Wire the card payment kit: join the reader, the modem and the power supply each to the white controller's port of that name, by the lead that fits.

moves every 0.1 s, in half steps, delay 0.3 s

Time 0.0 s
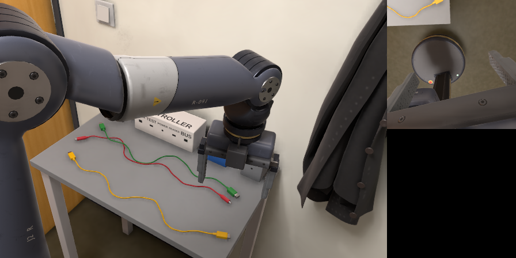C537 R526623366499600500596501473110e460540320

hold
B503503497
B511510490
B522519481
B531527472
B539533465
B544537460
B547539458
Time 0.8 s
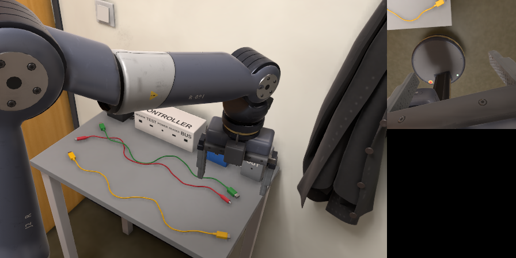C537 R525623370499600500595501469110e458540325

B546539459
B543536461
B537531467
B528524474
B517515484
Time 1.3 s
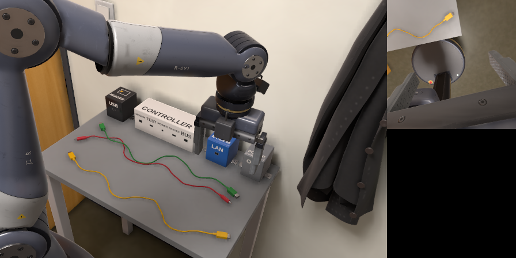C537 R523623385499600500589501455110e451540350

B507506493
hold
hold
hold
hold
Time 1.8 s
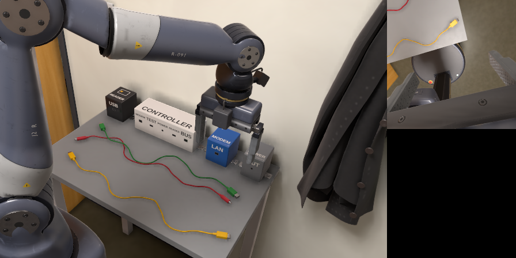C537 R524623392499600500586501449110e448540365

E500502
E501519
E503547
E505578
E506595
E505592
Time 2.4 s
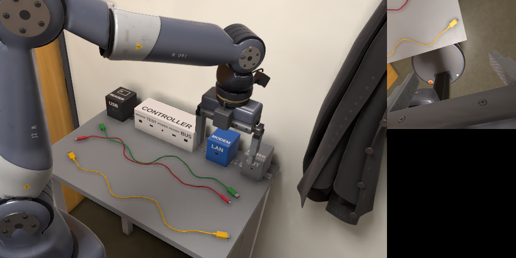C537 R524623392499600500586501449110e449540365

E504567
hold
hold
hold
hold
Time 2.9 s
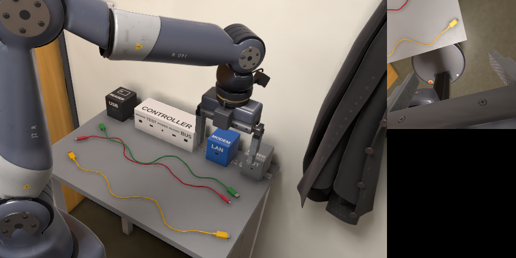C537 R524623392499600500586501449110e449540365

hold
hold
R500502500500502500460
R502514509500510500460
R507528518500520500460
R509540526500530500460
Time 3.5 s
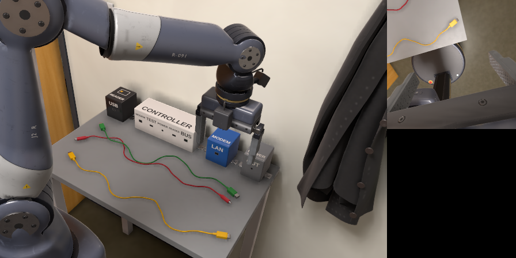C537 R524623392499600500586501449110e449540365

R510550531500536500460
R512552532500536500460
R513550534500536500460
R513550534502536499468
R512550532502536499500
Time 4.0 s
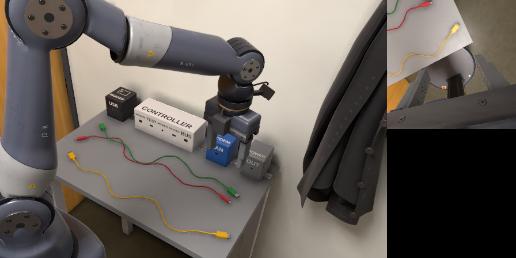C537 R526633398499600500571500430068e454541368

R510550531500536500500
R512550532500534500500
R512550532502534499500
R513552531502536499500
R512552532500536500500
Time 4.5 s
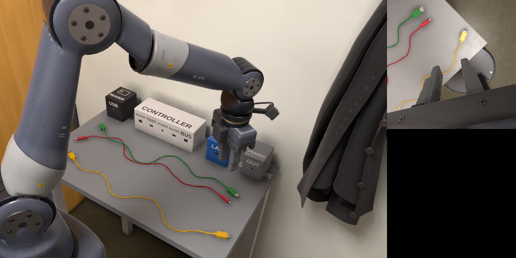C537 R529647407499600500543500410031e464546374

R512550532500536500500
R512550532502536499500
R512550532502536499500
R512552532500536500500
R512550532502536499500
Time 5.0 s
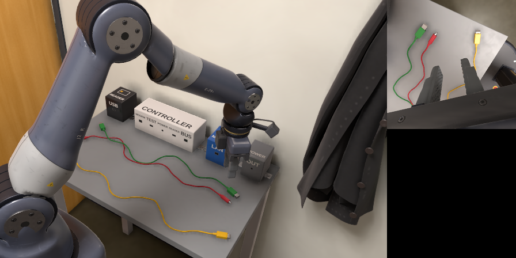C537 R533661416499600500511500401031e473552382

R512550532502536499500
R512550532502536499500
R510550531500536500500
R510550531500536500500
R512550532502536499500
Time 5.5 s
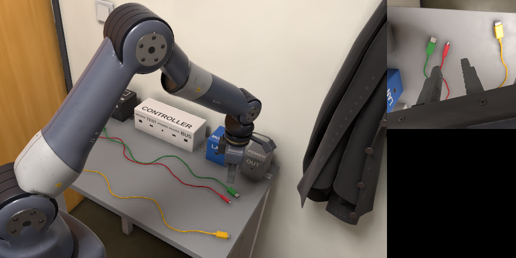C537 R537675425500600500477500403031e481561390

R510548531502536499500
R508540525500532500500
R507530520500526500500
R503516510502514499500
hold
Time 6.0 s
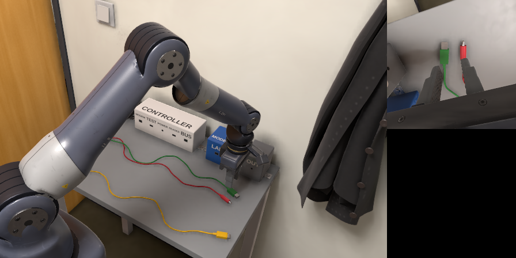C537 R540689434500600500446500416031e488572398

hold
hold
hold
hold
R500496497
R499496496
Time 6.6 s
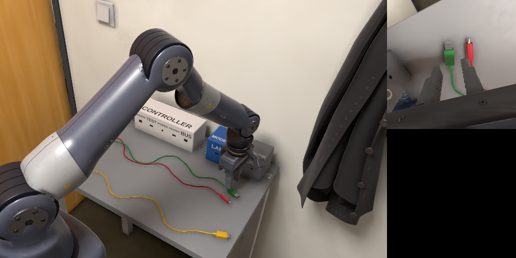C537 R540692436500600500439500421031e490576400

hold
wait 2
R500508500500512500500
R501520502500526500500
R503524500500530500500
R502524499500528500500
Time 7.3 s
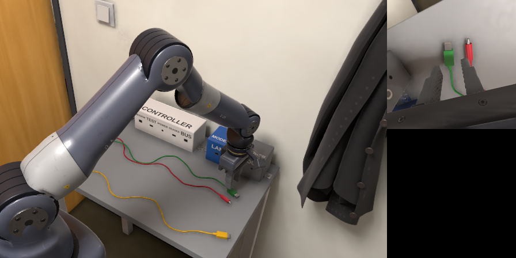C537 R540692435500600500439500421031e490575400

R502524499500518500500
R500524500
R499520498
R499516498
R499510498
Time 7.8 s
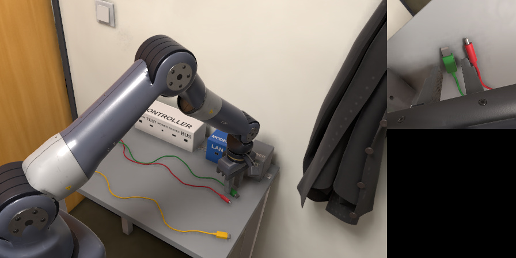C537 R541698435500600500423500437031e492580402

hold
hold
R499498498500500500469
hold
hold
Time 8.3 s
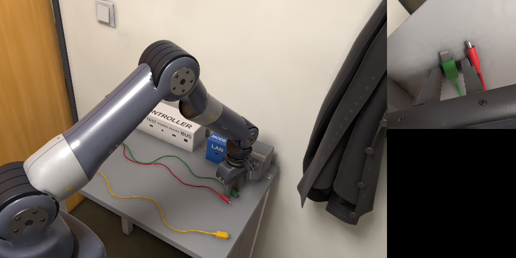C537 R541702435500600500422500437031e494582402

hold
hold
hold
R496488501
R493478504500498500500
R491474505500490500500
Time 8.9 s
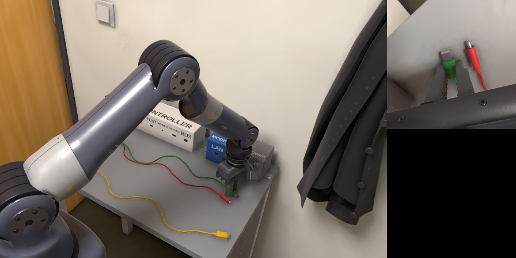C537 R541702435500600500422499437015e494582402

R490476506500478500500
R485480507500470500500
R484482509500464500500
R482484510500462500500
R481486511500462500500
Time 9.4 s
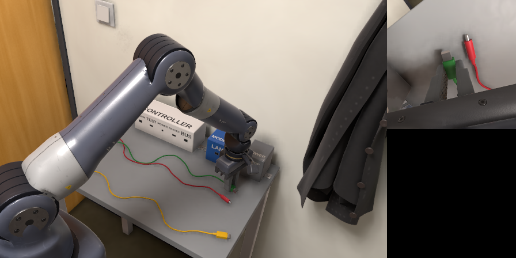C537 R539697437500600500430499429015e491579402

R479490513500462500500
R479490513500462500500
R479490513500462500500
R479492513500462500500
R478496514501462502500
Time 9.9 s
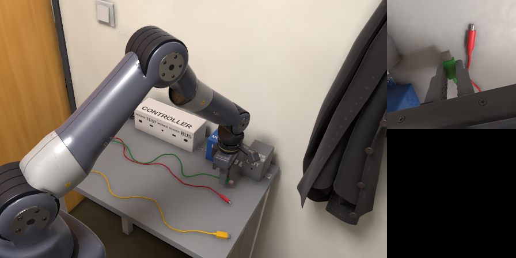C537 R534694440500600500459500409015e488576403

R478496514501462502500
R479496513500464500500
R479496513500462500500
R478496514500462500500
R479496515502464499500
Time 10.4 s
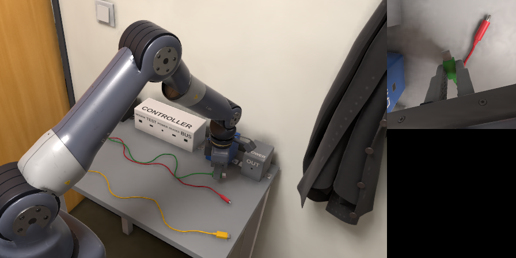C537 R529692444499600500494500400015e485574405

R480496514502462499500
R480496514500462500500
R480498517500462500500
R482498518500462500500
R484498519500462500500
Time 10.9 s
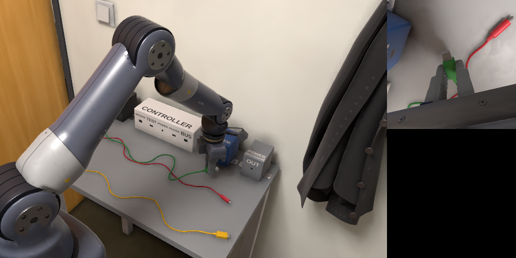C537 R523692448500600500529500404015e481572407

R488498520500462500500
R493498522500462500500
R497500524500462500500
R503500521500464500500
R510500521500464500500
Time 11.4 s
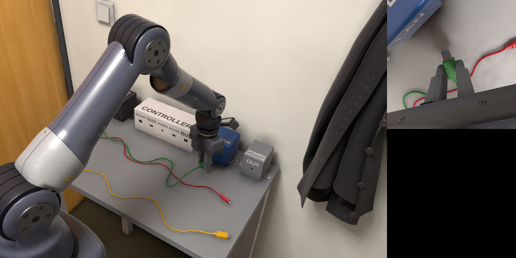C537 R520691454500600500561500421015e479573410

R511500519500466500500
R510500518500472500500
R506500510502486499500
R503500503502496499500
hold
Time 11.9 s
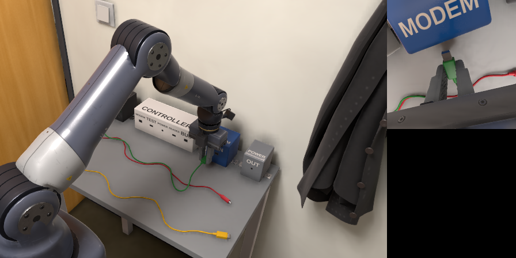C537 R521692460500600500583500445015e479576413

R500498497500500500500
hold
R503498497
R507498496
R512500495
R512500495
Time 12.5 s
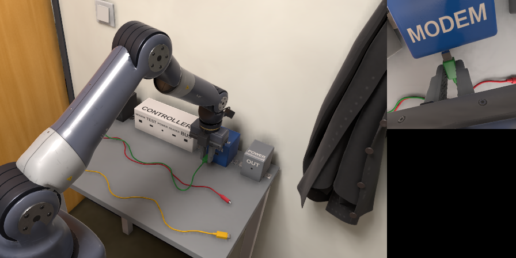C537 R522692461500600500586500448015e480577414

R510498497
R510498499
R511498501
R510500502
R507500505
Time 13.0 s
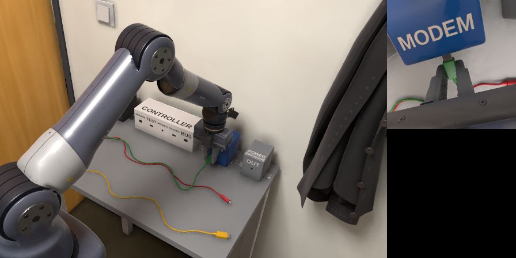C537 R525692460500600500586500448015e481578413

R504498507
R504498507
R506498510
R507498515
R511498519503498497500
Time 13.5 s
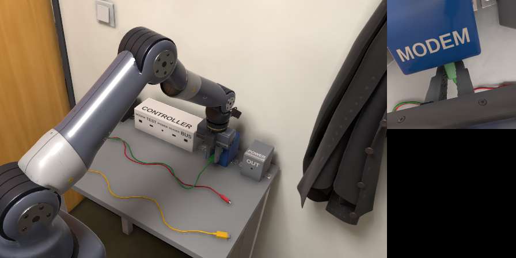C537 R527692462500600500585500448015e482580414

R514498522
R516498528509498495500
R519500531
R521500537
R503502503502500499500
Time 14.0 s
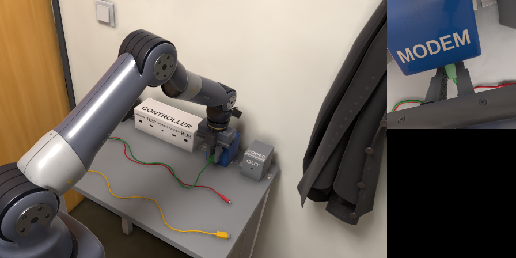C537 R527692462498600497586500448015e483582415

hold
R503502503503498497500
hold
hold
R503498503
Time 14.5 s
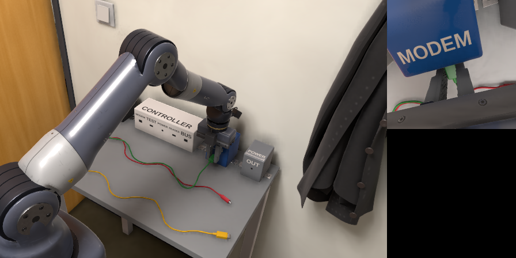C537 R527693462498600498586501448015e483582415

R503498503503500497500
R500496500505500496500
R499498496505500496500
R496498493
R496496493504500499500
hold
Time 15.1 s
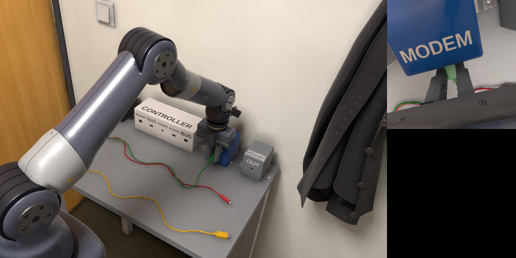C537 R527692462500600500586500449015e482581414

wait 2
R499500498
R499500498496500501500
R497500500
R501500504496500501500
R502500506
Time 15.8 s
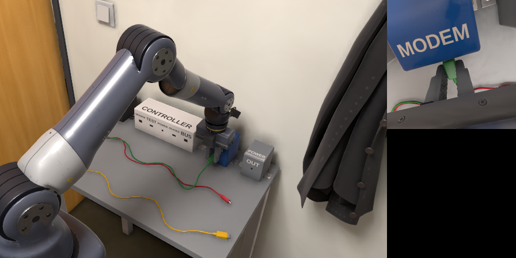C537 R527692461501600502586500449015e482579413

R503500503500500500500
R499500498500500500500
hold
hold
hold
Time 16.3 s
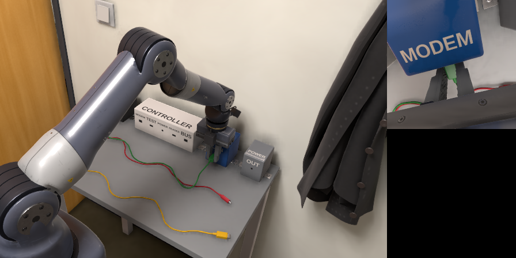C537 R527692462500600499586499449015e482581415

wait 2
R500500497
hold
R502498499
R501498502
R504498505
R507498508502500499500
R506498510504500499500
R506498510
R508498512503500497500
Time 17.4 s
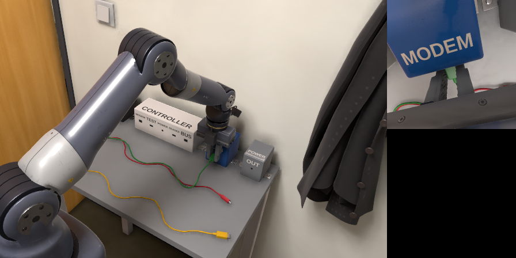C537 R528692463500600499586500449015e482581415

R509498513
R509498513503500497500
R511498516506502498500
hold
R511498516
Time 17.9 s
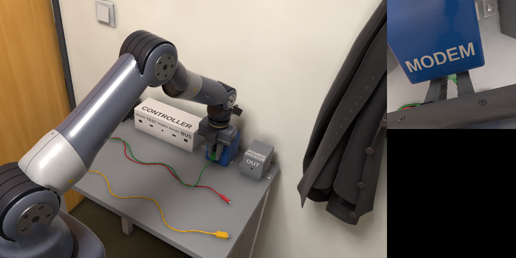C537 R529692465500600499586500449015e483583416

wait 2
R513498518506500495500
hold
R506498510505502496500
R501498502
R500498497503500497500
R499498496
R499496496500500500500
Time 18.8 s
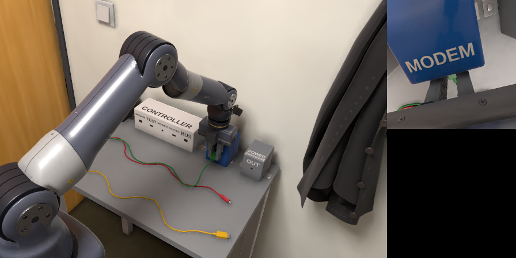C537 R529692465500600499586500449015e483583416

hold
hold
R497498497500500500515
hold
hold
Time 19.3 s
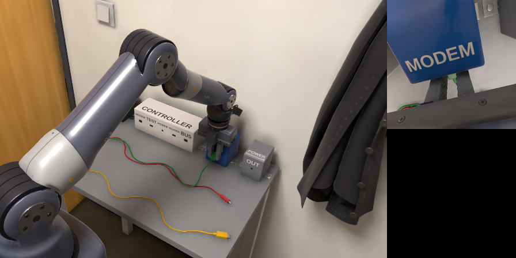C537 R529692464500600500586500449015e483582415

R500498500
hold
hold
hold
R492486488
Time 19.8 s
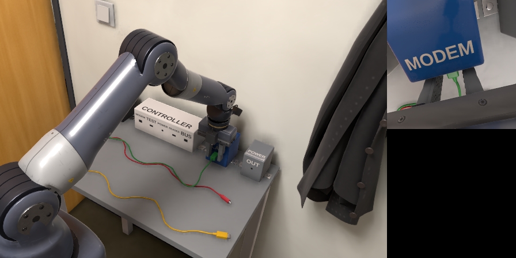C537 R528692464500600500586500449030e483582415

R482472482
R458466491500494500500
R434472506500488500500
R414480526500482500500
R405488539500480500500
R398496547500478500500
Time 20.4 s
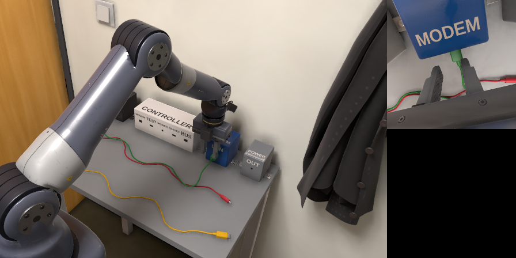C537 R522687463500600500587500451030e479576413

R398500550500478500500
R400500552500478500500
R402500552501478502500
R402500552501478502500
R401500553500478500500
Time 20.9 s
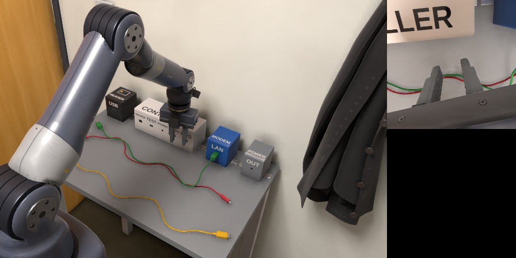C537 R496685474501600500595499469030e466571418

R401500551500478500500
R401500551501478502500
R404502551501478502500
R402502552500478500500
R400502552500478500500
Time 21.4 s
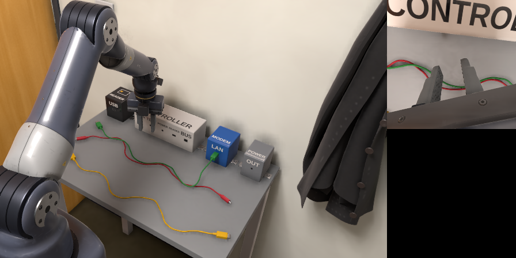C537 R469686489501600500599499490030e451572426

R404504551501478502500
R407504548501478502500
R413504546500478500500
R425504538500478500500
R437504531501480502500
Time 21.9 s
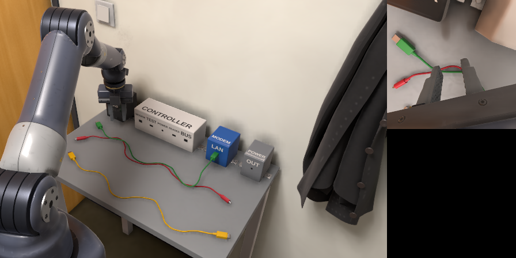C537 R443687503501600500599499511030e438579434

R454502523501482502500
R466500519501484502500
R481500508
R493498501500498500500
R500498497
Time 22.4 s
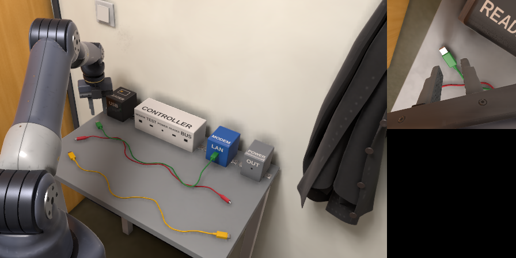C537 R426688513500600500596500529030e428587439

hold
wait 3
R503498497
hold
hold
hold
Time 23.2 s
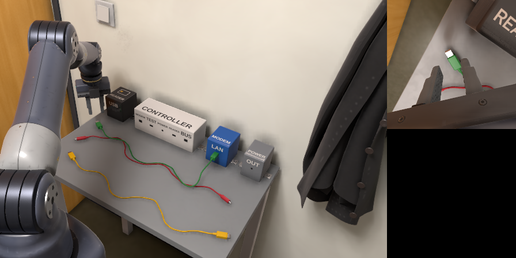C537 R424689514500600500595500531030e426588440

R503510492500486500500
R507522486500474500500
R508530485500470500500
R507530486501472502500
R505532488501482502500
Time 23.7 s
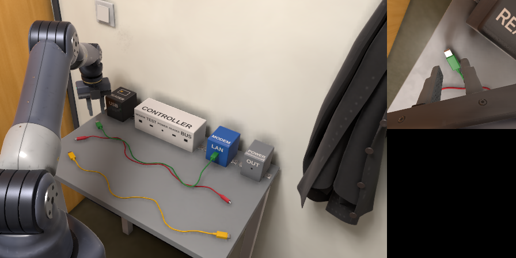C537 R425690513500600500593500538030e427589440

R505532490500494500500
R502528493
R500520497
R500510497
hold
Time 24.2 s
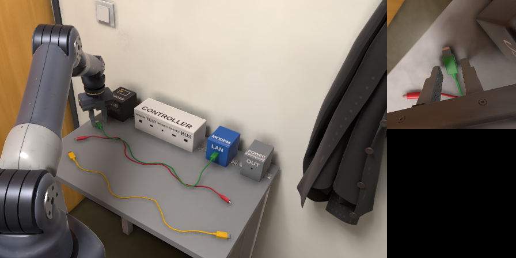C537 R426699510500600500585500552030e428591441

hold
R502498499500500500469
hold
hold
hold
hold
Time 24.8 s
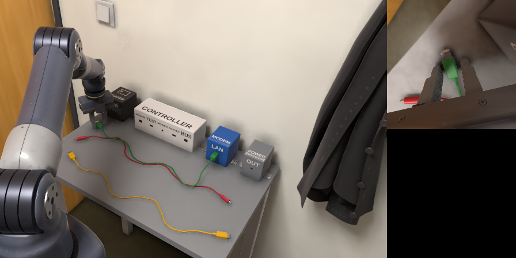C537 R426702510500600500585500552025e428593442

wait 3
R505482496
R511468491500502500500
R520464486500512500500
R525468484500522500500
R530474480500532500500
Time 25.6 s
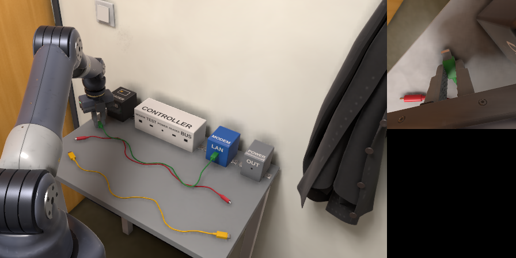C537 R427699510500600500585500552015e428592442

R534478479500538500500
R537486476500538500500
R537488476500538500500
R537492476500540500500
R537492476500538500500
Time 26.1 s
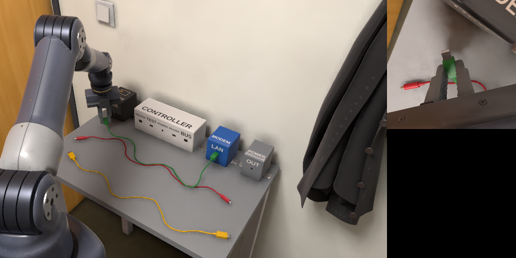C537 R434693505500600500596500528015e431584438

R537496476500538500500
R539494477502538499500
R540496479502538499500
R543496482500540500500
R542498490500538500500
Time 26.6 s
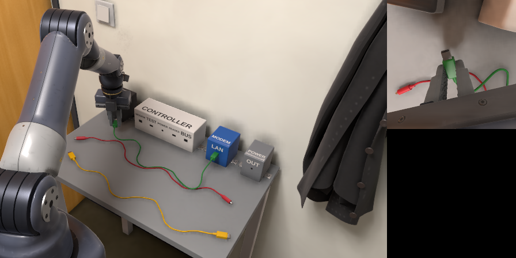C537 R444691499500600500600500492015e437580435

R541498499500538500500
R532500510500534500500
R521502519500528500500
R510502512500516500500
hold
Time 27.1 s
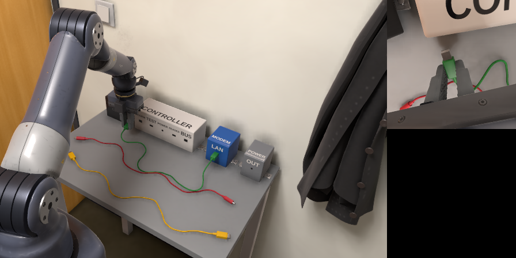C537 R455691497500600500590500457015e443579433

R499496498503500500500
hold
R500498497500500500500
hold
R502498499
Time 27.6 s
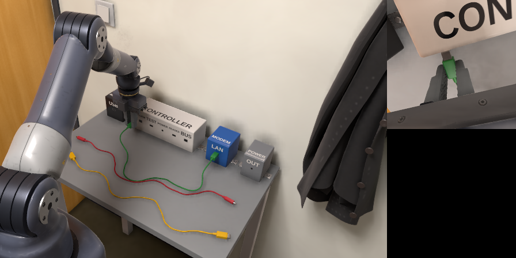C537 R457691500500600500586500448015e444581434

R506500498
R509500495
R512500495
R511500498
R510500499498500501500
R510498502
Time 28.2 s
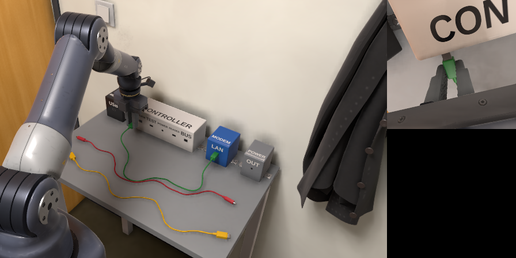C537 R458692500500600500586500449015e445581434

R507498505
R507498508
R507498508
R507498508502500499500
R508498509
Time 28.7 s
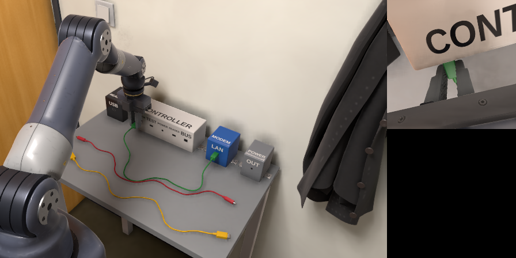C537 R460692501500600499586500449015e446583435

R506498510
R508498512504500499500
R510498515506500498500
R510498515
R510498515506500498500
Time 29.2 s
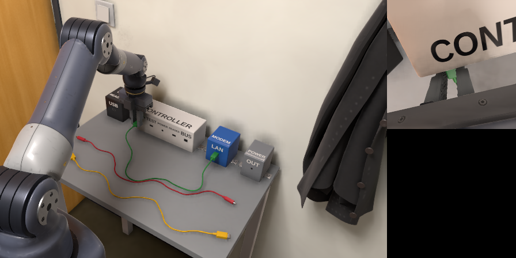C537 R461692503500600499586500448015e447585436

R511498516
hold
R511498516
hold
hold
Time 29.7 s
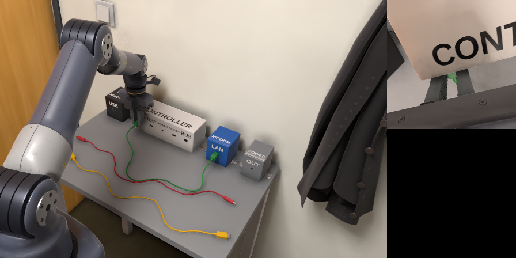C537 R462692504500600500586500448015e447586436

R513498518
hold
R508498509504498499500
R503496500502498499500
R500496497502500499500
R499496496
hold
R500496497500500500500
hold
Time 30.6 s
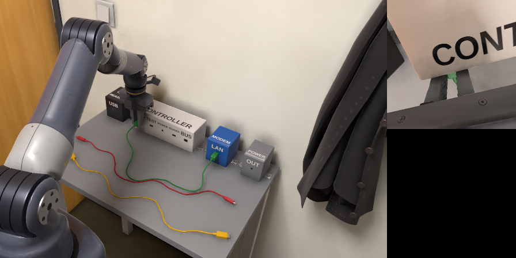C537 R462692504500600500586500449015e447585436

hold
R499496496500500500515
hold
R500498497
hold
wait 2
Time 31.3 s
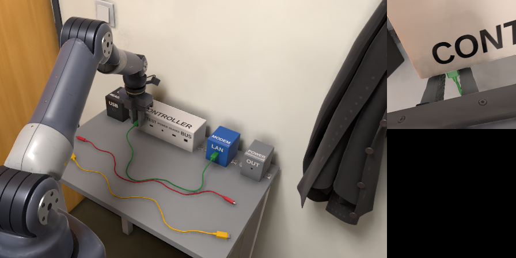C537 R462692503500600500586500449027e447584436

R497484487500500500495
R495472473
R509468455500510500500
R530472440500522500500
R554478430501530502500
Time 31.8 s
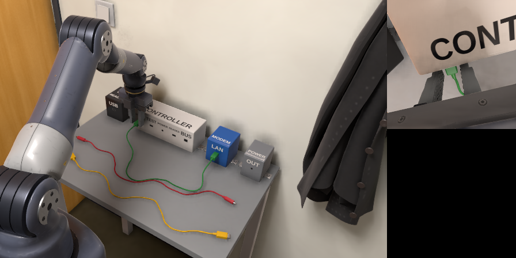C537 R461690502500600500586500449025e446583435

R567486424501536502500
R574496426500536500500
R578500428500536500500
R579500430500538500500
R578500431500538500500
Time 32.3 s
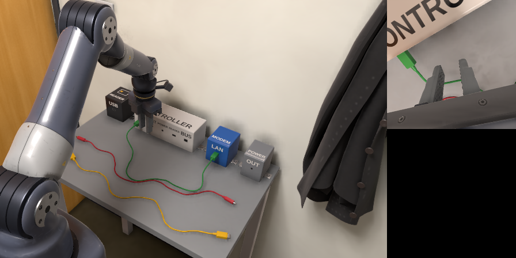C537 R473685485500600501571501430025e451572426

R579500430500536500500
R576500429500536500500
R576500429499536498500
R579502430499536498500
R579504430500536500500
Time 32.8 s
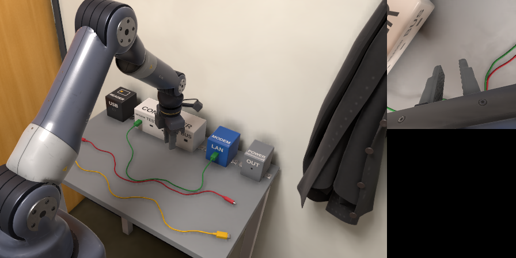C537 R494685467500600501543501410025e463567416

R576504429500538500500
R576506429500538500500
R578508431500536500500
R575512433500536500500
R572512436499536498500
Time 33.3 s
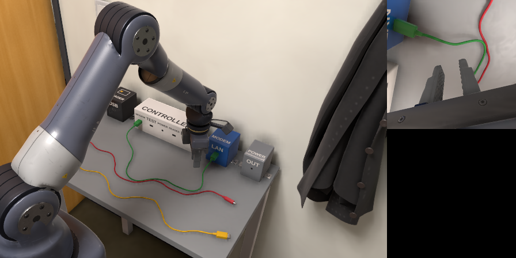C537 R515686448500600501509501400025e474566407

R563514441499536498500
R552512450500536500500
R541510462500532500500
R529506472499526498500
R514502485499514498500
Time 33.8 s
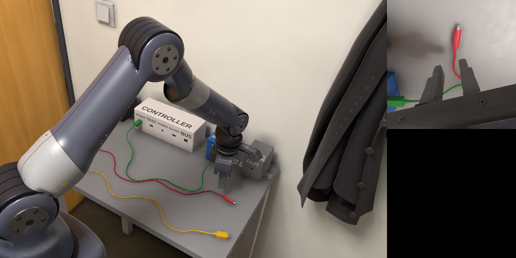C537 R534690432500600500475500403025e486570399

R503500495
hold
R500498500502500499500
hold
hold
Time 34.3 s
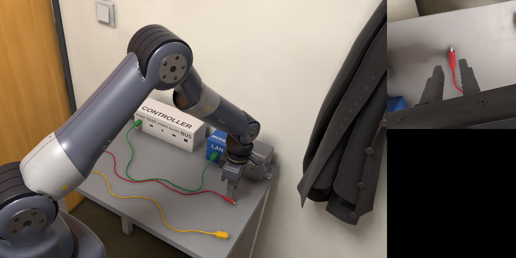C537 R539691427500600500461500408025e490572396

hold
hold
R497500500
R496500501
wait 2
R499498498
hold
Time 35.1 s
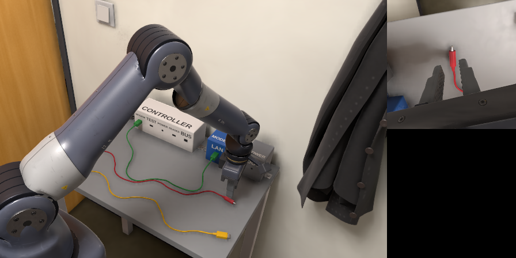C537 R539692427501600500461501408025e490572396

R499504498500508500500
R496514498498520501500
R496522498498528501500
R496524498500530500500
R497524497500524500500
R497524497501512502500
R499524498
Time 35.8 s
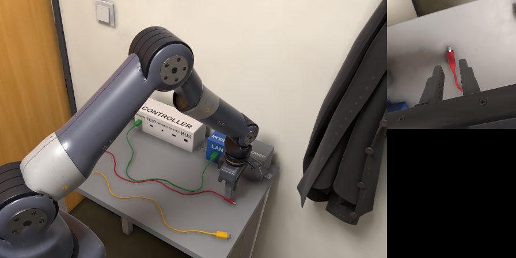C537 R539694427500600499450499414025e490574397

R500520500
R500514500
hold
R499500498
R499498498499500498474
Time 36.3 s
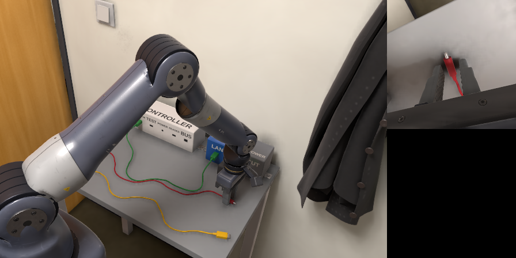C537 R538701427499600500440499420025e493578398

hold
hold
hold
hold
hold
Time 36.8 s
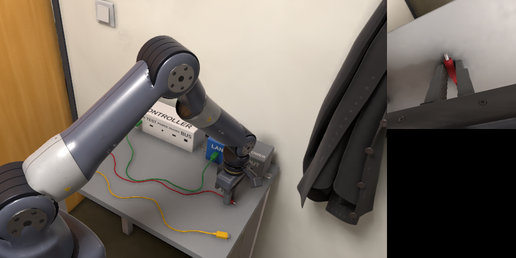C537 R538702427500600499440499420011e493578399

R500490500
R502480499500498500500
R503476500502488499500
R504478499501478502500
R506478500501468502500
R507478502500464500500
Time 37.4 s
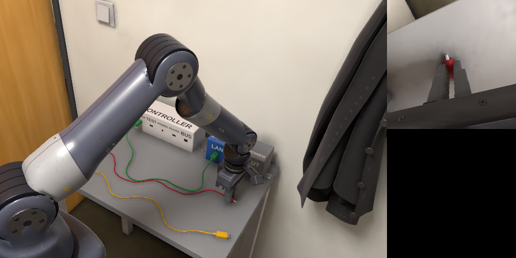C537 R539699427500600499441499419010e493577398

R510480502500462500500
R511482504500460500500
R513484502500460500500
R515484503500462500500
R518488503500462500500
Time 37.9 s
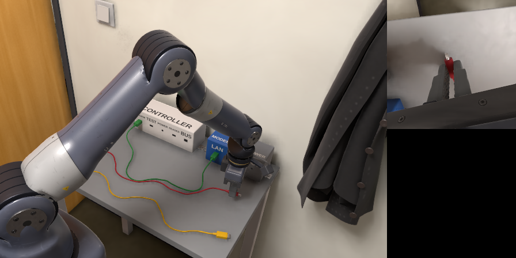C537 R541694428499600500470500405010e492575397

R518492503500462500500
R518494503500462500500
R518494506502462499500
R519496507500462500500
R519496507500460500500
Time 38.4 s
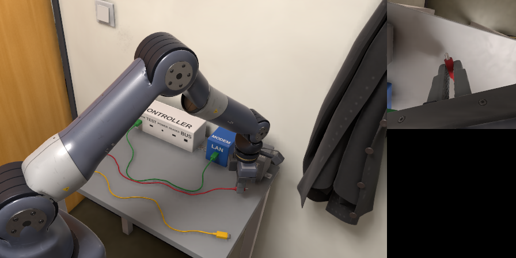C537 R546691429499600500506500400010e493576397

R518498508500460500500
R516496510502462499500
R516498513502462499500
R515498514499460498500
R513500515499460498500
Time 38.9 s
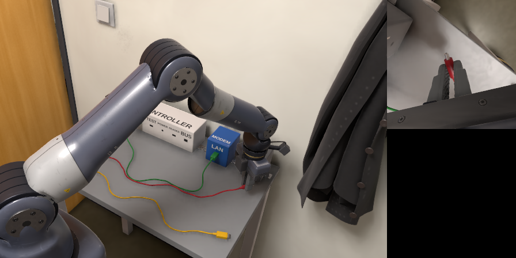C537 R551690432499600500541501409010e495579397

R511500516500462500500
R510500515500462500500
R511500516500462500500
R510500518500466500500
R509500516500472500500
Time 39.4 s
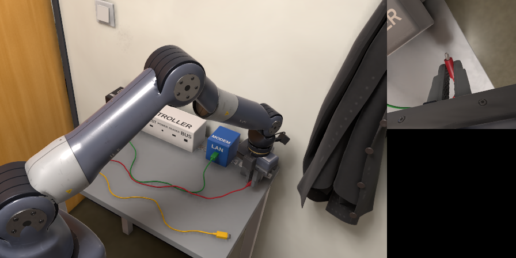C537 R555691436499600500571500430010e496583399

R505498509502484499500
hold
R499498498
hold
hold
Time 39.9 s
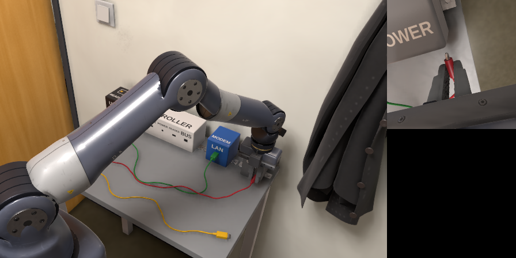C537 R557691440500600500586501449010e498587401

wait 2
R497498500
R494498502
R492500507
R492500507
R492500507
R492500507
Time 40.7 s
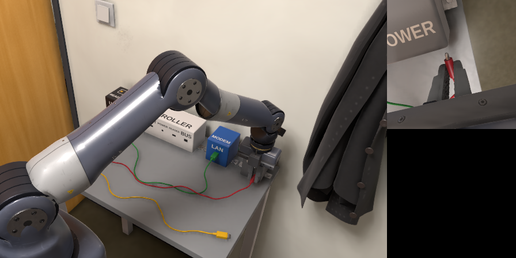C537 R557691440500600500586501449010e497587401

R491500508
R490500506
R491500508
R494500508
R495500510
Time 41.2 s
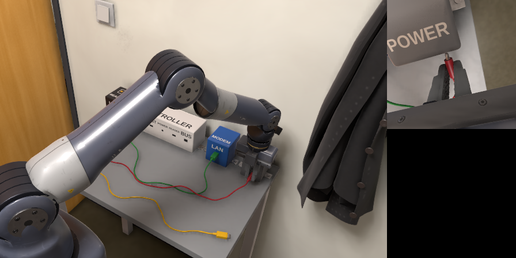C537 R555692442500600500586500449010e497587403

R495498510
R495498510
R499498508
R504498507
R505498509
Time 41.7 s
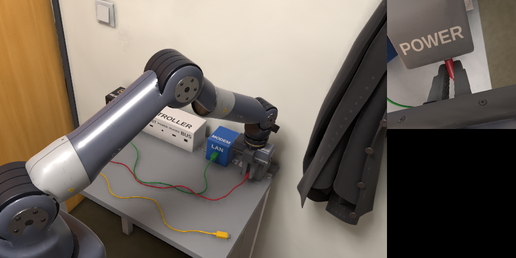C537 R554692445500600500586500449010e496587404

R505498509
R506498510502500499500
R508498512503500497500
R507498515505500496500
R509498516
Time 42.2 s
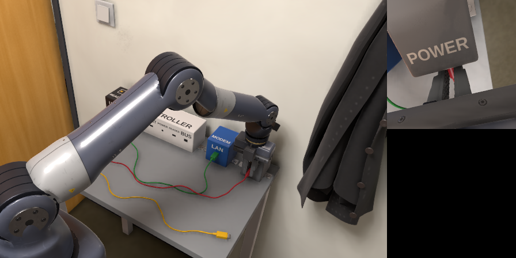C537 R555692447499600500586501449010e496589406

R509496516505500496500
R510496518
hold
hold
hold
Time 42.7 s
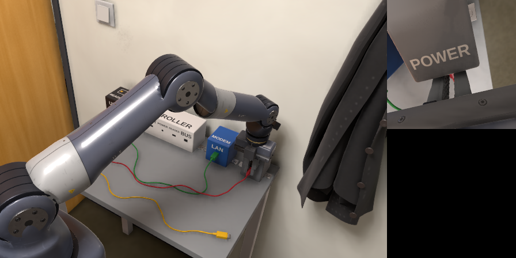C537 R555692449500600500586500449010e497591406

R511498519
hold
R506498510505500496500
R501498502503500497500
R499498498
R497498497502500499500
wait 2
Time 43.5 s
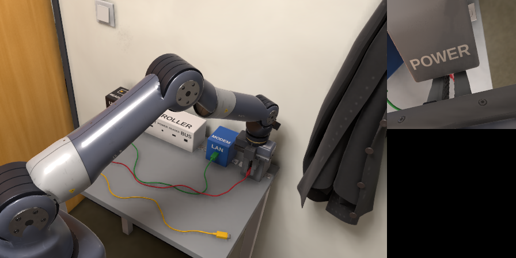C537 R555692449500600500586500449010e496591406

hold
hold
R497498497500500500516
hold
R499498498
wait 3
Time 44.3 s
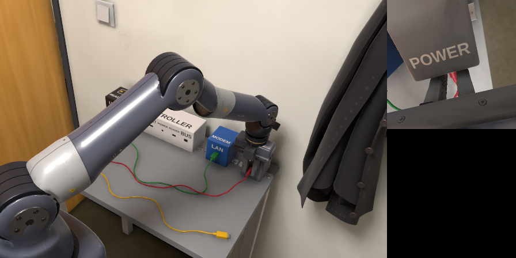C537 R555692448500600501586500449021e496590406

R491486489
R479472481
R457466484500492500500
R434472493500484500500
R411480507500478500500
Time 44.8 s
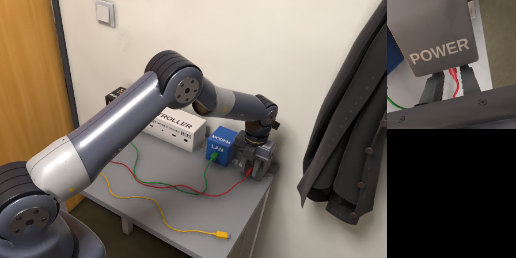C537 R554691447501600501586500449026e496589405

R402486518500474500500
R397494525500472500500
R397498528498472501500
R398500529498474501500
R398500529500474500500
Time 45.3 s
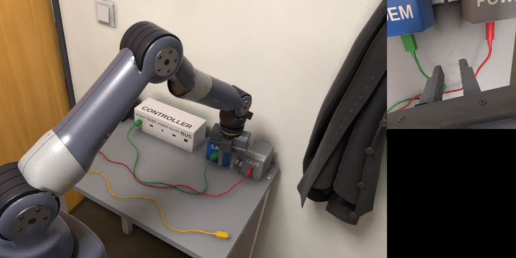C537 R533685449501600501594500465026e485574405

R400500528500474500500
R397500528500472500500
R398498529501472502500
R397500528500472503500
R400500528498474501500
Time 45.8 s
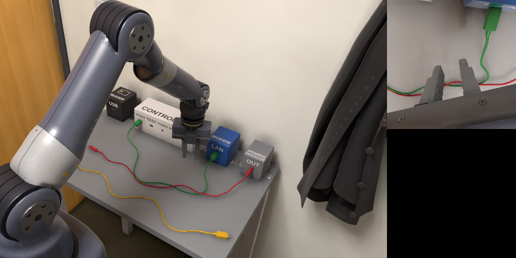C537 R506685456501600500599499489026e471566410

R398500529500474500500
R398500529501474502500
R398500529501472502500
R400502528500472500500
R397502528500472500500
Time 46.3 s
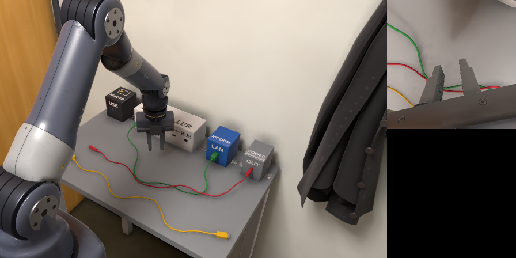C537 R479686465501600500599499515026e457563414

R400504528500474500500
R400504528501474502500
R403504528500474503500
R406504525500472503500
R417504523500472500500
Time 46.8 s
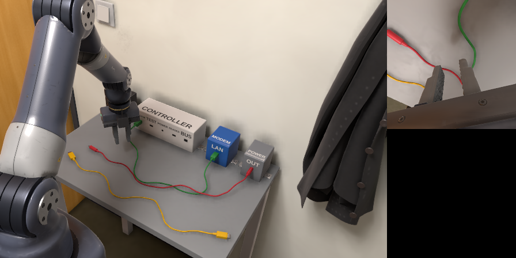C537 R451687472501600500592499539026e442562419

R431504517500474500500
R446502514501478502500
R464502510501482502500
R481500503500488500500
R494498500
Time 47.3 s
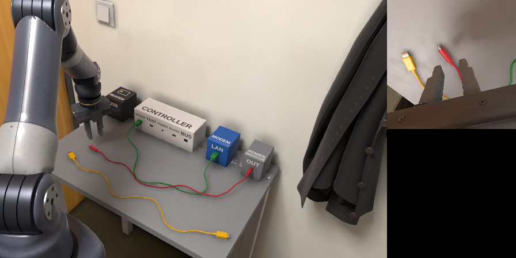C537 R429688479500600500579500561026e430565424

hold
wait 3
R503498497
R505498496
hold
hold
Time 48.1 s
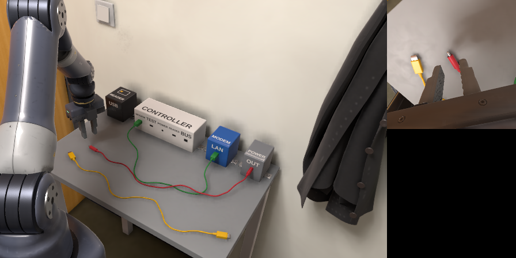C537 R425688480500600500575500567026e427566424

hold
R505512493501488502500
R508526488501476502500
R510534487500470500500
R509534489500470500500
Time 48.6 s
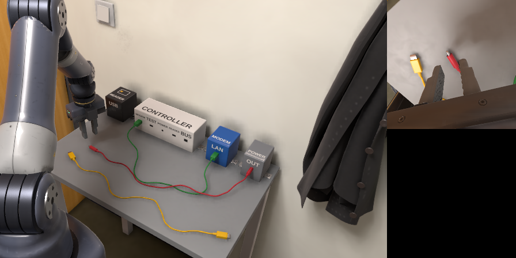C537 R426688480500600500574500567026e427566424

R508534491500482500500
R505532493
R503528495
R502522499
R502510499
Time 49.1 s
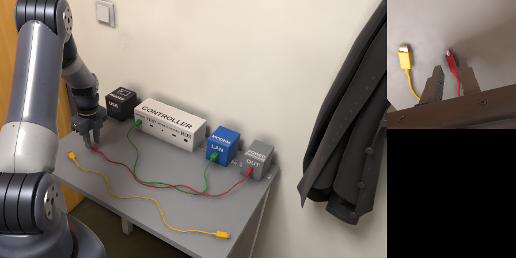C537 R428698477500600500558500582026e429570428

R500502497
hold
R500498497500500500474
hold
hold
hold
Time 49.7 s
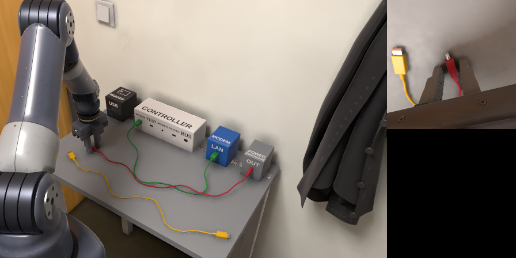C537 R428702477500600500558500581026e429573430

hold
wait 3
R504482499
R507464499
R511454498500510500500
R517454498500522500500
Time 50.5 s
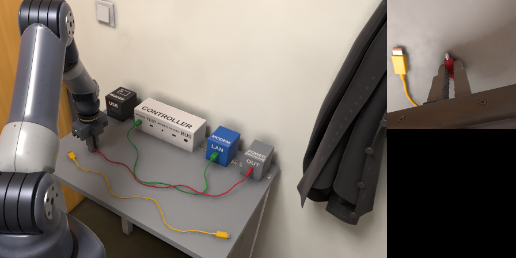C537 R428702477500600500558500581010e429573430

R526458499500532500500
R534462500500536500500
R541468499500538500500
R545474501500538500500
R548482501500538500500
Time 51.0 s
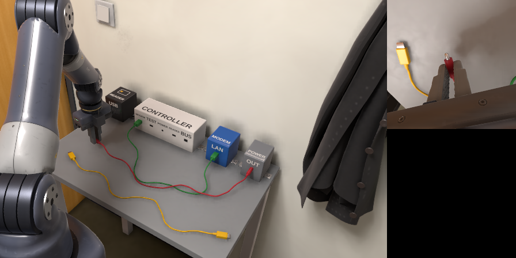C537 R432692477500600500569500572010e431567425

R550486500502538499500
R550492500502538499500
R552494500500538500500
R551498501500538500500
R551498501500538500500
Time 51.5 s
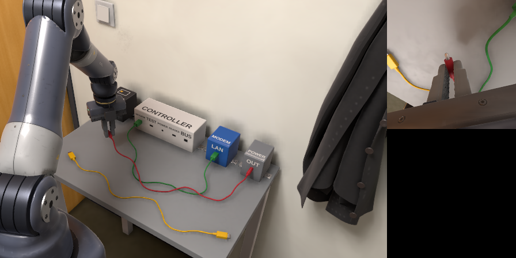C537 R444686478500600500590500544010e437564422

R551500501500536500500
R551500501500538500500
R549502505502538499500
R548504507502538499500
R549504511500538500500
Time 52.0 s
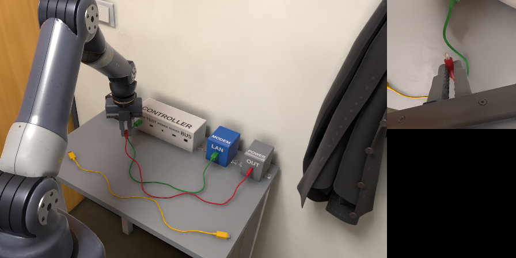C537 R457685479500600500600500509010e444565422

R546508513500536500500
R543514519500538500500
R534516524502536499500
R524516525502532499500
R515516521500526500500
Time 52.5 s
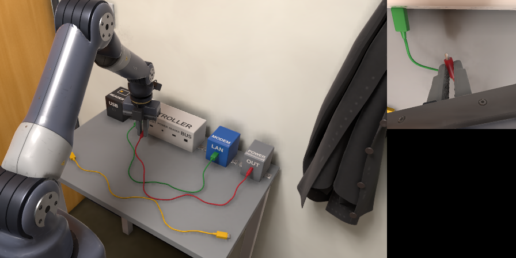C537 R470687482500600500596500474010e451570424

R509508513500516500500
hold
R500498497
hold
hold
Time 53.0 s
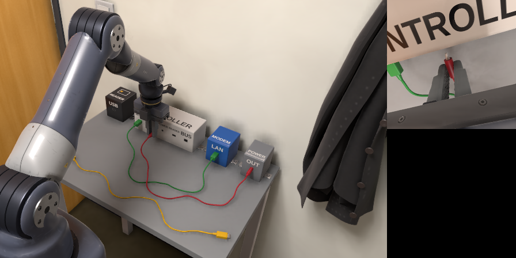C537 R476691488501600499586499449010e455577428

hold
R503498497
R506500498501500502500
R510502497
R510502497
R510502497
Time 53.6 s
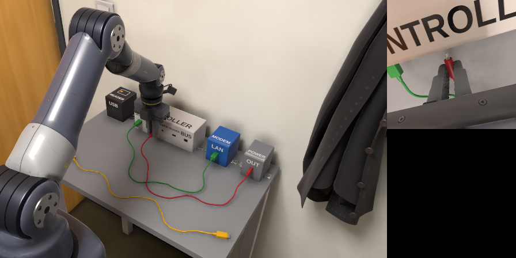C537 R477691488501600500586499449010e455577428

R510502499
R511500501
R510500502
R508500503
R507498508
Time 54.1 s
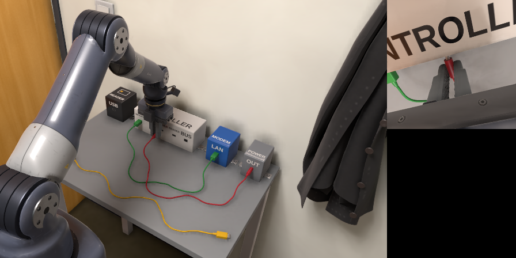C537 R480692488500600500586500449010e456578428

R507498508
R507498508
R505498509503500500500
R508498512504500499500
R509498513
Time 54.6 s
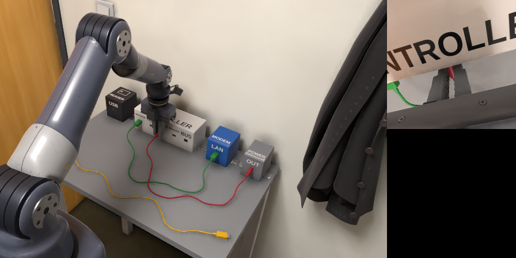C537 R482692490500600500586500449010e458580429

R510498515505500496500
R509498513
R510498515506500498500
R511498516
hold
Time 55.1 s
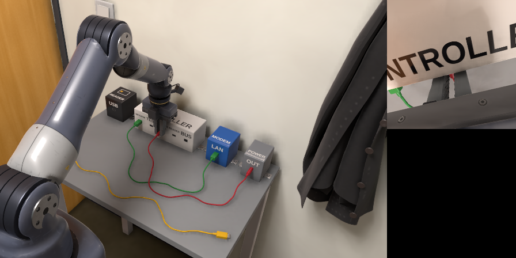C537 R483692492500600501586500449010e458581430

hold
R513498518
hold
R508498509505500496500
R503496500503500497500
R500496497
R499496496
hold
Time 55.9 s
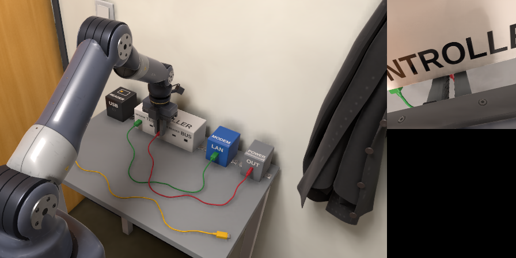C537 R483692492500600500586500449010e458582430

hold
hold
R499496496500500500516
hold
R500496497
hold
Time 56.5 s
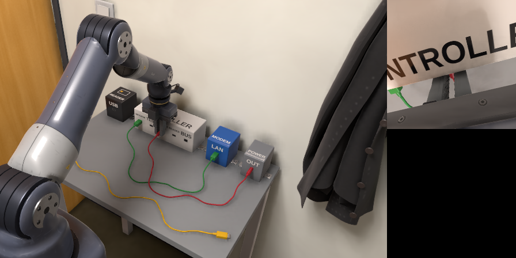C537 R483692492500600501586500449010e458580430

hold
hold
R492486488500500500505
R483474477
R461468470500492500500
R439472468500480500500
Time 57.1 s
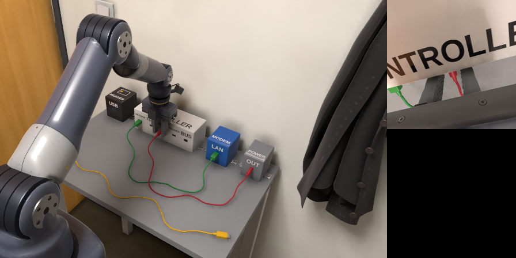C537 R482692491500600501586500449026e458580430

R420480468500472500500
R410488469500470500500
R406496473498468501500
R404500474498466501500
R404500477500468500500
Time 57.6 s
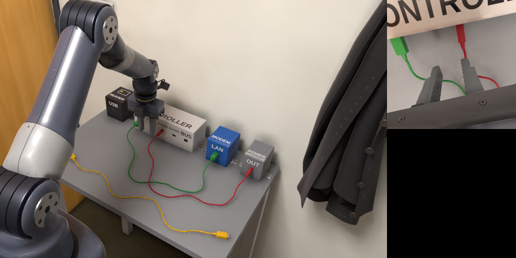C537 R470686484501600501592500460031e450570424

R404500477500468500500
R404502477500468500500
R407504477498468501500
R405504479498466501500
R408506479500466500500
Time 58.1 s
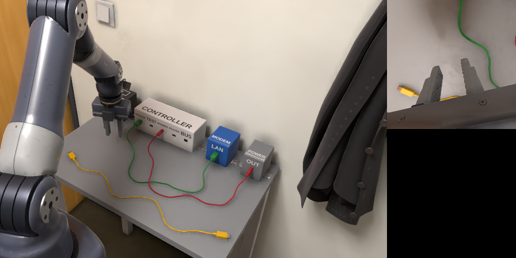C537 R444686478501600501599500490031e437564422

R418506478500468500500
R432506482500470503500
R449506486500472503500
R462504490500476500500
R479502494500486500500
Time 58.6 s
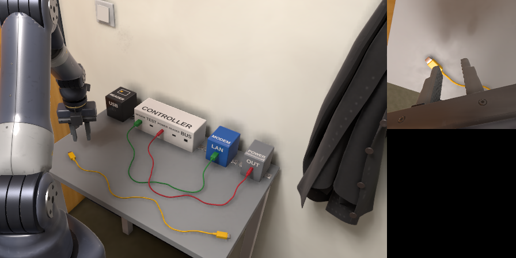C537 R419687472501600500598499520031e424562420

hold
hold
hold
hold
R503510492500488500500
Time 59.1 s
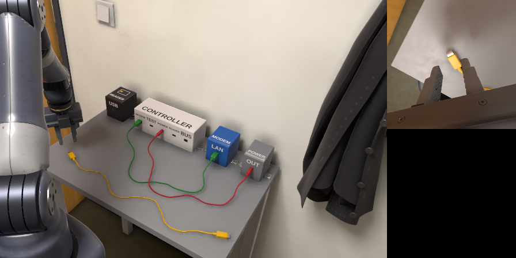C537 R411689470500600500593500537031e419562420

R507524486500476500500
R510532484500472500500
R510532487500472500500
R507534489500482500500
R505534493
R503530495
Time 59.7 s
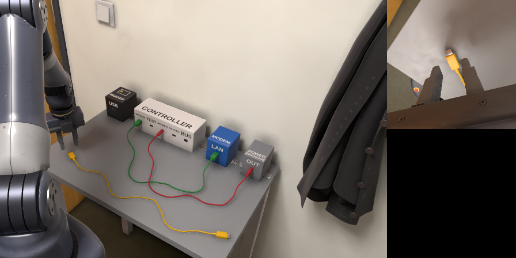C537 R412693469500600500587500549031e419564422

R502520496
R502510499
hold
hold
R500498497500500500469
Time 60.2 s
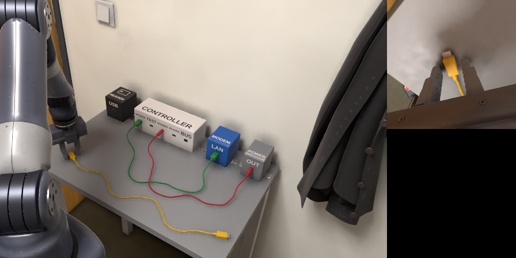C537 R413701467500600500583500556031e419569426

hold
hold
hold
hold
hold
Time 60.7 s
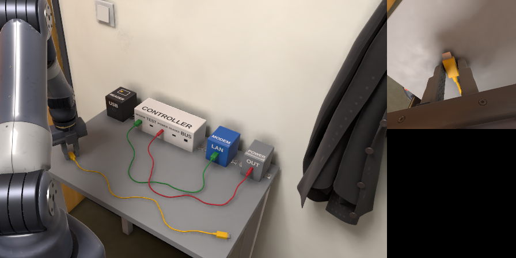C537 R413702467500600500583500556018e419569426

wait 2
R504484505
R505468512500502500500
R508460525500510500500
R511464535500520500500
R514474544500528500500
R515480548500534500500
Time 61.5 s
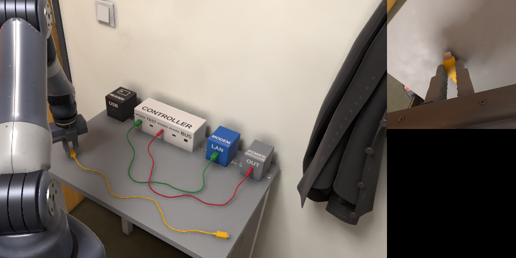C537 R413698468500600500583500556015e419568425

R516486549500536500500
R519490550501536502500
R517492551503536500500
R515494551502536499500
R516496549500536500500
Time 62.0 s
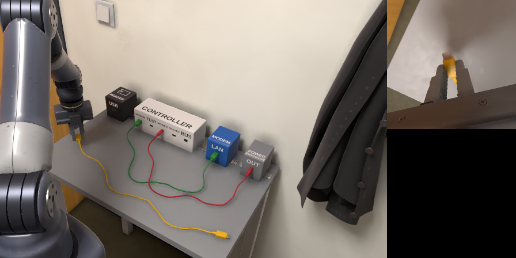C537 R416692481500600499595500532015e422569427

R519496550500534500500
R519496553501536502500
R517496551501536502500
R519498550500536500500
R520498551502536499500
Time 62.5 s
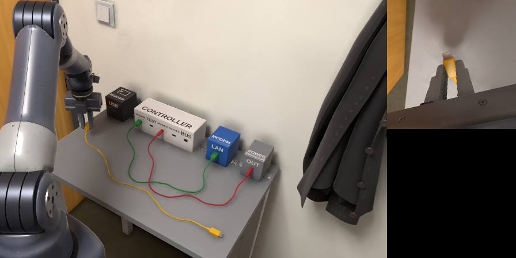C537 R421691495500600500600500499015e425576432

R522498550502536499500
R523498546501534502500
R521502537501530502500
R518502527502526499500
R509500513502516499500
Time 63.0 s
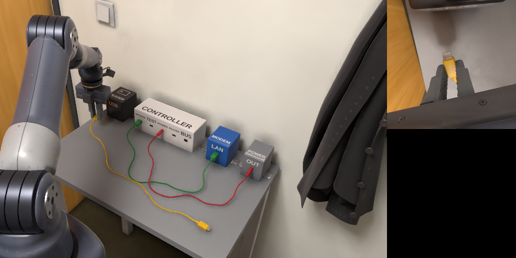C537 R426691509500600500594500465015e427586438

hold
hold
hold
hold
hold
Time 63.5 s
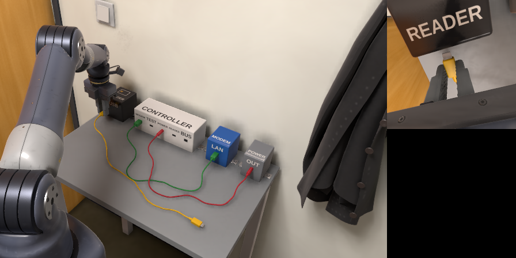C537 R429691516500600500586500448015e429592441

hold
R503498497
R509498498
R511498498498500501500
R511500498
R513500500
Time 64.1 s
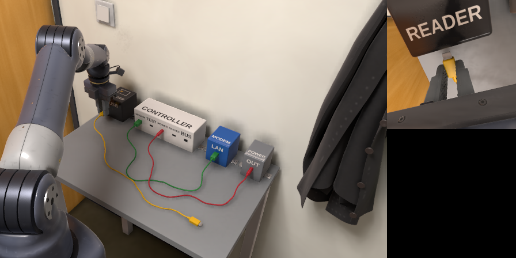C537 R430691516500600500586500449015e429592441

R511498501
R513498502
R511498504
R508498506
R505498506
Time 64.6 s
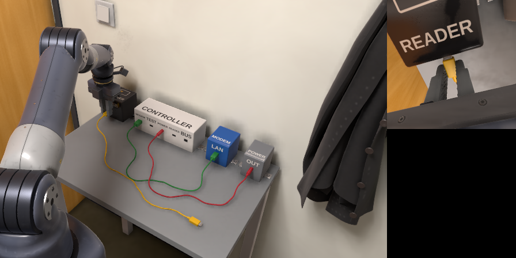C537 R433692516500600499586500449015e431593442

R507498508
R508498509502500499500
R508496509
R509496511504500499500
R509496513506500498500
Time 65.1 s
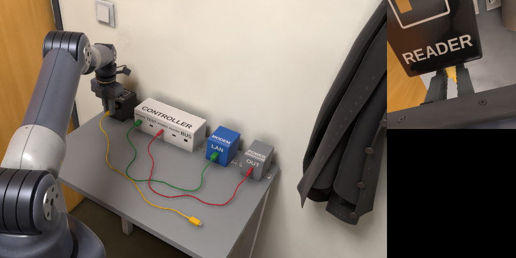C537 R435692518499600499586500449015e432595443

R510496515
R510496515
R511496516506500498500
hold
hold
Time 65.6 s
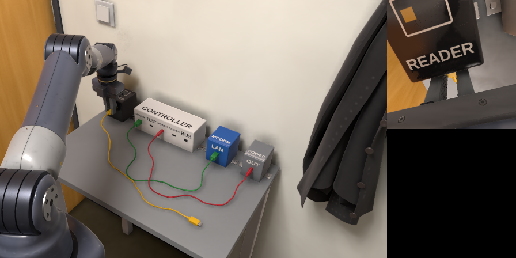C537 R435692520500600499586499449015e433598444

hold
R513496518
hold
R508496509
R503496500504500499500
R500496497
R500496497
R500496497
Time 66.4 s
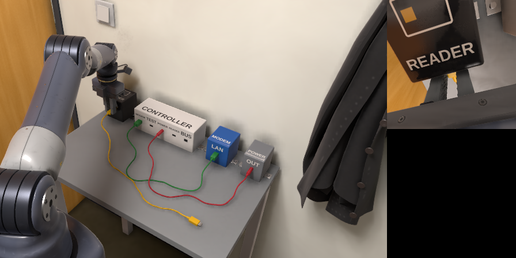C537 R435692520500600499586499449015e432598444

hold
R500496497500500500500
hold
hold
R500496497500500500515
hold
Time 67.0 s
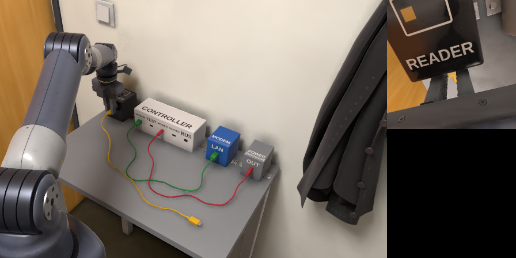C537 R435692520500600500586500449015e432596443

hold
hold
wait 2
R497486487
R495472473
R504466452501508502500
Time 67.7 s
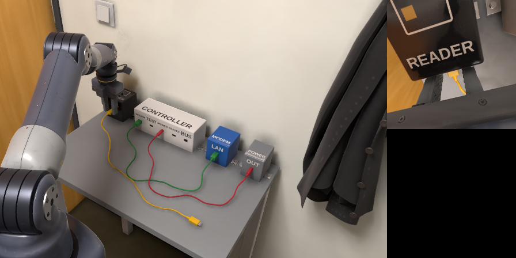C537 R435692520500600500586500449030e432596443

R519470433501516502500
R540478418500524500500
R555488411500528500500
R564494408500530500500
R565498410500528500500
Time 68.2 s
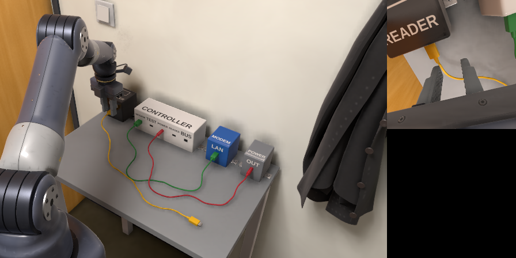C537 R437685508500600501582500442030e433584437

R566500411500528500500
R566500412500528500500
R568500410498530501500
R568500410498530501500
R568500410499530498500
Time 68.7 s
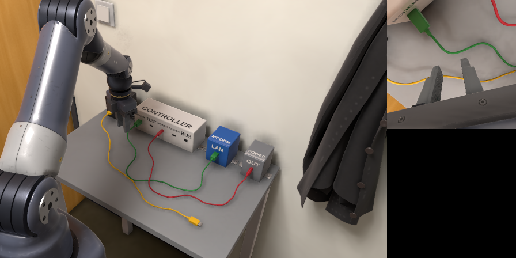C537 R454685484500600501563501422030e441568425

R566500412499528498500
R566502412500528500500
R568502413500528500500
R568502410500528500500
R566502412500528500500
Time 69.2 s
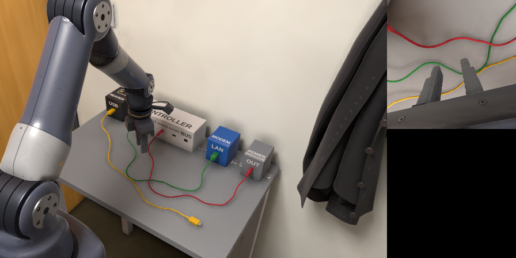C537 R472685461500600501540501408030e451560414

R565504413499528498500
R565504413499528498500
R566508412500530500500
R566510412500530500500
R563512417499528498500
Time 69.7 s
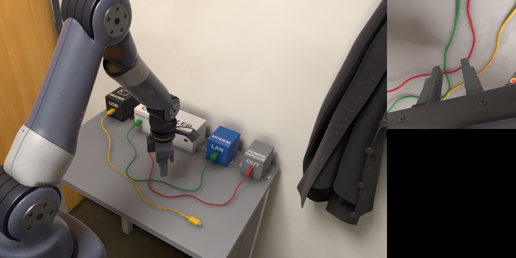C537 R490686438500600501514501401030e462556403

R562514418499528498500
R552514429500528500500
R543510439500528500500
R533506456499526498500
R524506469499520498500
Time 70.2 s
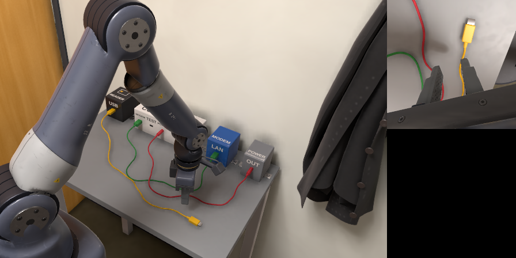C537 R507690415500600501486501401030e474556392

R513504481499512498500
hold
hold
hold
hold
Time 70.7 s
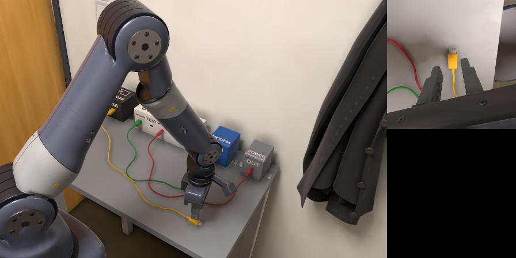C537 R514691406501600501469501405030e479558386

hold
R497500503
hold
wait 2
R494508500500514503500
R493520501500530503500
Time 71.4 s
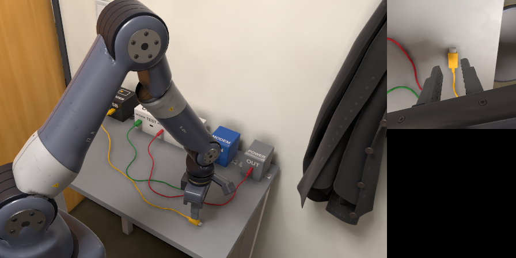C537 R514691407501600500469501405030e479558387

R493526501501536502500
R493524501500534500500
R494524500500520500500
R497524500500506500500
R499524498
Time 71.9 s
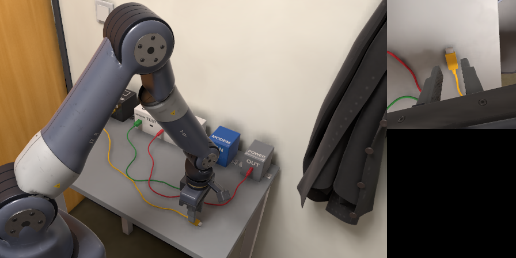C537 R512696407499600501450500413030e481560388

R500518500
R500510500
hold
hold
R499498498500500500469
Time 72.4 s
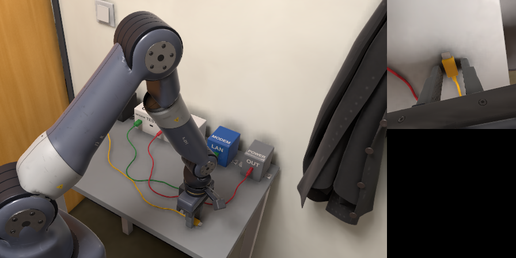C537 R512702407499600500445500416030e485564391

hold
hold
hold
hold
hold
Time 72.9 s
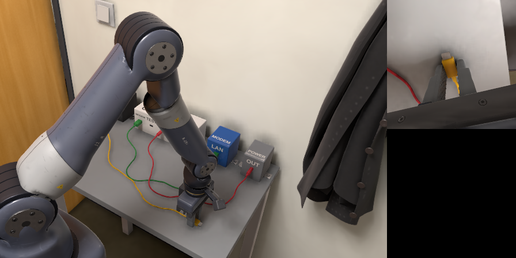C537 R512702407499600500445500416016e485565391

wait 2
R498482504
R497464508500498500500
R492450515500490500500
R487446525500480500500
R479450539500470500500
R475462551500464500500
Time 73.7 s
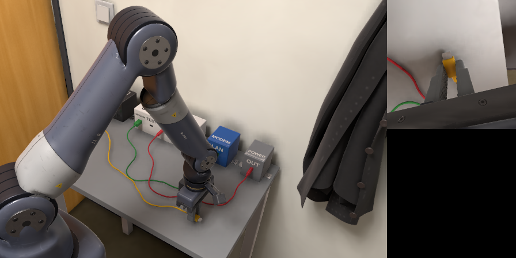C537 R511697408499600500446500416015e483562390

R473472560500462500500
R471482562501462502500
R470490563501462502500
R471494562500464500500
R471498562500464500500
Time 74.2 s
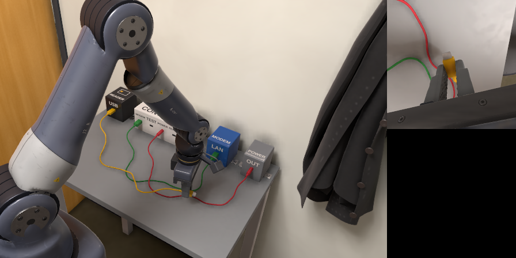C537 R506686421500600500474500403015e472556392

R470500563500462500500
R470500563501462502500
R471498564503462500500
R471498564500462500500
R471498562500464500500
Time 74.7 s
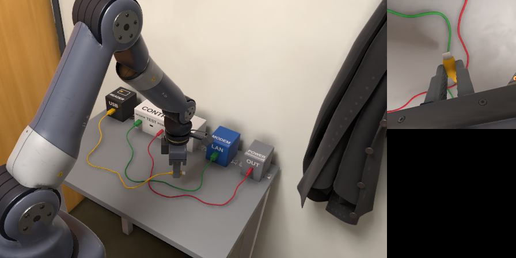C537 R498685438500600499509499400015e467557401

R471500562501464502500
R471500562501462502500
R472500563502462499500
R475504563502464499500
R479506565500464500500
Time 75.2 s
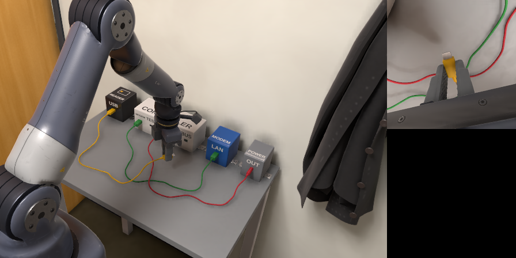C537 R490685456499600500543500410015e462561409

R485508566500462500500
R495514559500462500500
R506520553500464500500
R512520542501468502500
R512516526501474502500
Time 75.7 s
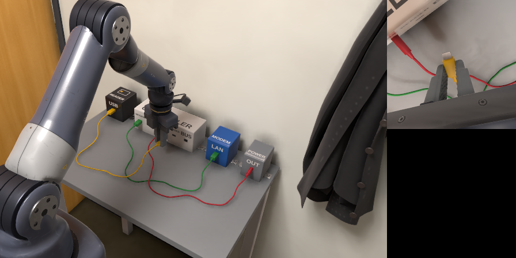C537 R485687473500600499572500430015e459568419

R509506511502484499500
R504500502
hold
hold
hold
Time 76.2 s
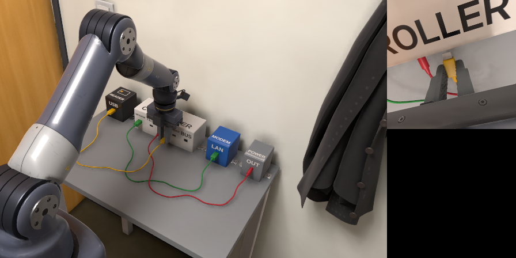C537 R487691482500600499586500449015e461576425

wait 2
R499498496
hold
R500498497
hold
R502498499
R506498498
R509498498
R511500498
R511500498
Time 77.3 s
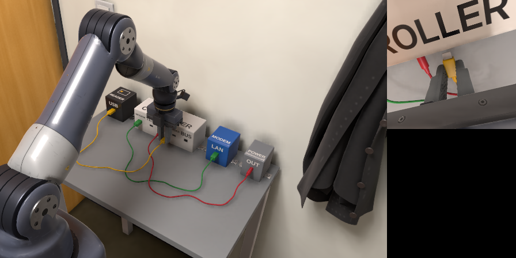C537 R487691482500600499586500449015e461576425

R511500501
R510498502
R508498503
R508498506
R507500508
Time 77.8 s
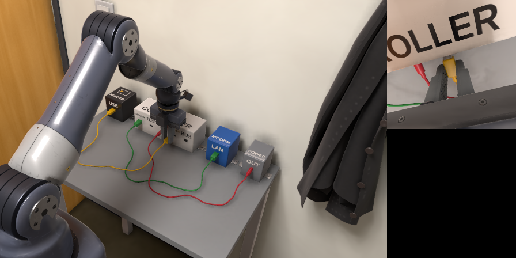C537 R490692482500600499586500449015e462577425

R507498508
R507496508503500500500
R508498509
R510498512503500497500
R509498513505500496500
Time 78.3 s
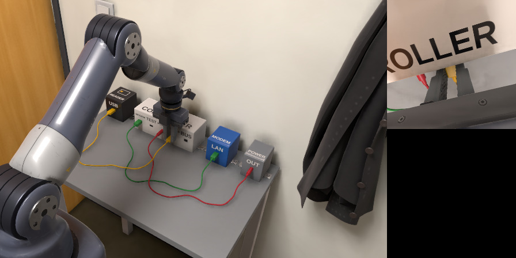C537 R492692484499600499586500449015e463579426

R510498515
R510496515506500498500
R513496518
hold
hold
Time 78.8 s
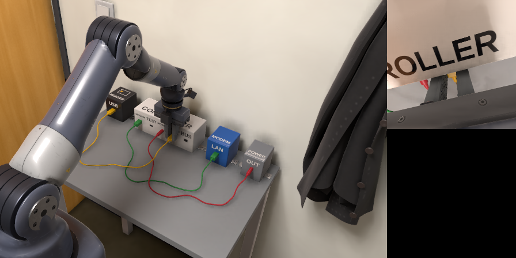C537 R493692485499600500586500449015e464580427

hold
R514498520
hold
R509498511505500496500
R504498502503500497500
R502498499
R500498497
hold
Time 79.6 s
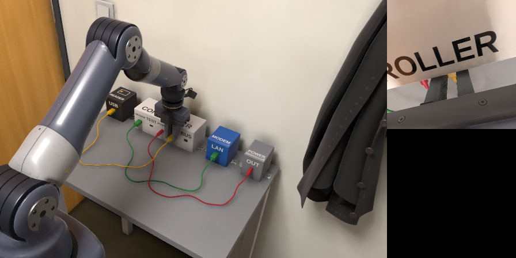C537 R493692485499600500586501449015e464581427

hold
hold
R500496497500500500515
hold
hold
hold
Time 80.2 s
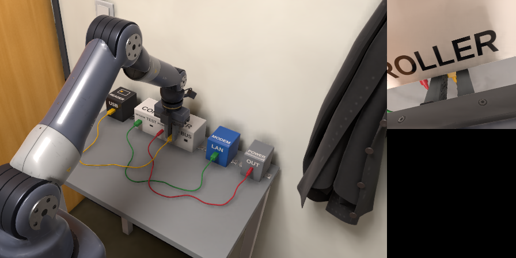C537 R493692485500600501586500449015e464580427

hold
hold
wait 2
R496484493
R493466485
R488452476
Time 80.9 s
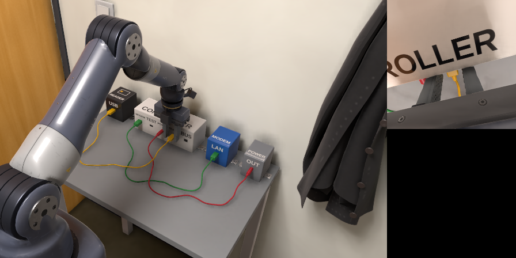C537 R493692485500600500586500449030e464579426

R483448467
R480446464
R479448463
R477450461
R476452460
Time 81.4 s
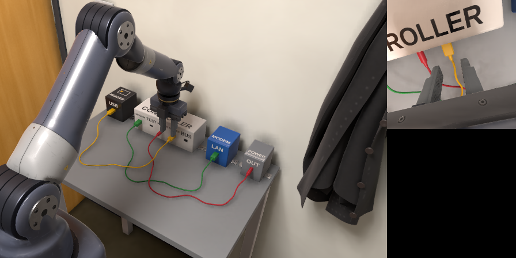C537 R490681480500600501586500449030e461571421

R477454461
R479456463
R483464467
R486472475
hold
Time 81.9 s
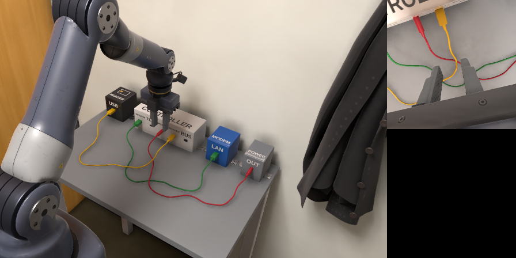C537 R484669470500600501586500449030e455559411

R498496494
hold
hold
hold
hold
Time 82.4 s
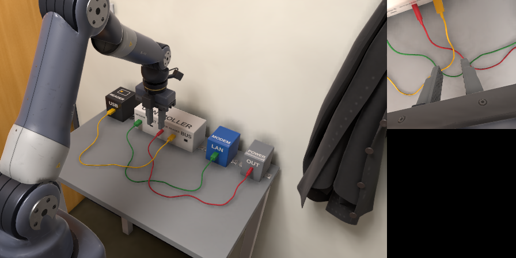C537 R481664466500600500586500449030e452554405

hold
hold
hold
hold
hold
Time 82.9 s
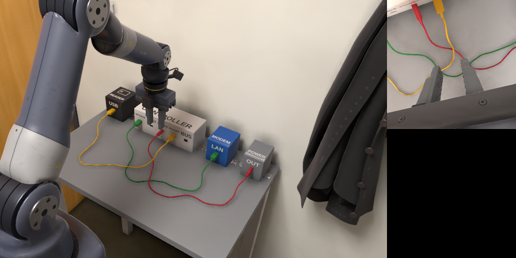C537 R481664466500600500586500449030e452554405

done
